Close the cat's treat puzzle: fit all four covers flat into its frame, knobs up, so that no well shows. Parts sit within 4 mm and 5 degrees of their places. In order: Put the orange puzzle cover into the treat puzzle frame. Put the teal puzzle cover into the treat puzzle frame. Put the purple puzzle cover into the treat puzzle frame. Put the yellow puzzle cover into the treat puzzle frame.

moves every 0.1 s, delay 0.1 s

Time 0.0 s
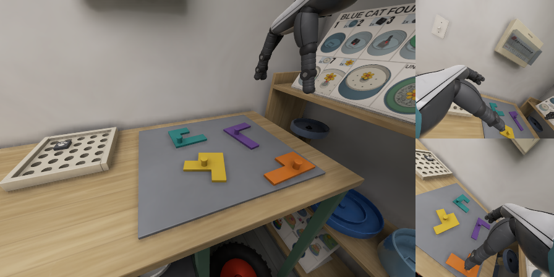C532 R535515326500600500461500592096t515488623i521606624m504606625e603511296 L414494283582529550551505414096t515512623i521394624m504394625e374545203

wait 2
R500501500 L500501500
Re502498499 Le501499496
hold
Re503495497 Le501496493
Re504495497 Le501495491
Re505493496 Le502494489
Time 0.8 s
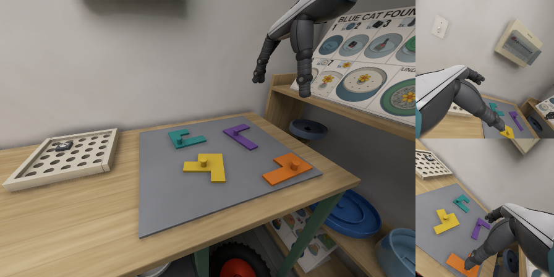C532 R535518327500600500461500592096t515488623i521606624m504606625e603512297 L414497284582529550551505414096t515512623i521394624m504394625e374547202

R500501500e505493496 L500500500e502493489
Re505492495 Le503492488
Re506491495 Le503492487
Re506489494 Le504490485
Re506489494 L500501500e504489485
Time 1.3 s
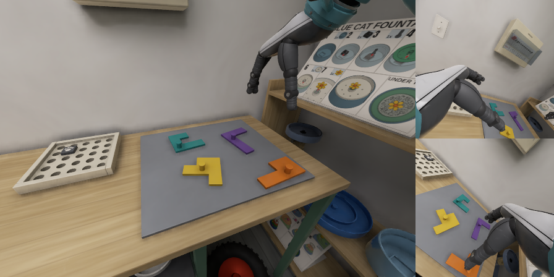C532 R533525331500600500461500592096t515488623i521606624m504606625e604515298 L412504288582529550551505414096t515512623i521394624m504394625e373551200

Re506488494 Le504488485
Re506487493 Le504487485
Re506487493 Le504487485
Re505488494 Le504487486
Re505488495 Le504487487
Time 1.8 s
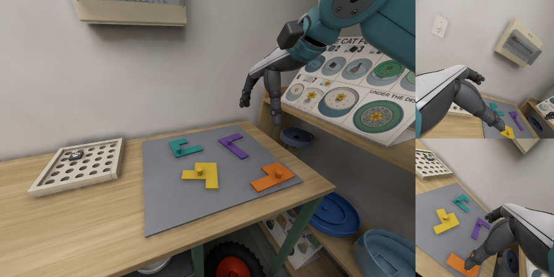C532 R531536337500600500461500592096t515488623i521606624m504606625e605520300 L410515293582529550551505414096t515512623i521394624m504394625e373555197

Re505487494 Le505487488
Re505486494 Le505486487
Re505485494 Le505485488
Re504485494 Le505485488
Re504484494 Le505485489
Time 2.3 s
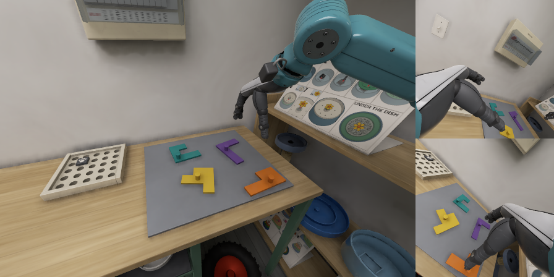C532 R529547342500600500461500592096t515488623i521606624m504606625e605524303 L407526299582529550550505414096t515512623i521394624m504394625e373559196

Re504484494 Le505485490
Re503484494 Le505486491
Re503485495 Le505487492
Re503485495 L500500500e505487492
Re502485496 Le505487493
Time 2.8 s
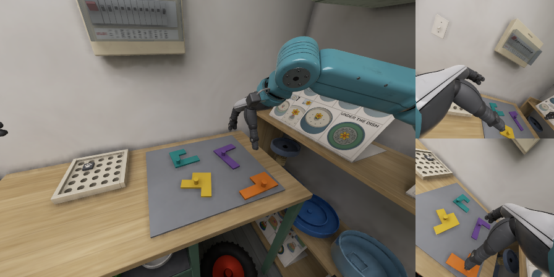C532 R526559348500600500461500592096t515488623i521606624m504606625e605527305 L405538304582529550551505414096t515512623i521394624m504394625e374563196

Re502485496 Le505487493
Re502485496 Le505487494
Re501485496 L500500500e505488494
Re501485497 Le505488495
R500499500e501485497 Le505488495
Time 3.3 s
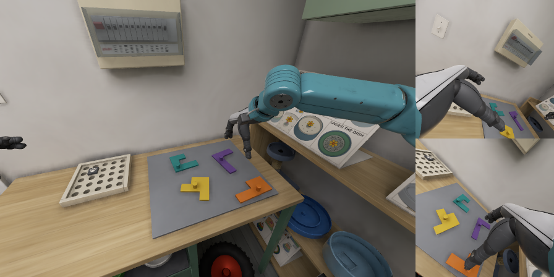C532 R524570352500600500461500592096t515488623i521606624m504606625e604530307 L403549308582529550551505414096t515512623i521394624m504394625e375568197

Re501485497 Le506489496
Re500487498 L500500500e505491497
Re500490498 Le504492497
Re500492499 L500500500e503494498
R500498500 Le502495498
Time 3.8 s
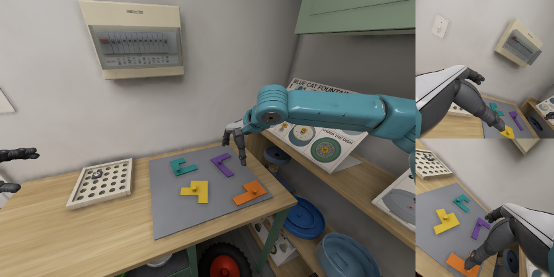C532 R523580355500600500461500592096t515488623i521606624m504606625e602533309 L402559312582529550551505414096t515512623i521394624m504394625e376572199

Re500495499 Le502496499
hold
L500498500
L500499500
R500499500
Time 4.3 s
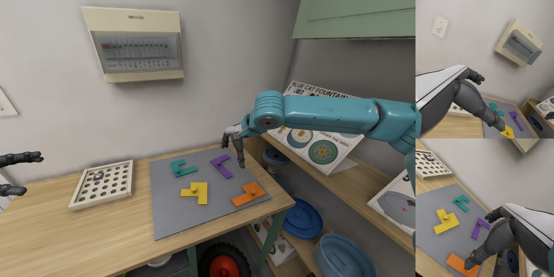C532 R523583356500600500461500592096t515488623i521606624m504606625e602534310 L401562313582529550551505414096t515512623i521394624m504394625e376574199

hold
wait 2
Ri498500500m500487500
Ri496500500m500461491
Ri495500500m501444468
Rm502455454
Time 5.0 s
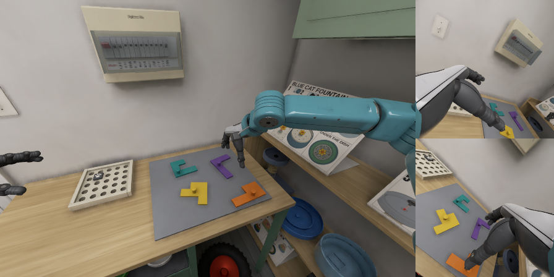C532 R523583356500600500461500592094t515488623i519605624m504588624e602534310 L401562313582529550551505414096t515512623i521394624m504394625e376574199

Ri498500500m502479461
Rm501495480
hold
hold
R502502500500504501500t500504501i500496501 L502500494498500500500
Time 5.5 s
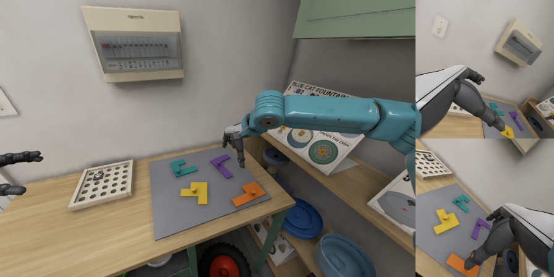C532 R523583356500600500461500592072t515488623i516605624m506544575e602534310 L401562313582529550551505414096t515512623i521394624m504394625e376574199

R504504501501509503500t500510501i500490501 L503500488495500500500
R506505501502513504500t500512501i500488501 L504500485494501500500
R507506501502515504500t500513500i500487500 L505499485494501500500
R508507502502517505500t500512500i500487500 L505500484494501501500
R509507502503517505500t500512500i500487500e502501499 L505500482493501501500
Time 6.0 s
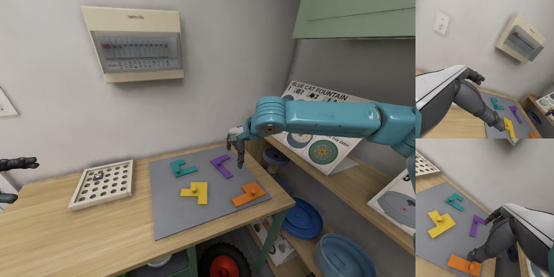C532 R525585357495600502477497597051t515501624i516592625m506544575e603535310 L403562307582533547550499413096t515512623i521394624m504394625e375569194

R509507502503517504500i500493500 L506499480492501501500
R508507501503517504500t500508500i500493500m500500499 L506499479492501501500
R508508501503518505500t500501500i500498500 L505499480492501501500
R508507501503517505500t500503500i500497500 L506499480492501501500
R508507502503517504500t500503500 L506499480492501501500
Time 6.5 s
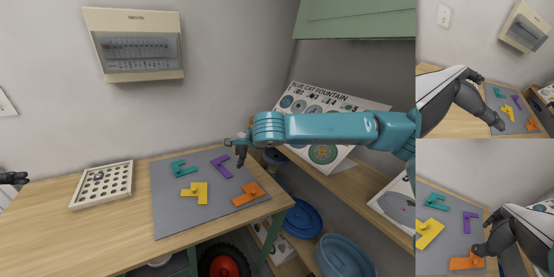C532 R529589358488599510509491599031t515514624i516578625m506544574e603537310 L406562297582541541549488414096t515512623i521394624m504394625e374557185

R508507501503517504500t500505500i500494500 L507499480493501501500
R507507501504517504500t501515498i501484498m500500497 L506499480493501501500
R508507501504517504500t500502500i500498500m500500501 L506499480492501501500
R508507502504518504500t499497500i499506500m500500501e491501506 L505499480492501501500
R507507502503518504500i499509501 L505500479492501502500
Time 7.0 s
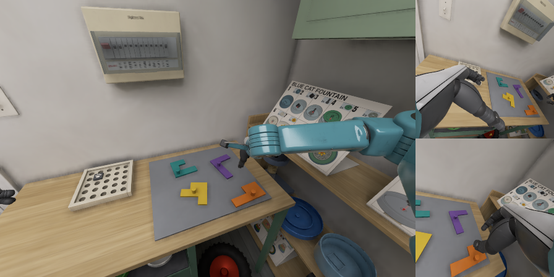C532 R533593359485597521540487591016t516524624i516567625m506544572e601540311 L409562286581547534548477416096t515512623i521394624m504394625e377532176

R507507501503517503500 L506499480492501502500
R507508501504517503500t500499500 L506500481493501502500
R507507501504517503500 L505500483494501502500
R507507501504516503500 L505500484494501502500
R506506501503513503500 L505499486494501501500
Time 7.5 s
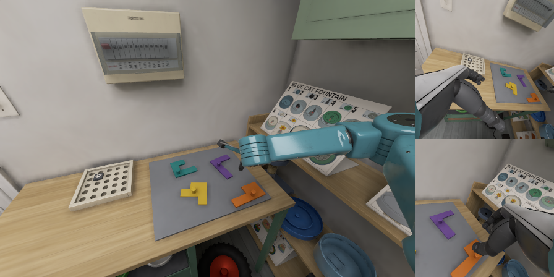C532 R537597361487594532568485572027t515518624i515576625m506544574e596542315 L412563276580554526548468419096t515512623i521394624m504394625e382522170

R504505501502510502500 L504499487495501501500
R502502500501506501500 L502499492497501501500
L501500497
R500500500
hold
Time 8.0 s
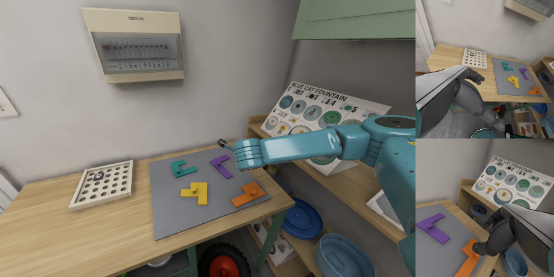C532 R539599361489592537578485560027t515518624i515576625m506544574e594544316 L414562270579557521548463421096t515512623i521394624m504394625e385518168

R501501501
R506508502501503500500
R512517504502506501500e503504499
R518526507502508502500
R521531509502510502500
R523534509502511502500
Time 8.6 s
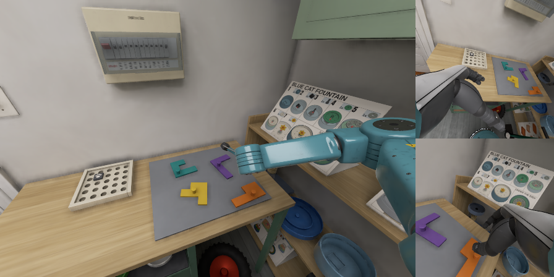C532 R543605363491591539583485554027t515518624i515576625m506544574e595546316 L414562270579557521548463421096t515512623i521394624m504394625e385518168

R523532508503510502500
R519527507503509502500
R514521506502507502500
R508511503
R503504501500501500500
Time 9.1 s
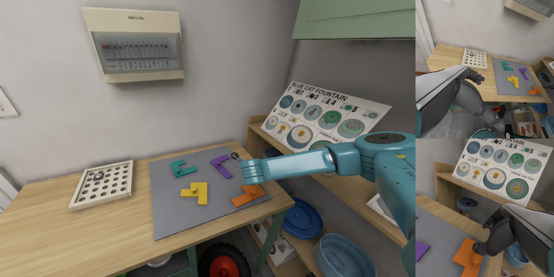C532 R554620367494589544591486539027t515518624i515576625m506544574e596553315 L414562270579557521548463421096t515512623i521394624m504394625e385518168

hold
hold
hold
Re502507498
Re505516494
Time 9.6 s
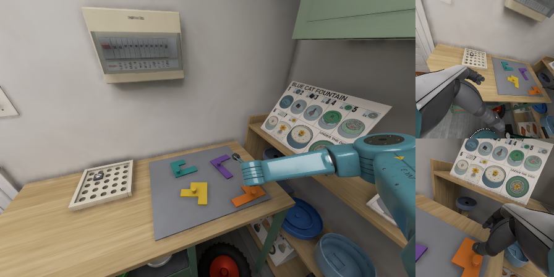C532 R555621368495589545592486538027t515518624i515576625m506544574e596554315 L414562270579557521548463421096t515512623i521394624m504394625e385518168

Re507523491
Re505524491
R500500500e504524491
Re503524490
Re502524490
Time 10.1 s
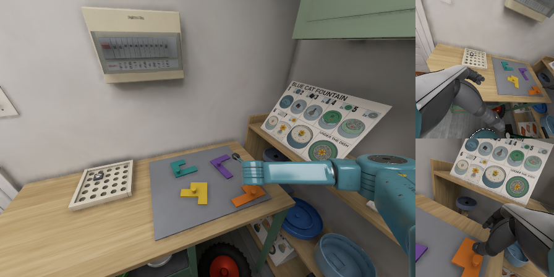C532 R555621367495590544592487538027t515518624i515576625m506544574e599564311 L414562270579557521548463421096t515512623i521394624m504394625e385518168

Re501524489
Re499525488
Re498526488
Re496527487
Re494528486
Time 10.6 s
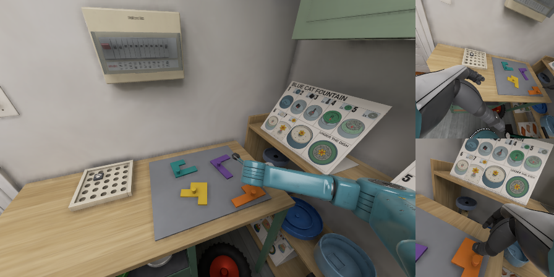C532 R555621367495590544592487538027t515518624i515576625m506544574e599577305 L414562270579557521548463421096t515512623i521394624m504394625e385518168

Re492529485
Re489530484
Re486530483
Re483530482
Re480530481
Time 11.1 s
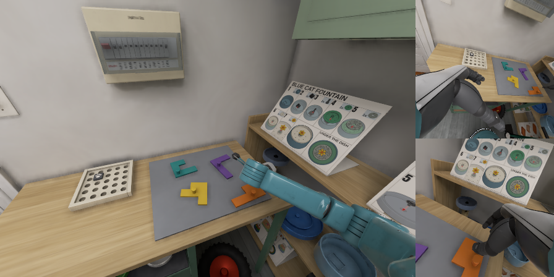C532 R555621367495590544592487538027t515518624i515576625m506544574e594592297 L414562270579557521548463421096t515512623i521394624m504394625e385518168

Re477529481
Re473528480
Re470526480
Re467524480
Re463521481
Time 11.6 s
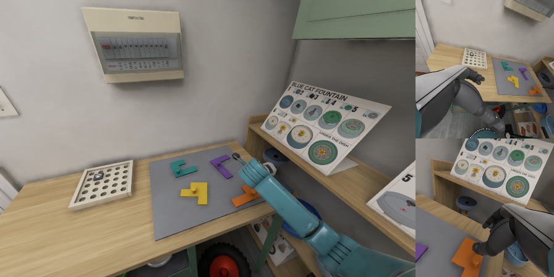C532 R555621367494590544592487538027t515518624i515576625m506544574e581607287 L414562270579557521548463421096t515512623i521394624m504394625e385518168

Re469515485
R500500500
hold
L500500500
hold
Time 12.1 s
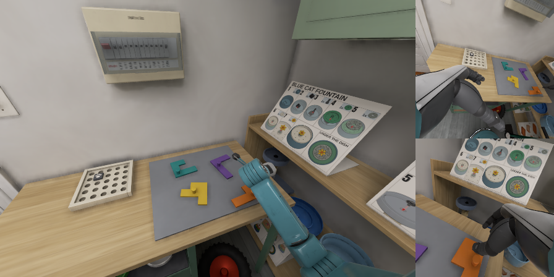C532 R555621367495590544592487538027t515518624i515576625m506544574e570614281 L414562270579557521548463421096t515512623i521394624m504394625e385518168

hold
B503504495
B510513486
B518525475
B525535464
B532542456
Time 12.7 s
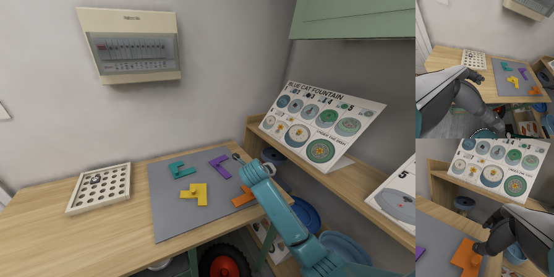C532 R554621368495589544592487538027t515518624i515576625m506544574e569614281 L413562270579557521548463421096t515512623i521394624m504394625e384518168

B536546451
B538548448
B537548448
B535545452
B530540458
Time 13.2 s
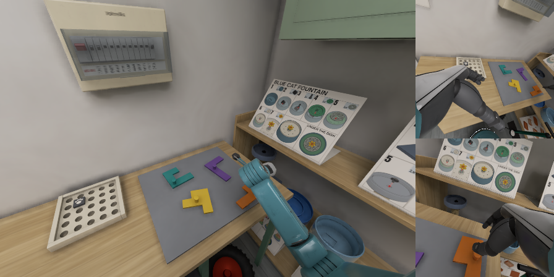C532 R555621367495589544592487538027t515518624i515576625m506544574e570613281 L414562270579557521548463421096t515512623i521394624m504394625e385518168

B524533465
B517523475
B509512487
hold
hold
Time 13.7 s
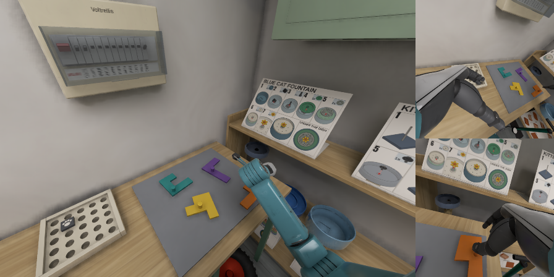C532 R555621367495589544592486538027t515518624i515576625m506544574e571613281 L414562270580557521548462421096t515512623i521394624m504394625e386518168

hold
hold
hold
hold
hold
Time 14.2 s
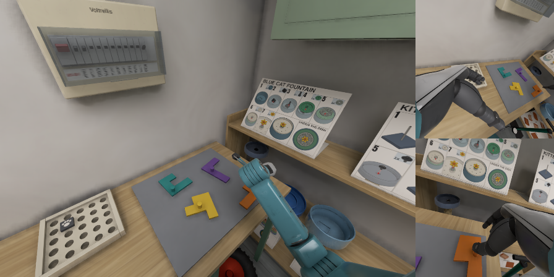C532 R555621367495589544592486538027t515518624i515576625m506544574e570613281 L414562270579557521548463421096t515512623i521394624m504394625e385518168

R500501500501504501500
R500502499502508502500
R500502498503513502500
R500503498504517502500
R499503499505518503500
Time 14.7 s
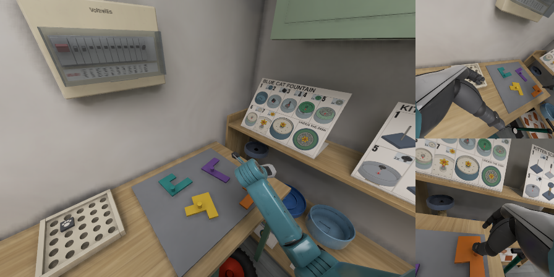C532 R555621367499588548596488524027t515518624i515576625m506544574e566614281 L414562270579557521548463421096t515512623i521394624m504394625e385518168

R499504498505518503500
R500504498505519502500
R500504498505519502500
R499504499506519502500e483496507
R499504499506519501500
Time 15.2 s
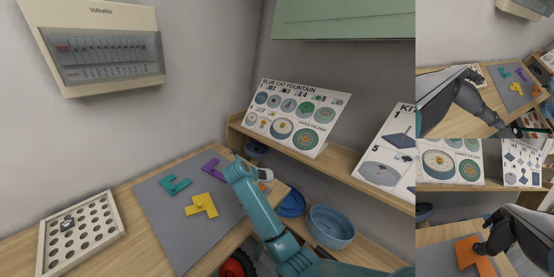C532 R555623366512583554599492490027t515518624i515576625m506544574e556614283 L414562270579557521548463421096t515512623i521394624m504394625e385518168

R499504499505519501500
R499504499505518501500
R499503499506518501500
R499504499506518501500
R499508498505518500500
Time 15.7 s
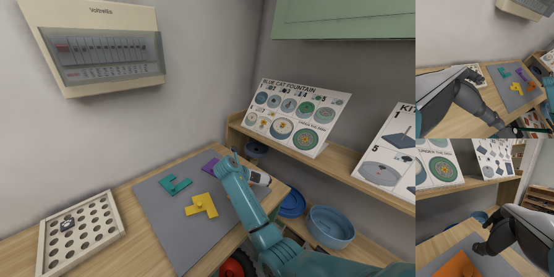C532 R555625366530578556590497456027t515518624i515576625m506544574e546611287 L414562270579557521548463421096t515512623i521394624m504394625e385518168

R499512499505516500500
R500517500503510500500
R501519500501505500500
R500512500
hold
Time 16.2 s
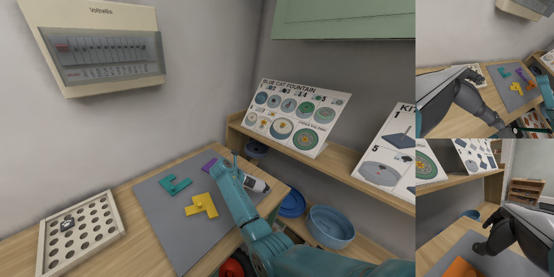C532 R556632366541574553579500439027t515518624i515576625m506544574e540608289 L414562270579557521548463421096t515512623i521394624m504394625e385518168

hold
hold
R493500504500498500500
R485500509500495500500
R476500515501491500500
R472502518501489500500
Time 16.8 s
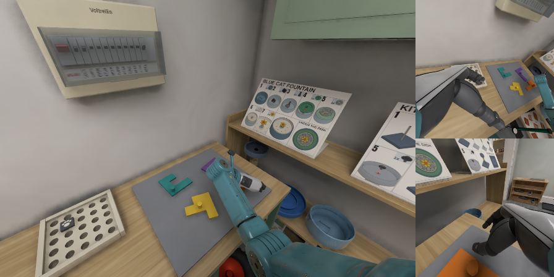C532 R551633368538574555582500443027t515518624i515576625m506544574e539607290 L414562270579557521548463421096t515512623i521394624m504394625e385518168

R474509517500491500500e494492510
R480517512500493500500e497493508
R490519506e499496504
R496516502e501498502
R500510500
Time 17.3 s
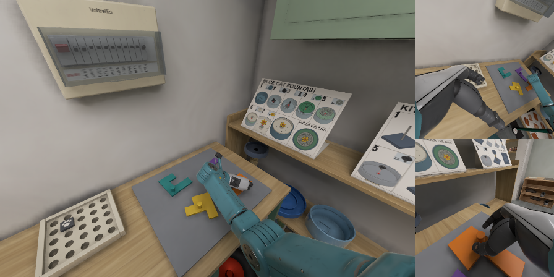C532 R541639375532574560588500453027t515518624i515576625m506544574e535603294 L414562270579557521548463421096t515512623i521394624m504394625e385518168

hold
hold
hold
Rt500505500i500495500
hold
Rt500505500i500495500
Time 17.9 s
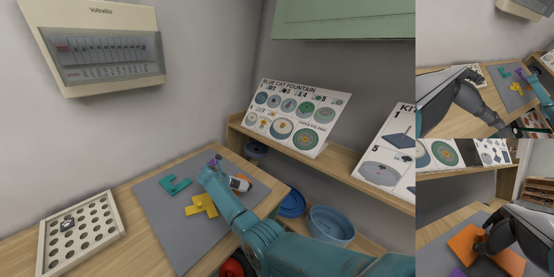C532 R541641375531574560589500454023t515520624i515573626m506544574e536603294 L414562270579557521548463421096t515512623i521394624m504394625e385518168

Rt500504500i500495500
Rt500504500i500495500
Rt500504500i500494500
Rt500504500i500494500
Rt500504500i500494500
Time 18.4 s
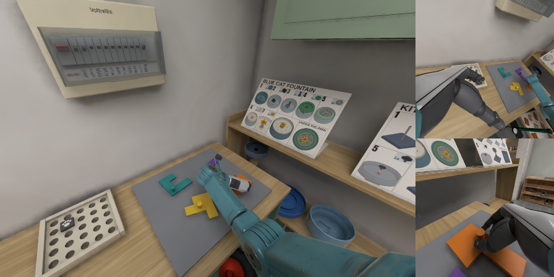C532 R541641375531574560589500453013t515526624i515566626m506544574e536603294 L414562270579557521548463421096t515512623i521394624m504394625e385518168

Rt500504500i500494500
Rt500504500i500494500
Rt500504500i501494500
Rt500502499i501496498
Rt500506498i501493497m500500498
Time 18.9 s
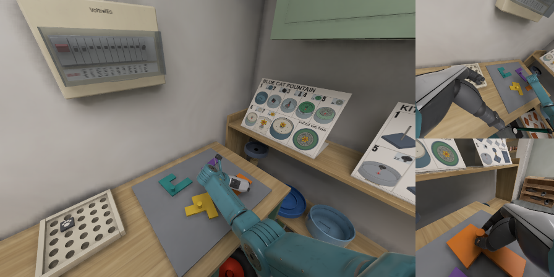C532 R541641375531574560589500453007t515530625i516559627m506544574e536603294 L414562270579557521548463421096t515512623i521394624m504394625e385518168

Rt501511497i502490496m500500497
Rm500500497
Rm500500497
Ri501490497m500500497
Rm500500497
Rm500500497
R500495500
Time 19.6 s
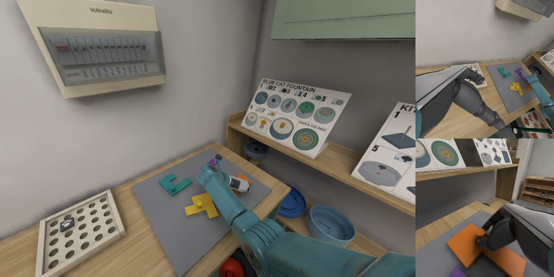C532 R541641375531574560589500453006t515530624i516558626m506544569e536603294 L414562270579557521548463421096t515512623i521394624m504394625e385518168

R500485501m500500497
R499473501500498500500
R497462499500496500500m500500497
R494462496500492500500
R489470495500487500500
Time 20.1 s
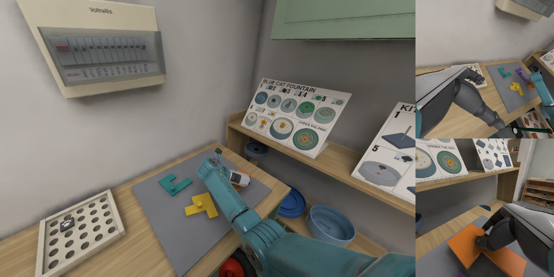C532 R541630375529574560590500456006t515530624i516558626m506544565e537604294 L414562270579557521548463421096t515512623i521394624m504394625e385518168

R486483493500483499500
R485493493500482499500
R485498493500481500500
R485500493500481500500e517512486
R485500493500481500500
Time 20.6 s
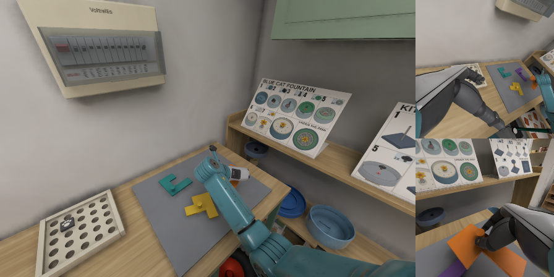C532 R533622372511574566599500484006t515530624i516558626m506544564e542610287 L414562270579557521548463421096t515512623i521394624m504394625e385518168

R485500493500481500500
R485500493500481500500
R485501493500481500500
R485500494500481500500
R485500494501481501500e521504494
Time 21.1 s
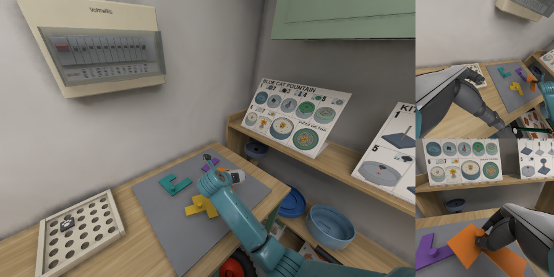C532 R524622368488574566598500519006t515530624i516558626m506544564e550614281 L414562270579557521548463421096t515512623i521394624m504394625e385518168

R485500494500481501500e525501498
R485500494500481500500e522501498
R485499494500481500500e518501497
R486500494500482500500e517501497
R488500495500485500500e514499498
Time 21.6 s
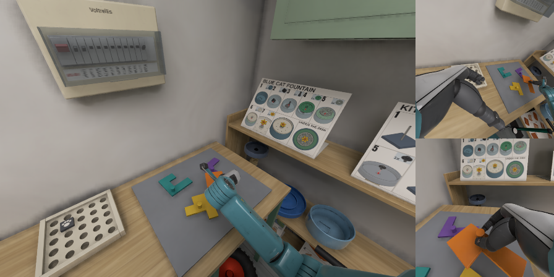C532 R515622364466574558586500551006t515530624i516558626m506544564e560615279 L414562270579557521548463421096t515512623i521394624m504394625e385518168

R491500497500489500500e511499499
R494500498500493501500
hold
R500499500500499500500
hold
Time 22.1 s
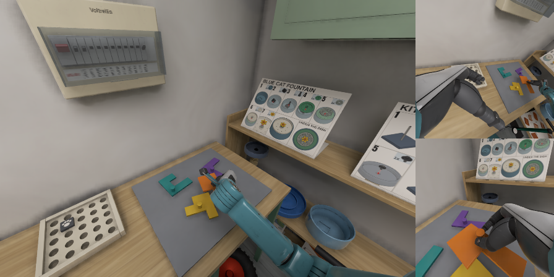C532 R510622362456574551575500566006t515530624i516558626m506544564e565615278 L414562270579557521548463421096t515512623i521394624m504394625e385518168

Rt502511497m500501499
B500500503
B500499511
B499499523
B499500536
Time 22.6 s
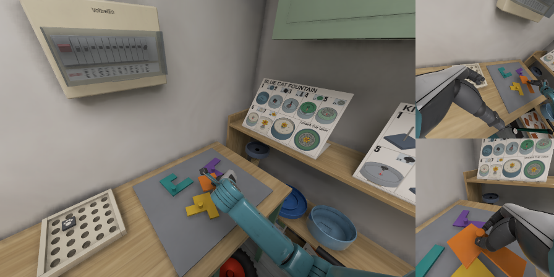C532 R511622362456574551575500566006t516531624i516558626m506545563e565615278 L414562270579557521548463421096t515512623i521394624m504394625e385518168

B500500547
B500500556
B499500563
B499499570
B499499574
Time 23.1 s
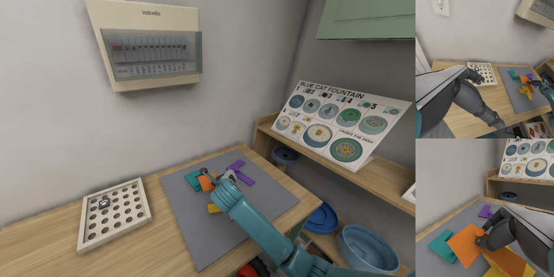C532 R511622362456574551575500566006t516531624i516558626m506545563e565615278 L414562270579557521548463421096t515512623i521394624m504394625e385518167

B499500576
B499500576
B499499574
B500499570
B500500564
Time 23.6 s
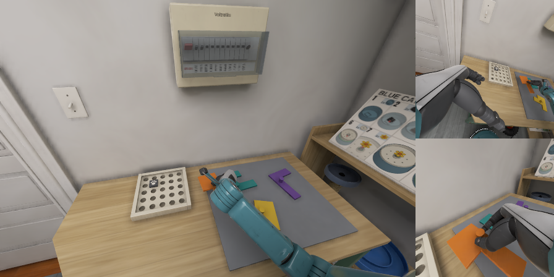C532 R511622362456574551575500566006t516531624i516558626m506545563e565615279 L414562270579557521548463421096t515512623i521394624m504394625e385518168

B499500557
B499500547
B500499537
B500500525
B500500513
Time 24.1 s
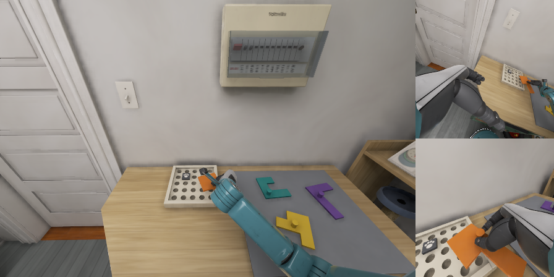C532 R511622363456574551575500566006t516531624i516558626m506545563e565615279 L414562270579557521548463421096t515512623i521394624m504394625e385518168

hold
hold
hold
hold
hold
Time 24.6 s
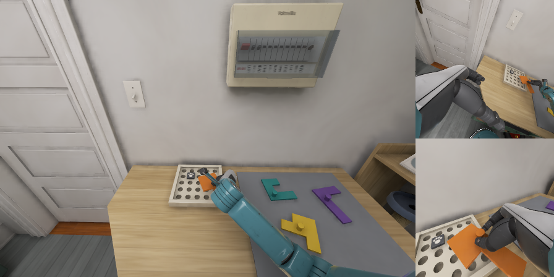C532 R510622362456574551575500566006t516531624i516558626m506545563e565615278 L413562270579557521548463421096t515512623i521394624m504394625e385518168

hold
R500500500500499500500
R497500501500496500500
R494500502500493500500
R491500504500488500500
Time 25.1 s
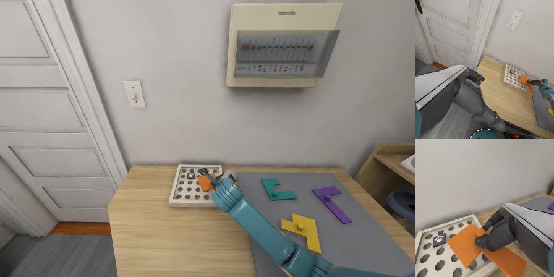C532 R510622363454574549573500569006t516531624i516558626m506545563e566615279 L414562270579557521548463421096t515512623i521394624m504394625e385518168

R489499505500484500500
R487499506500483501500
R486500506500482501500
R485500506500481500500
R485500506500481500500e514489515
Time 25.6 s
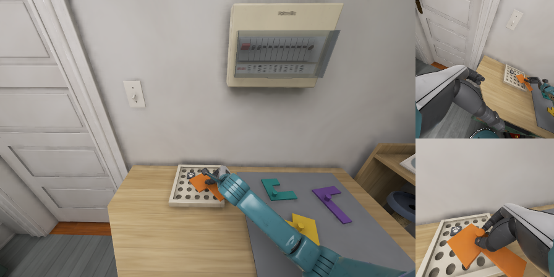C532 R503622365442574534550500587006t516531624i516558626m506545563e571613282 L414562270579557521548463421096t515512623i521394624m504394625e385518168

R486500506500482500500e513488516
R486500506500482501500e511487516
R485500506500482501500
R485499506500482501500
R485499506500481500500
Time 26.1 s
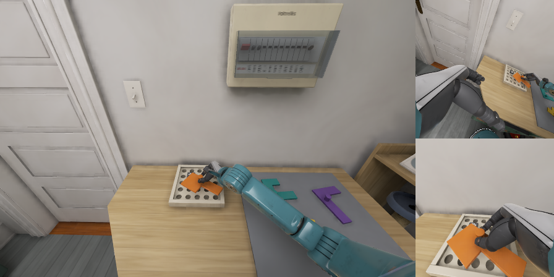C532 R494622367434574513519500598006t516531624i516558626m506545563e576606291 L413562270579557521548463421096t515512623i521394624m504394625e385518168

R486500507500481500500
R485500507500482500500
R485500506500482501500
R485502506500482501500
R486505507500483500500
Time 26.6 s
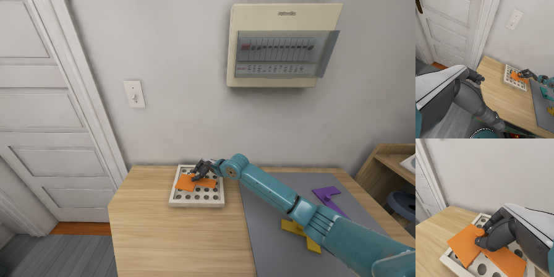C532 R486622370433573490485500599006t516531624i516558626m506545563e576598301 L414562270579557521548463421096t515512623i521394624m504394625e385518168

R487514506500485500500
R490523504500488501500
R494526501500493500500
R498521501
R500513500
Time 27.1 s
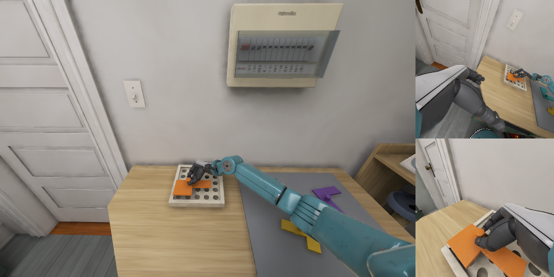C532 R481632371436573476465500594006t516531624i516558626m506545563e569595306 L414562270579557521548463421096t515512623i521394624m504394625e385518168

hold
hold
hold
R500501500
R500502500500500501500
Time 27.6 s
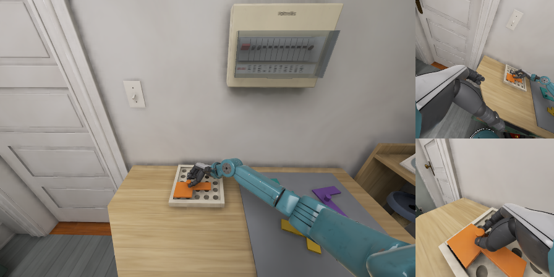C532 R481634371436573476465500594006t516531624i516558626m506545563e568596306 L413562270579557521548463421096t515512623i521394624m504394625e385518168

R500503499
R500503500
R500504500
R500504500
R500505500
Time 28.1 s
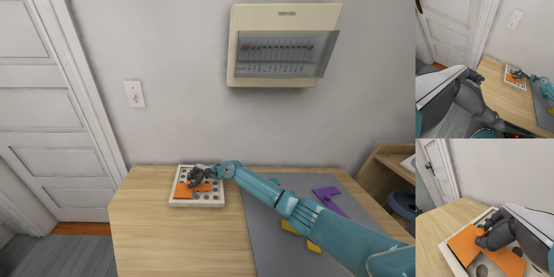C532 R481636371436573476465500594006t516531624i516558626m506545563e568596305 L414562270579557521548463421096t515512623i521394624m504394625e385518168

R500504500
R500504500
R500503499
R499503499
R499503499
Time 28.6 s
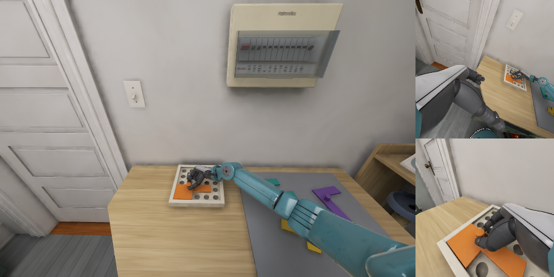C532 R481638371436573476465500594006t516531624i516558626m506545563e567597305 L414562270579557521548463421096t515512623i521394624m504394625e385518168

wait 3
Rt501505499i501495499
Rt500499500i500499500
Ri500501500
Rt500499500i500501500
Rt500498500i500502500
Rt500497500i499503500
Rt500492500i499510500m500498503
Rt500488500i500515500m500499503
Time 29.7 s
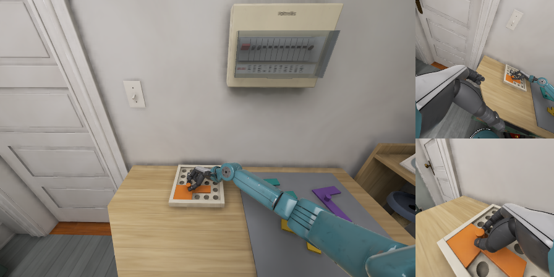C532 R481638371436573476465500594011t516527624i516561626m506545563e567597305 L414562270579557521548463421096t515512623i521394624m504394625e385518168

Rt500491500m500499507
Rt500496500i500507499m500500506
Rm500500506
Rm500500505
R500494500
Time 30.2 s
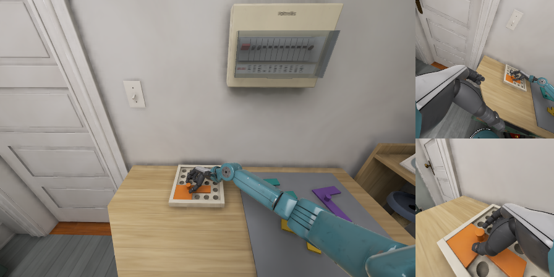C532 R481638371436573476465500594028t515517624i515576625m506544571e567597305 L414562270579557521548463421096t515512623i521394624m504394625e385518168

R500484500
R509475499500502500500
R523472498500507500500
R537477496500511500500
R547487494500514500500
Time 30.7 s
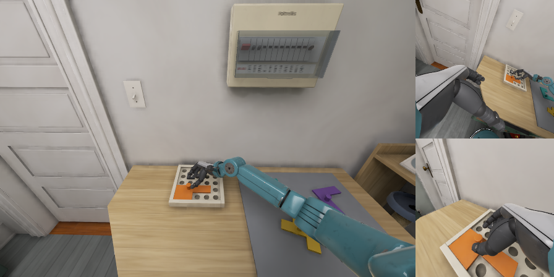C532 R485630371435573479469500595028t515517625i515576625m506543574e574596304 L414562270579557521548463421096t515512623i521394624m504394625e385518168

R551495493500515501500e546498477
R552499493499516501500
R552500494499516501500
R551500494500516501500
R551500494500516501500
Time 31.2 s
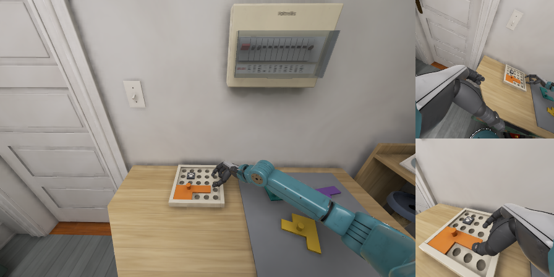C532 R511626368431572498497500600028t515517625i515576625m506543574e596595292 L413562270579557521548463421096t515512623i521394624m504394625e385518168

R552500493500516500500
R552501493500516500500
R551501494500516500500
R551501494500516501500
R551501494500516501500
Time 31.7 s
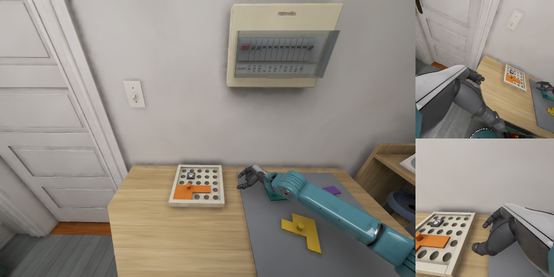C532 R538626365433572519526499597028t515517625i515577625m506543574e611592276 L413562270579557521548463421096t515512623i521394624m504394625e385518168

R551501494500516500500
R552502494500516500500
R550505494500516500500
R546509494499515500500
R535514496499511500500e497506481
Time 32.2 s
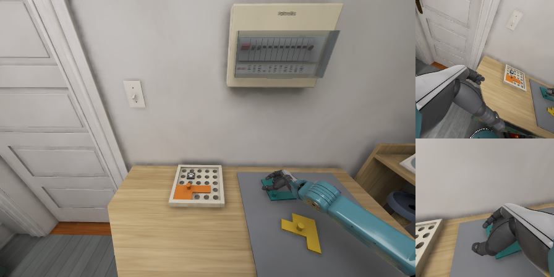C532 R566626363440571537552499585028t515517625i515577625m506543574e616592259 L413562270579557521548463421096t515512623i521394624m504394625e385518168

R519518498500506500500e495507490
R507516499500503500500e495507495
Re497504498
R500502500
hold
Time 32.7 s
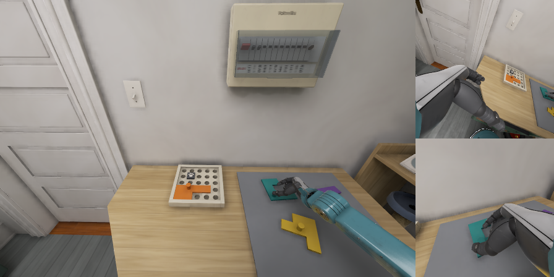C532 R576632362444571543561500579028t515517625i515577625m506543574e614595253 L414562270579557521548463421096t515512623i521394624m504394625e385518168

hold
R499506500t500506500i500496500
R499512499
R499516499i500496500
R499516499t500504500i500496500
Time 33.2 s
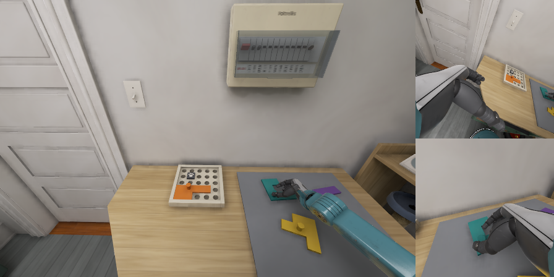C532 R575636362444571543561500579021t516522625i515573625m506543574e613596253 L414562270579557521548463421096t515512623i521394624m504394625e385518168

R500513499t500504500i500496500
R500509499t500504500i500496500
R500505500t500505500i500496500
Rt500505500i500496500
Rt499505500i499496500
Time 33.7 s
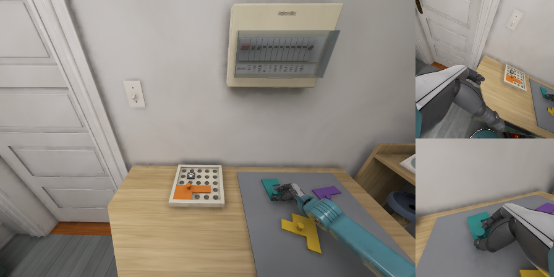C532 R575641361444571543561500579012t516528625i516567625m506543574e611599252 L414562270579557521548463421096t515512623i521394624m504394625e385518168

Rt499505500i499496500
Rt499505500i500496500
Rt500505500i501495500
R500499500t500501500i500499500
R500492500501501500500t501504498i501496499m500500499
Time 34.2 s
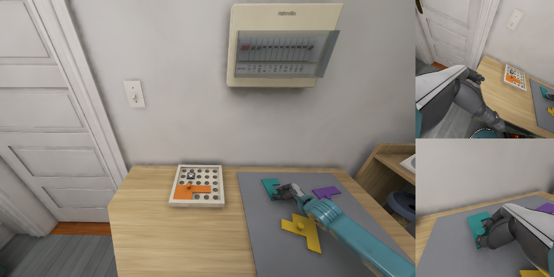C532 R575641361444571543561500579005t515533625i515563626m507543574e610599253 L414562270579557521548463421096t515512623i521394624m504394625e385518168

R500483500t501508497i501492497m500500497
R496471500t501511497i501490497
R489462502m500500497e509490508
R475465504m500500497e501498515
R463473507500501500500t500509497m500500497e489509521
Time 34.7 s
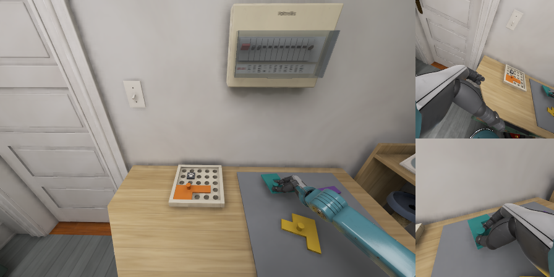C532 R572628362445570544562499578003t516535624i515563625m507544571e613597253 L414562270579557521548463421096t515512623i521394624m504394625e385518168

R454484508i502490497m500500497e478518525
R451493509500501501500e471522525
R450498509500501501500m500500497e466523525
R450499509500501500500e462521524
R450500509500501500500m500500497e460518523
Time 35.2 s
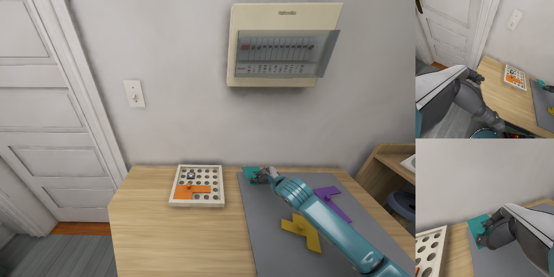C532 R547622366445570545564500577003t515535624i516563625m507544566e601605265 L414562270579557521548463421096t515512623i521394624m504394625e385518168

R450500509e458515521
R449500508500501500500e457513520
R450499508m500501498e456510519
R453499508501501500500e458507517
R458499508501501501500e462503514
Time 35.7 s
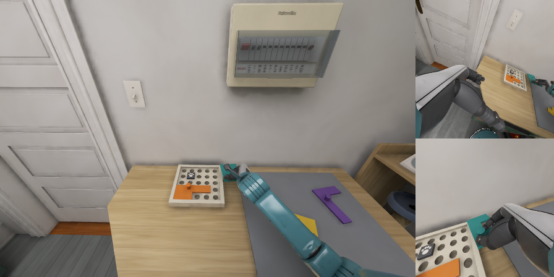C532 R521622371446570546565500576004t515535624i516563625m507545563e579613277 L414562270579557521548463421096t515512623i521394624m504394625e385518168

R467500506500501501500e470501510
R477500504e479500507
R488500501e490500504
R496500500
hold
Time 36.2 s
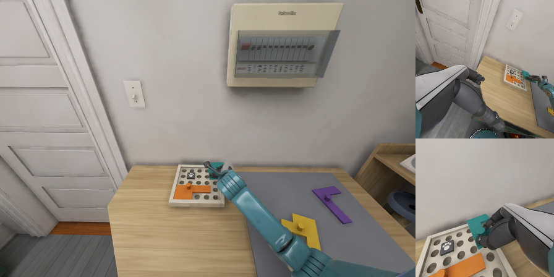C532 R508622373446570547566500575004t515535624i516563625m507545563e565614282 L414562270579557521548463421096t515512623i521394624m504394625e385518168

hold
hold
R489500502501501500500
R476500504503502500500
R460500505504503500500e471496511
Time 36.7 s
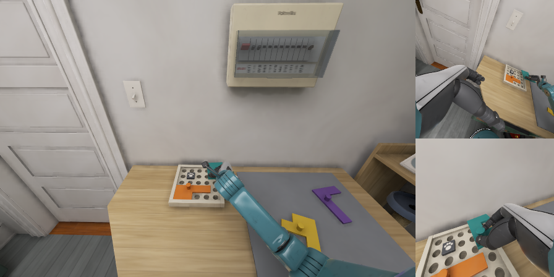C532 R505622374447569548567500574004t515535624i516563625m507545563e563614282 L413562270579557521548463421096t515512623i521394624m504394625e385518168

R450501506505503500500e471489521
R446502507505503500500e470483527
R447505508505504500500e466482523
R453514507505504501500e462486512
R462523505504502501500
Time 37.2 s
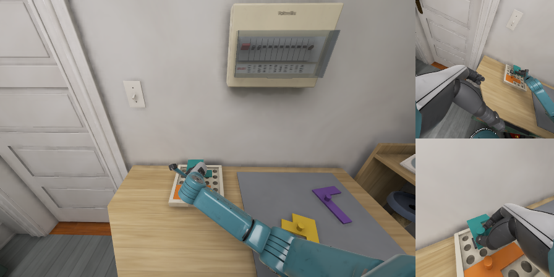C532 R479624378450565558572493569004t515535624i516563625m507545563e547608292 L414562270579557521548463421096t515512623i521394624m504394625e385518168

R478526502502501500500
R491523500
R499514500
R500505500
hold
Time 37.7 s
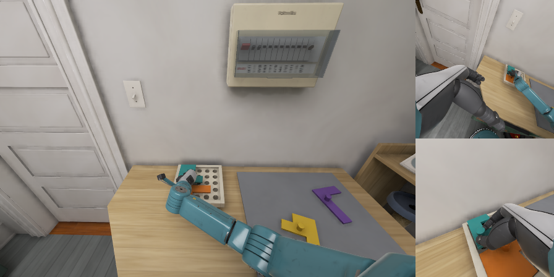C532 R471634379451563560573492568004t515535624i516563625m507545563e536605292 L414562270579557521548463421096t515512623i521394624m504394625e385518168

hold
R500501499
R500502499500499501500t502509498
R500503500
R501504500
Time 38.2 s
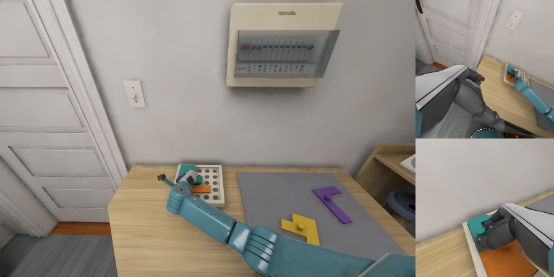C532 R471634379450563560572492569004t516535624i516563625m507545563e536605291 L414562270579557521548463421096t515512623i521394624m504394625e385518168

R500504500
R500505500
R500505500
R500505500
R500504499
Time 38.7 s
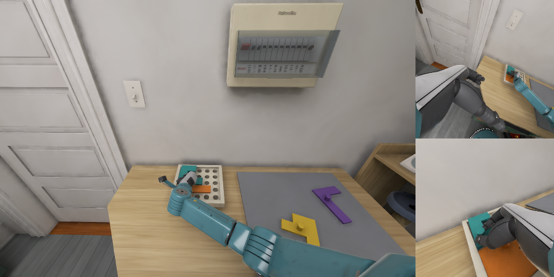C532 R471637379450562560572492569004t516534625i516562625m507545563e536606291 L414562270579557521548463421096t515512623i521394624m504394625e385518168

R499503499
R499503499
R499503500
hold
hold
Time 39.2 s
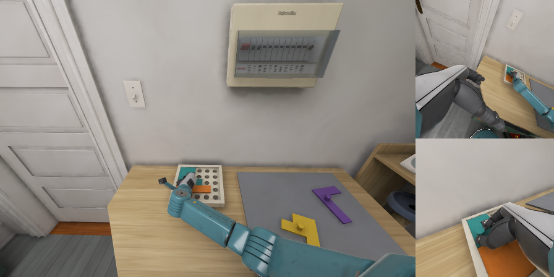C532 R470638379450562560572492569004t516534625i516562625m507545563e535606291 L414562270579557521548463421096t515512623i521394624m504394625e385518168

Rt500507498i500492498
Rt500502499i500497499
Rt500499500i500501500
Rt500498500
Rt500498500i500502500
Rt500497500i500502500
Rt500492500i500506500m500500502
Rt499485500i500511500m500499506
Rt499482499i500510500m500498507
Rt499483499i500505500m499499507
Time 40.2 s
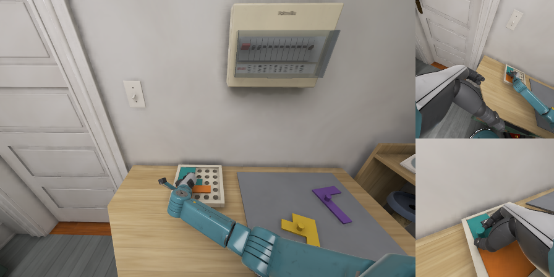C532 R471638379450562560572492569015t516527624i515571625m507544565e535606291 L414562270579557521548463421096t515512623i521394624m504394625e385518168

R499501499500500500500t499484500m499500506
R498501499t499486500
R498499499t499486501
R498490499t498486501
R502479499500501500500t499493501
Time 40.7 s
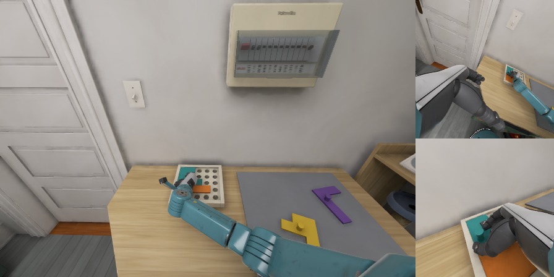C532 R471638379450562560572492569030t516514623i515576625m506543574e536606291 L413562270579557521548463421096t515512623i521394624m504394625e385518168

R517472497500506500500t500506501
R533473495499511500500t501510501e516505499
R544482493499515500500e519507496
R550492492499517500500t500505500e520508494
R553498491498518499500e524506498
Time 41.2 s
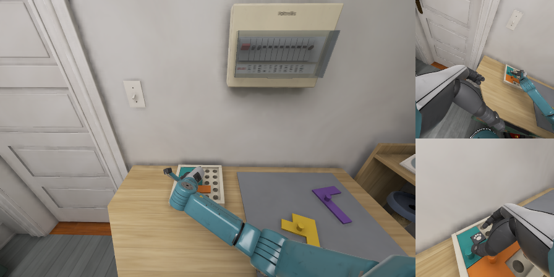C532 R483627377458563565581493558029t515515625i515576625m506543574e542608290 L413562270579557521548463421096t515512623i521394624m504394625e385518168

R553500491498518500500e524504500
R553501492498518500500e521505496
R553500492499518500500e518505493
R553500492499519500500e516506492
R553500492499519500500e513506490
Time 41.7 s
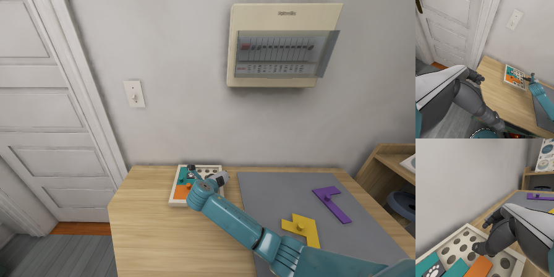C532 R511626372480565573595495530027t515517625i515576625m506543574e553611287 L414562270579557521548463421096t515512623i521394624m504394625e385518168

R553500492498518500500e511506489
R553500492498518500500e510505489
R553501492499519500500e507505488
R553501492499519500500e504505488
R553500492499518501500e505504491
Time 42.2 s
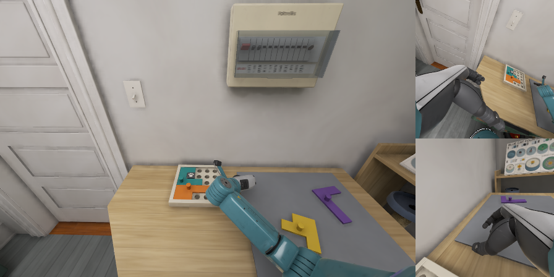C532 R540626368504567574600496498027t515517625i515576625m506543574e560614282 L413562270579557521548463421096t515512623i521394624m504394625e385518168

R553499492499518501500e504503493
R553500493499518500500e503502495
R552500493498518500500e506500499
R552500492499518501500e504500500
R553500493499518501500e502499501
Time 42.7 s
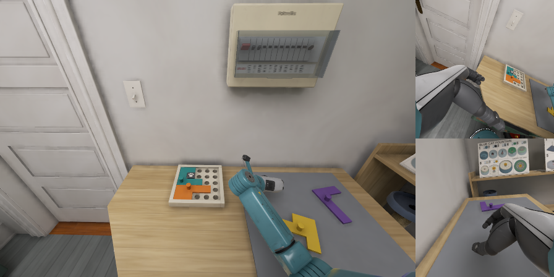C532 R569626364526569567594497466027t515517625i515576625m506543574e563616278 L414562270579557521548463421096t515512623i521394624m504394625e385518168

R553501493499518501500e503498504
R552499493499518501500e500497507
R552500493499518501500e502496509
R552500493500518501500e502494512
R553499494500518501500e502493515
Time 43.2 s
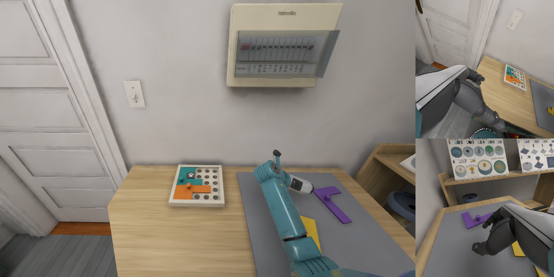C532 R598626359544571555578499438027t515517625i515576625m506543574e564614281 L414562270579557521548463421096t515512623i521394624m504394625e385518168

R553500493499517501500e499491519
R550504494499516501500e504489519
R544509494500515501500
R530514496500510500500
R514517498500505500500
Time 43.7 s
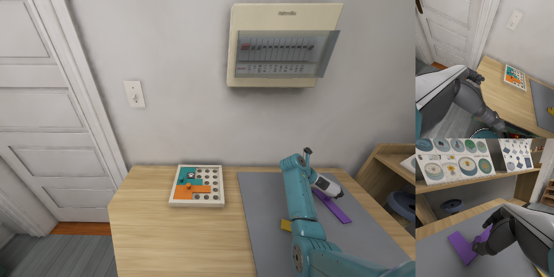C532 R625628355557573539556500417027t515517625i515576625m506543574e566609290 L414562270579557521548463421096t515512623i521394624m504394625e385518168

R503512499
hold
R500500500
hold
R500501501t500502500i500497500
R500506502500499499500t500505500i500495500
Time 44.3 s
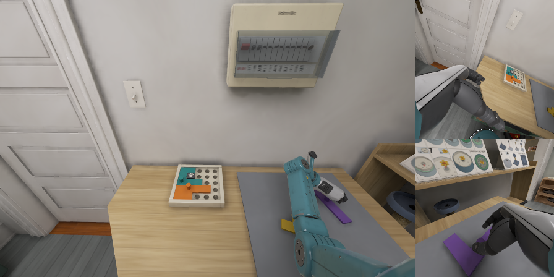C532 R628633355558573536552500415027t515517625i515576625m506543574e567609291 L414562270579557521548463421096t515512623i521394624m504394625e385518168

R499511504i500495500
R499514503t500505500i500495500
R499514502t500505500i500495500m500500501
R500512500t500505500i500495500
R500509500t500505500i500495500
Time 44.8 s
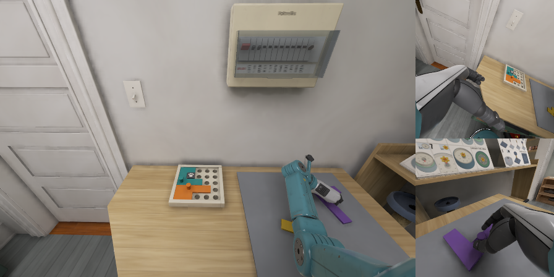C532 R628638356559572536553499415017t515524625i516569626m506543574e567608291 L414562270579557521548463421096t515512623i521394624m504394625e385518168

R500505500t500506500i500495500
Rt500506500i500495500
Rt500505500i500494500
Rt500506500i500494500
Rt500503499i500498499
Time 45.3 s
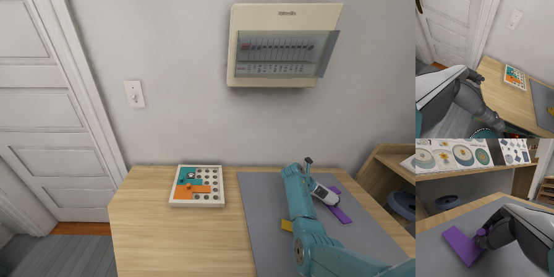C532 R628641356559572537553500415006t515531625i516562626m506543574e567608291 L414562270579557521548463421096t515512623i521394624m504394625e385518168

Rt500506498i501494498m500500499
R500499500t500510496i501490496m500500497
R500491500t501511496i502489496
R499481500500499501500t501511497m500500497
R497468500501497501500m500500497
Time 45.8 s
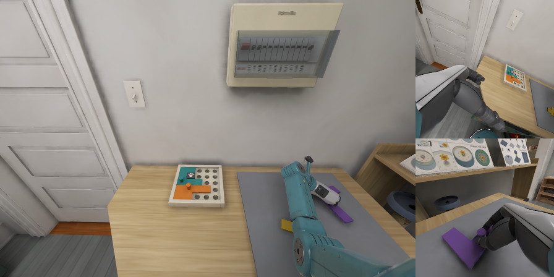C532 R628638356558572537553500415004t515533624i516560625m506544572e567608291 L414562270579557521548463421096t515512623i521394624m504394625e385518168

R493460500500494500500i501490497m500500497
R486465500500489499500m500500497
R479476501500485499500
R476488501500483499500m500500497e499512479
R475496502500482500500
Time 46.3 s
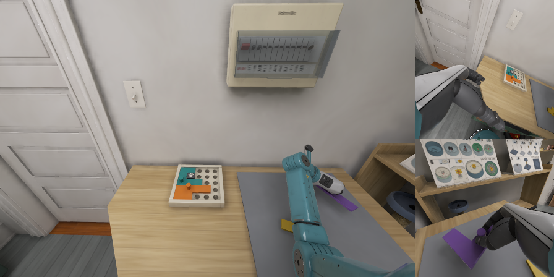C532 R621622357551572547568500427004t515533624i516560625m506544568e566611287 L414562270579557521548463421096t515512623i521394624m504394625e385518168

R475500502500481500500m500500497
R475500502501480500500
R475500501501481500500m500500497e506508475
R476500502501481500500e516505477
R476500502500481499500e517504479
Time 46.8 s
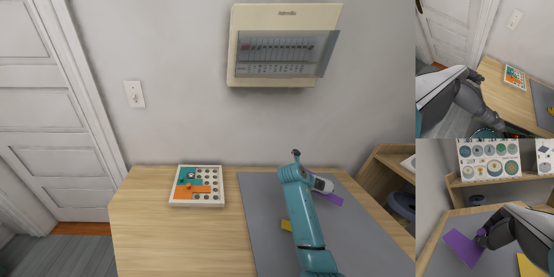C532 R607622358532572562589500454004t515533624i516560625m506544564e566617274 L414562270579557521548463421096t515512623i521394624m504394625e385518168

R475500502500481500500e511503480
R475500502501481500500e507503481
R475500503501481500500e508502482
R476500503500481500500
R476499503500480500500
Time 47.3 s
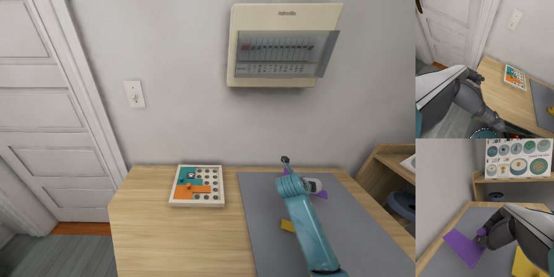C532 R593622360509571570599500487004t515533624i516560625m506544563e572618264 L414562270579557521548463421096t515512623i521394624m504394625e385518168

R476500503501480500500e504501485
R476500503501481501500
R476500503501481501500
R476500503501481500500
R475500503500481500500
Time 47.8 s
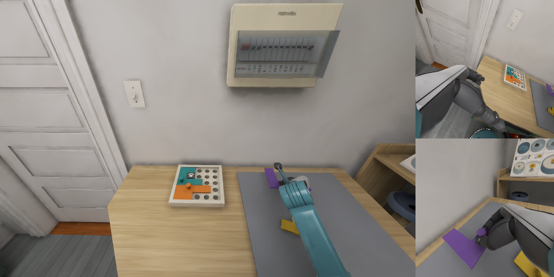C532 R579622361484571569597500523004t515533624i516560625m506544563e576618257 L414562270579557521548463421096t515512623i521394624m504394625e385518168

R475499504500481500500
R475499504500480500500e519494498
R476500504501480501500e521493500
R476500504501481501500e520492502
R476500504500481500500
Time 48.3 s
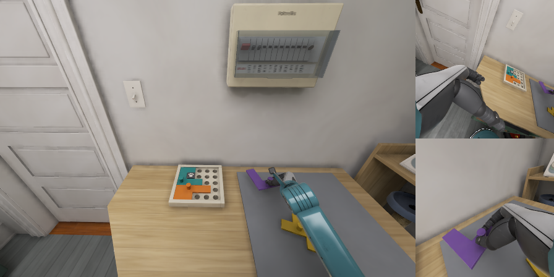C532 R565622363461570560584500555004t515533624i516560625m506544563e584616256 L414562270579557521548463421096t515512623i521394624m504394625e385518168

R476499504500482500500
R478500503500483501500
R483500503501486501500
R489500502501491501500
R494499501500495500500
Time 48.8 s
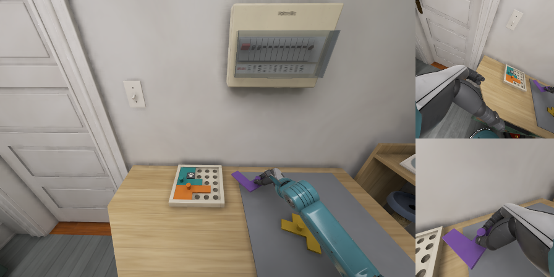C532 R553622364445570546564500577004t515533624i516560625m506544563e592612259 L414562270579557521548463421096t515512623i521394624m504394625e385518168

hold
hold
R500500500
R499500500
R494500501500497501500
R489500502500492501500
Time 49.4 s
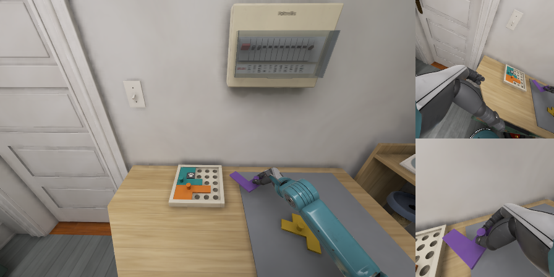C532 R552622364444570544562500578004t515533624i516560625m506544563e593611260 L414562270579557521548463421096t515512623i521394624m504394625e385518168

R482500504500487501500
R477500505500484500500
R474500505501483501500t502511497m500501500
R474499505501482501500
R474500504500482501500
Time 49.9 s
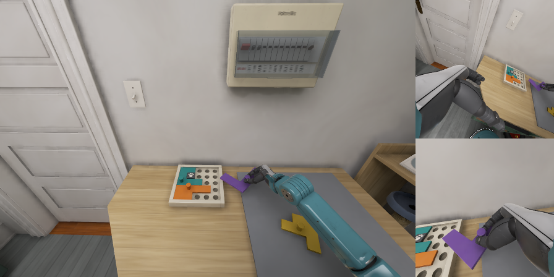C532 R541622366435569531543500591004t515533624i516560625m506544563e597607267 L414562270579557521548463421096t515512623i521394624m504394625e385518168

R474500505500481501500e511483526
R473500505500481501500e508482528
R473499505500482501500
R473499505500482501500
R473500505500482501500
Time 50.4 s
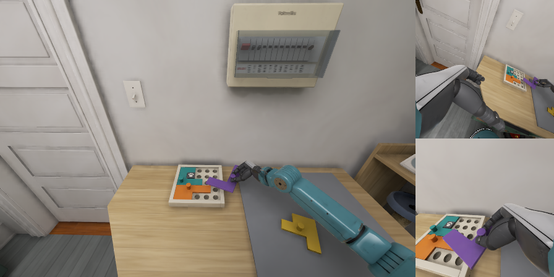C532 R527622367427568507510500599004t516533624i516561625m506545563e601599280 L414562270579557521548463421096t515512623i521394624m504394625e385518168

R473501506500482501500
R474504506500482501500
R477513505500484501500
R481522503500488501500
R488525501500493501500
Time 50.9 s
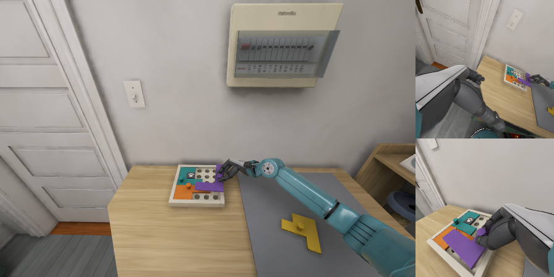C532 R513625370428567484478501598004t516533624i516561625m506545563e594596293 L414562270579557521548463421096t515512623i521394624m504394625e385518168

R495522500500497500500
R499512500
R500504500
hold
hold
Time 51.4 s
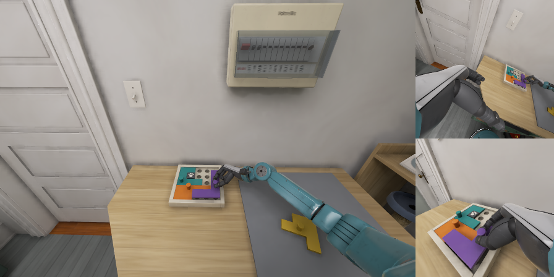C532 R510633370428566479472501596004t516533624i516561625m506545563e588599294 L414562270579557521548463421096t515512623i521394624m504394625e385518168

R501502500500500501500
R502503500500500502500
R502504500
R501504500
R500505500
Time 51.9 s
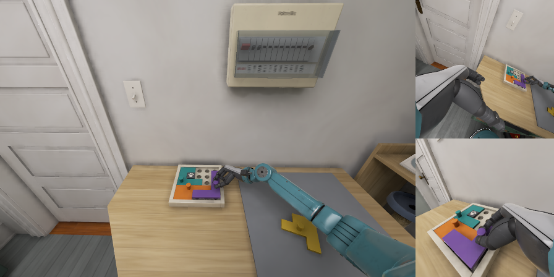C532 R511634370427565479472500596004t516533624i516561625m506545563e588599294 L414562270579557521548463421096t515512623i521394624m504394625e385518168

R500505500
R500504500
R500504500
R500504500
R500503499
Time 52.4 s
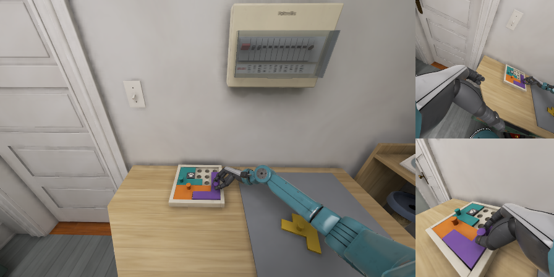C532 R511637370427565479472500596004t516533624i516561625m506545563e587600293 L414562270579557521548463421096t515512623i521394624m504394625e385518168

R501503499
R501503500
hold
R500501500
hold
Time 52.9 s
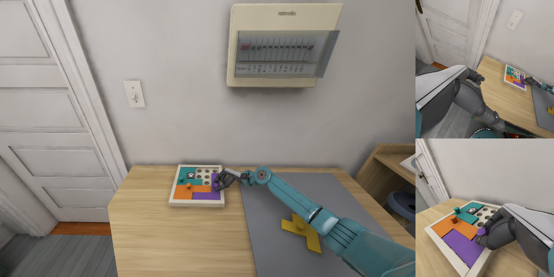C532 R511638370427565479472500596006t516532625i516561626m506545563e586600293 L414562270579557521548463421096t515512623i521394624m504394625e385518168

hold
Rt500505499i501494499
Rt500499500i500499500
Ri500501500
Rt500499500i500502500
R500500500t500498500
Rt500497500i500503500
Rt500492500i500508500m500498503
Rt499487500i499513500m500497505
Rm500499507
Rm500500506
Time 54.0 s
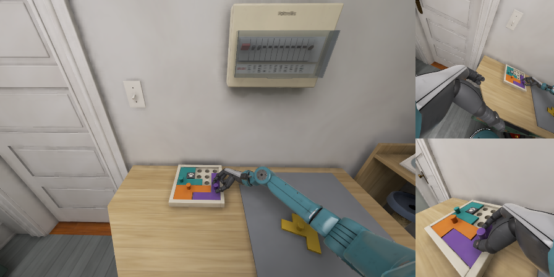C532 R511638369427565479472500596021t515521625i515573626m506542567e586601293 L414562270579557521548463421096t515512623i521394624m504394625e385518168

Rm500501506
hold
hold
hold
R500494500500501500500
R500483499
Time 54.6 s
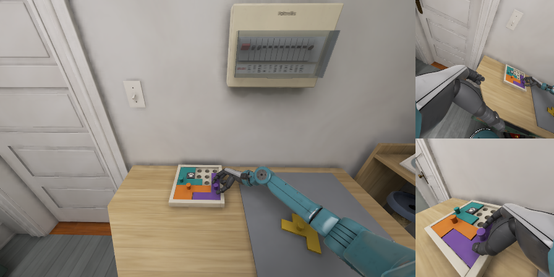C532 R511638370427565479472500596027t515517625i515577626m506543574e586600293 L414562270579557521548463421096t515512623i521394624m504394625e385518168

R504475497500503500500
R511473493500509499500
R517478488500514499500
R520487485500516500500
R521496484500518500500
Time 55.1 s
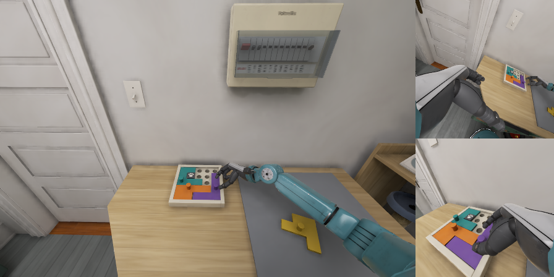C532 R515627367426566488484500599027t515517625i515577626m506543574e596597289 L414562270579557521548463421096t515512623i521394624m504394625e385518168

R521499484500519499500
R521500484500519499500
R521500485500518500500
R522501485500519499500
R522501485499519499500
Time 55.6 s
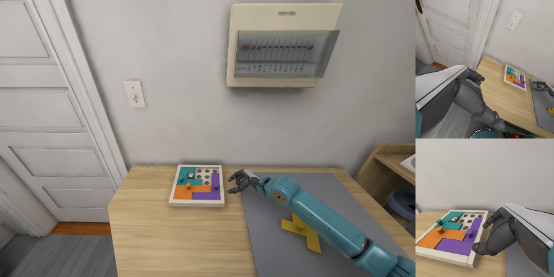C532 R526626360427567513517499599027t515517625i515577626m506543574e601603271 L414562270579557521548463421096t515512623i521394624m504394625e385518168

R521501485499519499500
R521501485499519499500
R521501485499519499500e481514468
R520501485499519499500e480512471
R520502485499519499500
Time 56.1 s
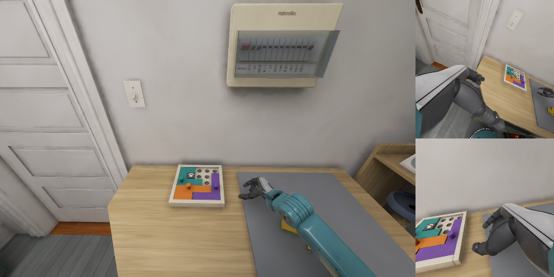C532 R538626353437568536550500587027t515517625i515577626m506543574e594612253 L414562270579557521548463421096t515512623i521394624m504394625e385518168

R520502485499519499500
R520502485499519499500
R520502485498519499500e478505480
R520502485498519499500e487502485
R519501486499519499500e493501489
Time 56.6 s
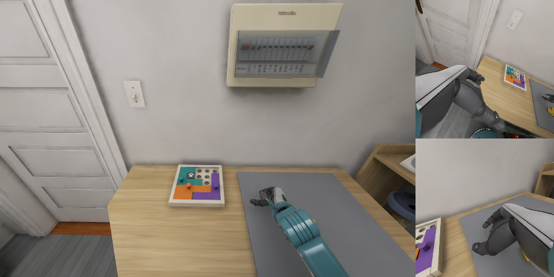C532 R550626345454570555576500565027t515517625i515577626m506543574e582616239 L414562270579557521548463421096t515512623i521394624m504394625e385518168

R519501486499519499500e495500492
R520500486499519500500e497500495
R520500486499519500500e498500497
R519501486499519499500e499501500
R519501487498519499500e500501502
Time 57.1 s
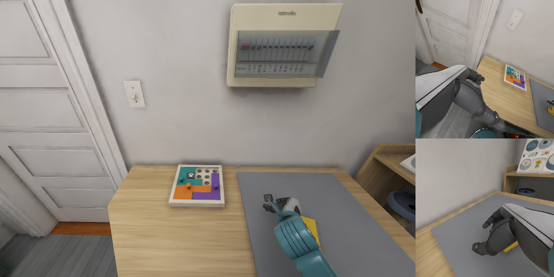C532 R562626338475571566594500535027t515517625i515577626m506543574e580616235 L414562270579557521548463421096t515512623i521394624m504394625e385518168

R520500487498518500500e501501505
R520500487499518500500e502501506
R520500487499519500500e498502506
R520500488499519500500e491503505
R520501487498519500500e486504503
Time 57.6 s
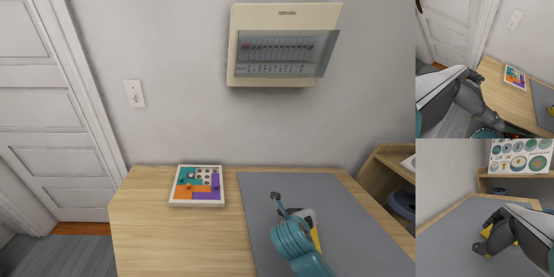C532 R573626331499572569600500502027t515517625i515577626m506543574e580616236 L414562270579557521548463421096t515512623i521394624m504394625e385518168

R519503487498518500500e486504502
R518507489499517500500e487504501
R514512492499513500500e490503499
R508517495499508500500e495501497
R503515498
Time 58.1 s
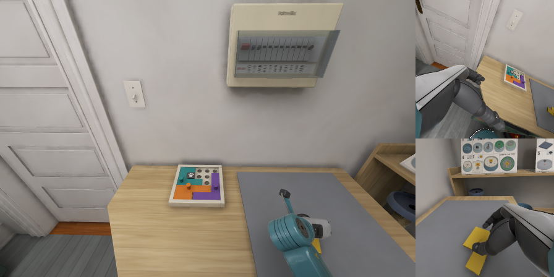C532 R584629325519574565596500471027t515517625i515577626m506543574e574618237 L414562270579557521548463421096t515512623i521394624m504394625e385518168

hold
R500502500
hold
hold
R500506501t500506500i500493500
R500512502500500499500
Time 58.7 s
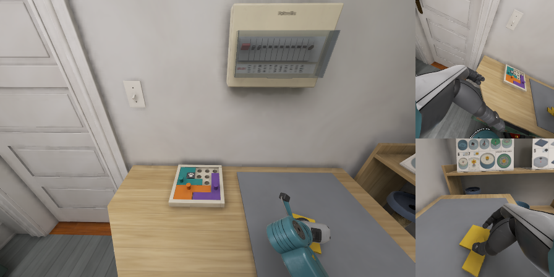C532 R584633324521574564595500469027t515517625i515577626m506543574e573618236 L414562270579557521548463421096t515512623i521394624m504394625e385518168

R499515501t500506500i500493500
R499515500t500505500i500492500
R500513500t500505500i500493500
R500509500t500505500i501492500
R500505500t500505500i501492500
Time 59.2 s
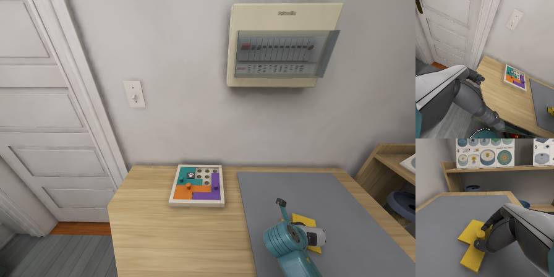C532 R584640325522574564595499469013t515526625i515565626m506543574e572618235 L414562270579557521548463421096t515512623i521394624m504394625e385518168

Rt500505500i501492500
Rt500505500i501492500
Rt500503499i500495498
Rt500507497i501491496m500500499
Rt501512496i502489495m500500497
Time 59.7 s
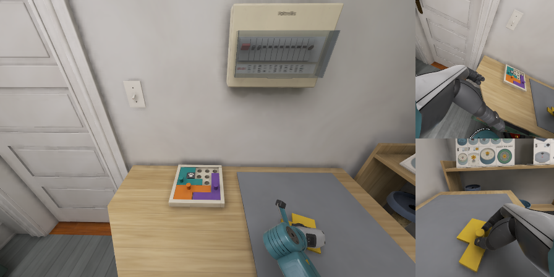C532 R584641325522574564595499469006t515529625i516558627m506543574e572618234 L414562270579557521548463421096t515512623i521394624m504394625e385518168

R500498500
R500489500m500500497
R499478501500499501500m500500497e504500506
R496466504500496501500m500500497e506501511
R491459508500493500500e505502517
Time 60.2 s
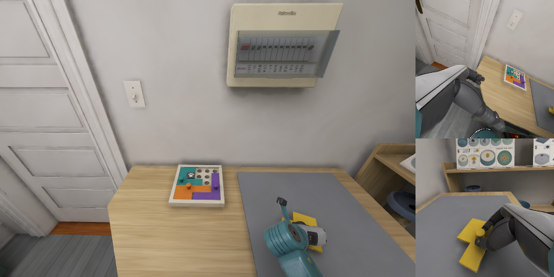C532 R584637325521574564595500469006t515530624i516558626m506544570e573618235 L414562270579557521548463421096t515512623i521394624m504394625e385518168

R484465514500489499500m500500497e504502519
R478478519500484500500e505501517
R474490521500481500500e507500513
R473496522501480500500m500500497e508499511
R472499523501480500500e508498511
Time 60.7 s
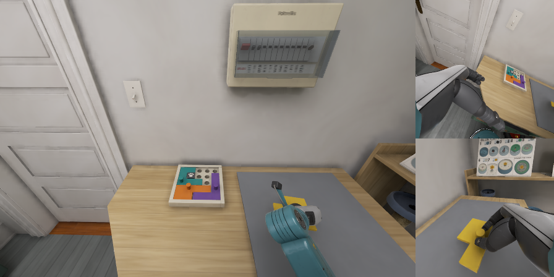C532 R574622333506574567600500492006t515530624i516558626m506544566e575618244 L414562270579557521548463421096t515512623i521394624m504394625e385518168

R473500523501480500500e509498512
R473500523500480500500m500501499e509498514
R473500523500480501500e509497515
R472499523500480501500e509496516
R472500523501480500500e509496518
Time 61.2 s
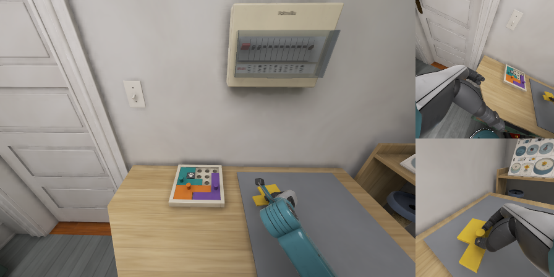C532 R559622345481574565596500528006t515530624i516558626m506545563e580618251 L414562270579557521548463421096t515512623i521394624m504394625e385518168

R473500524501480500500e509496519
R473500524500480501500e509495521
R473499524500480501500e509494523
R473499523500480501500e508493524
R473500523501481500500e507492524
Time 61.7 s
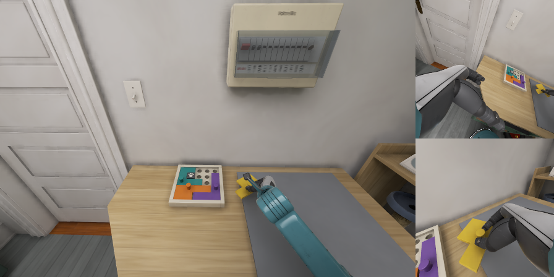C532 R543622357459573554580500560006t515530624i516558626m506545563e584615262 L414562270579557521548463421096t515512623i521394624m504394625e385518168

R475500522501482500500
R481500517500486501500
R487499512500490501500
R493499506
hold
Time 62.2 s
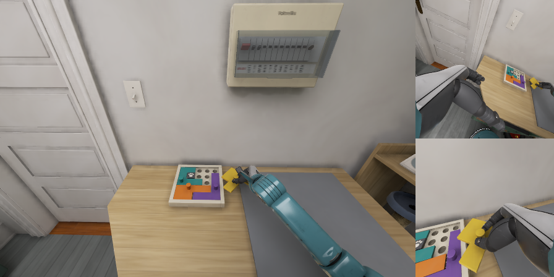C532 R531622366446573541560500580006t515530624i516558626m506545563e586612273 L414562270579557521548463421096t515512623i521394624m504394625e385518168

hold
hold
R495500505500496500500
R489500511500492500500
R482500516500487500500
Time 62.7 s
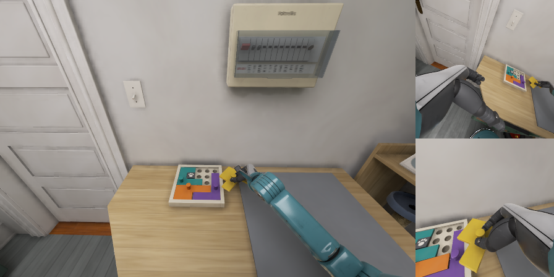C532 R529622368443573538556500583006t515530624i516558626m506545563e586611274 L414562270579557521548463421096t515512623i521394624m504394625e385518168

R477500520500484500500
R474500522500482500500
R474500523500482500500
R474499524500482500500
R474499524501482500500
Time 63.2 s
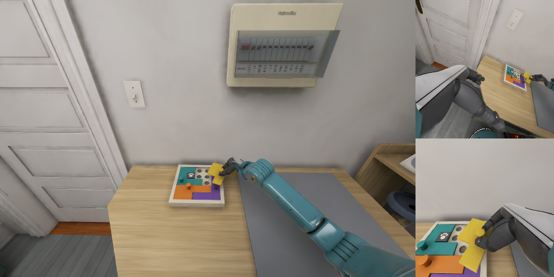C532 R516622378435573520529500596006t515530624i516558626m506545563e585605287 L414562270579557521548463421096t515512623i521394624m504394625e385518168

R473501524501481501500
R474505523500482501500
R478514520500485500500
R483523515501489500500
R490526508501493500500
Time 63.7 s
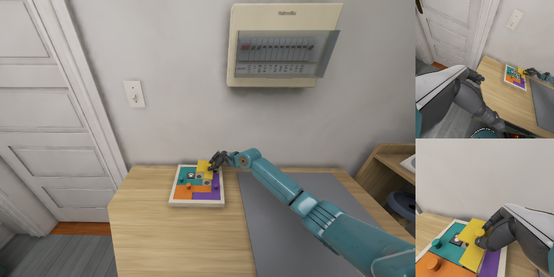C532 R503626389432573499499500600006t515530624i516558626m506545563e577597302 L414562270579557521548463421096t515512623i521394624m504394625e385518168

R496522503
R499513500
hold
R500501500
hold
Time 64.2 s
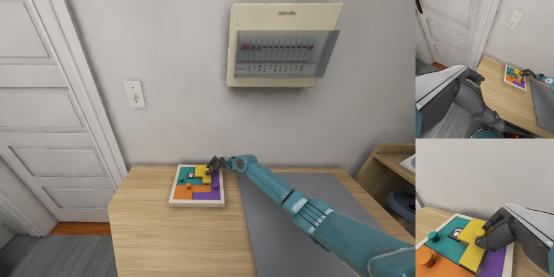C532 R501634390432573497495499600006t515530624i516558626m506545563e572597304 L414562270579557521548463421096t515512623i521394624m504394625e385518168

hold
R501501500
R501502500
R501503501499500501500t502512497
R500503500
R500504500500500500500
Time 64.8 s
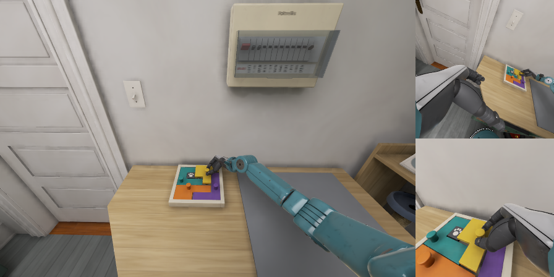C532 R501635390431573497495500600006t515530624i516558626m506545563e571597304 L414562270579557521548463421096t515512623i521394624m504394625e385518168

R500505500
R500505500
R500505500
R500506500
R500505500
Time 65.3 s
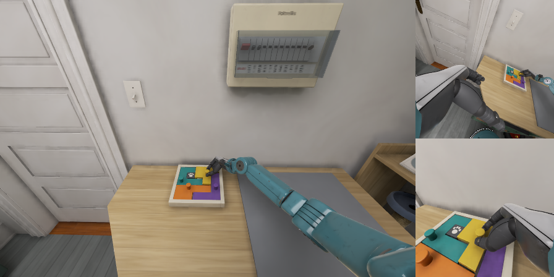C532 R502637390431573497495500600006t516530624i516558626m506545563e570597304 L414562270579557521548463421096t515512623i521394624m504394625e385518168

R500503500
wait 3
Rt501508498i501492497
Rt500503499i500497499
Rt500499500i500501500
Rt500499500i500501500
Rt500498500i500502500
Rt500498500i500502500
Rt500494500i499507500m500500502
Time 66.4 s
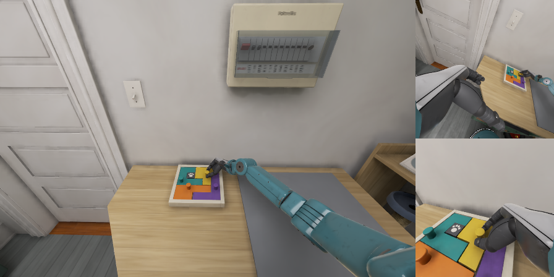C532 R502639390431573497495500600009t516528624i516560626m506545563e570597304 L414562270579557521548463421096t515512623i521394624m504394625e385518168

Rt499488500i499513500m500499505
Rt499483500i499514500m500499504
Rt499488499i499513499m500498505
Rt500492499i500509499m500500506
Rt500499500m500500506
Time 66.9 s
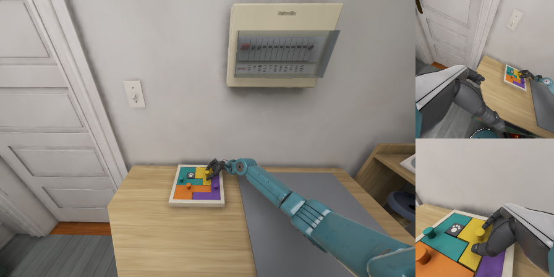C532 R502639390431573497495500600031t515513624i515575626m506543568e570597304 L414562270579557521548463421096t515512623i521394624m504394625e385518168

R500498500t500506500i500499500
R500490500t500508500i500496500
R501480499500501500500t500510500i500492500m500500498
R506468496500503500500t500511499i501490499m500500497
R514462492500506500500t500500501i500499500m500500501e526496495
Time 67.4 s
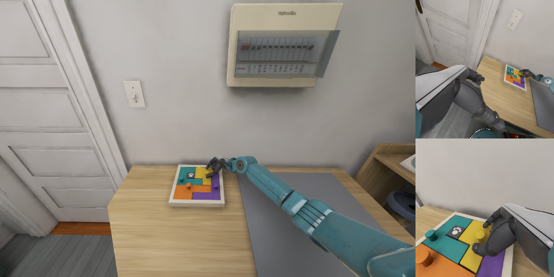C532 R502635390431573497496500600026t515518624i515575625m506543574e572597304 L414562270579557521548463421096t515512623i521394624m504394625e385518168

R522462487500509500500t500496501i500504501
R528467483500512500500
R532473481500514500500
R534476480500515501500
R534478480499515501500
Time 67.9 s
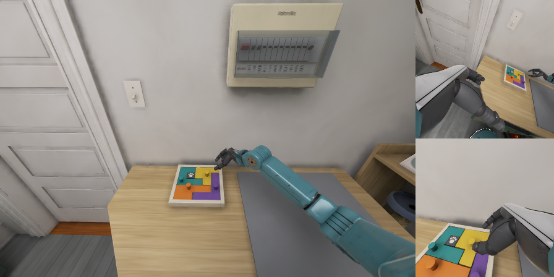C532 R514617384432573510514499599026t515518625i515576626m506543574e587597297 L413562270579557521548463421096t515512623i521394624m504394625e385518168

R533480481499514500500
R527484484500512500500
R520489488500509500500
R511494494499505500500
hold
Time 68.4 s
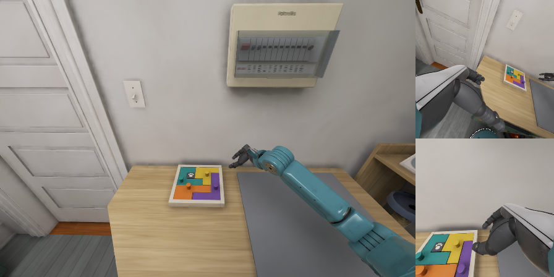C532 R529607375436572526537499593026t515518625i515576626m506543574e597597288 L414562270579557521548463421096t515512623i521394624m504394625e385518168

R500500500
hold
hold
hold
hold
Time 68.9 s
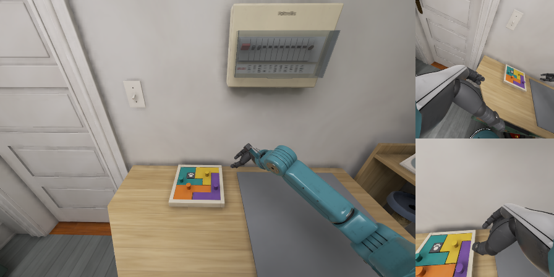C532 R530606375436572526538500592026t515518625i515576626m506543574e598597288 L414562270579557521548463421096t515512623i521394624m504394625e385518168

hold
hold
hold
hold
hold
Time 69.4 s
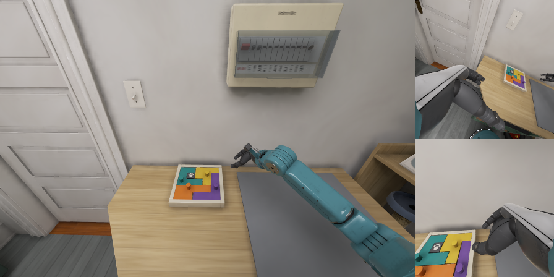C532 R530606375436573526538500592026t515518625i515576626m506543574e598597288 L414562270579557521548463421096t515512623i521394624m504394625e385518168

done
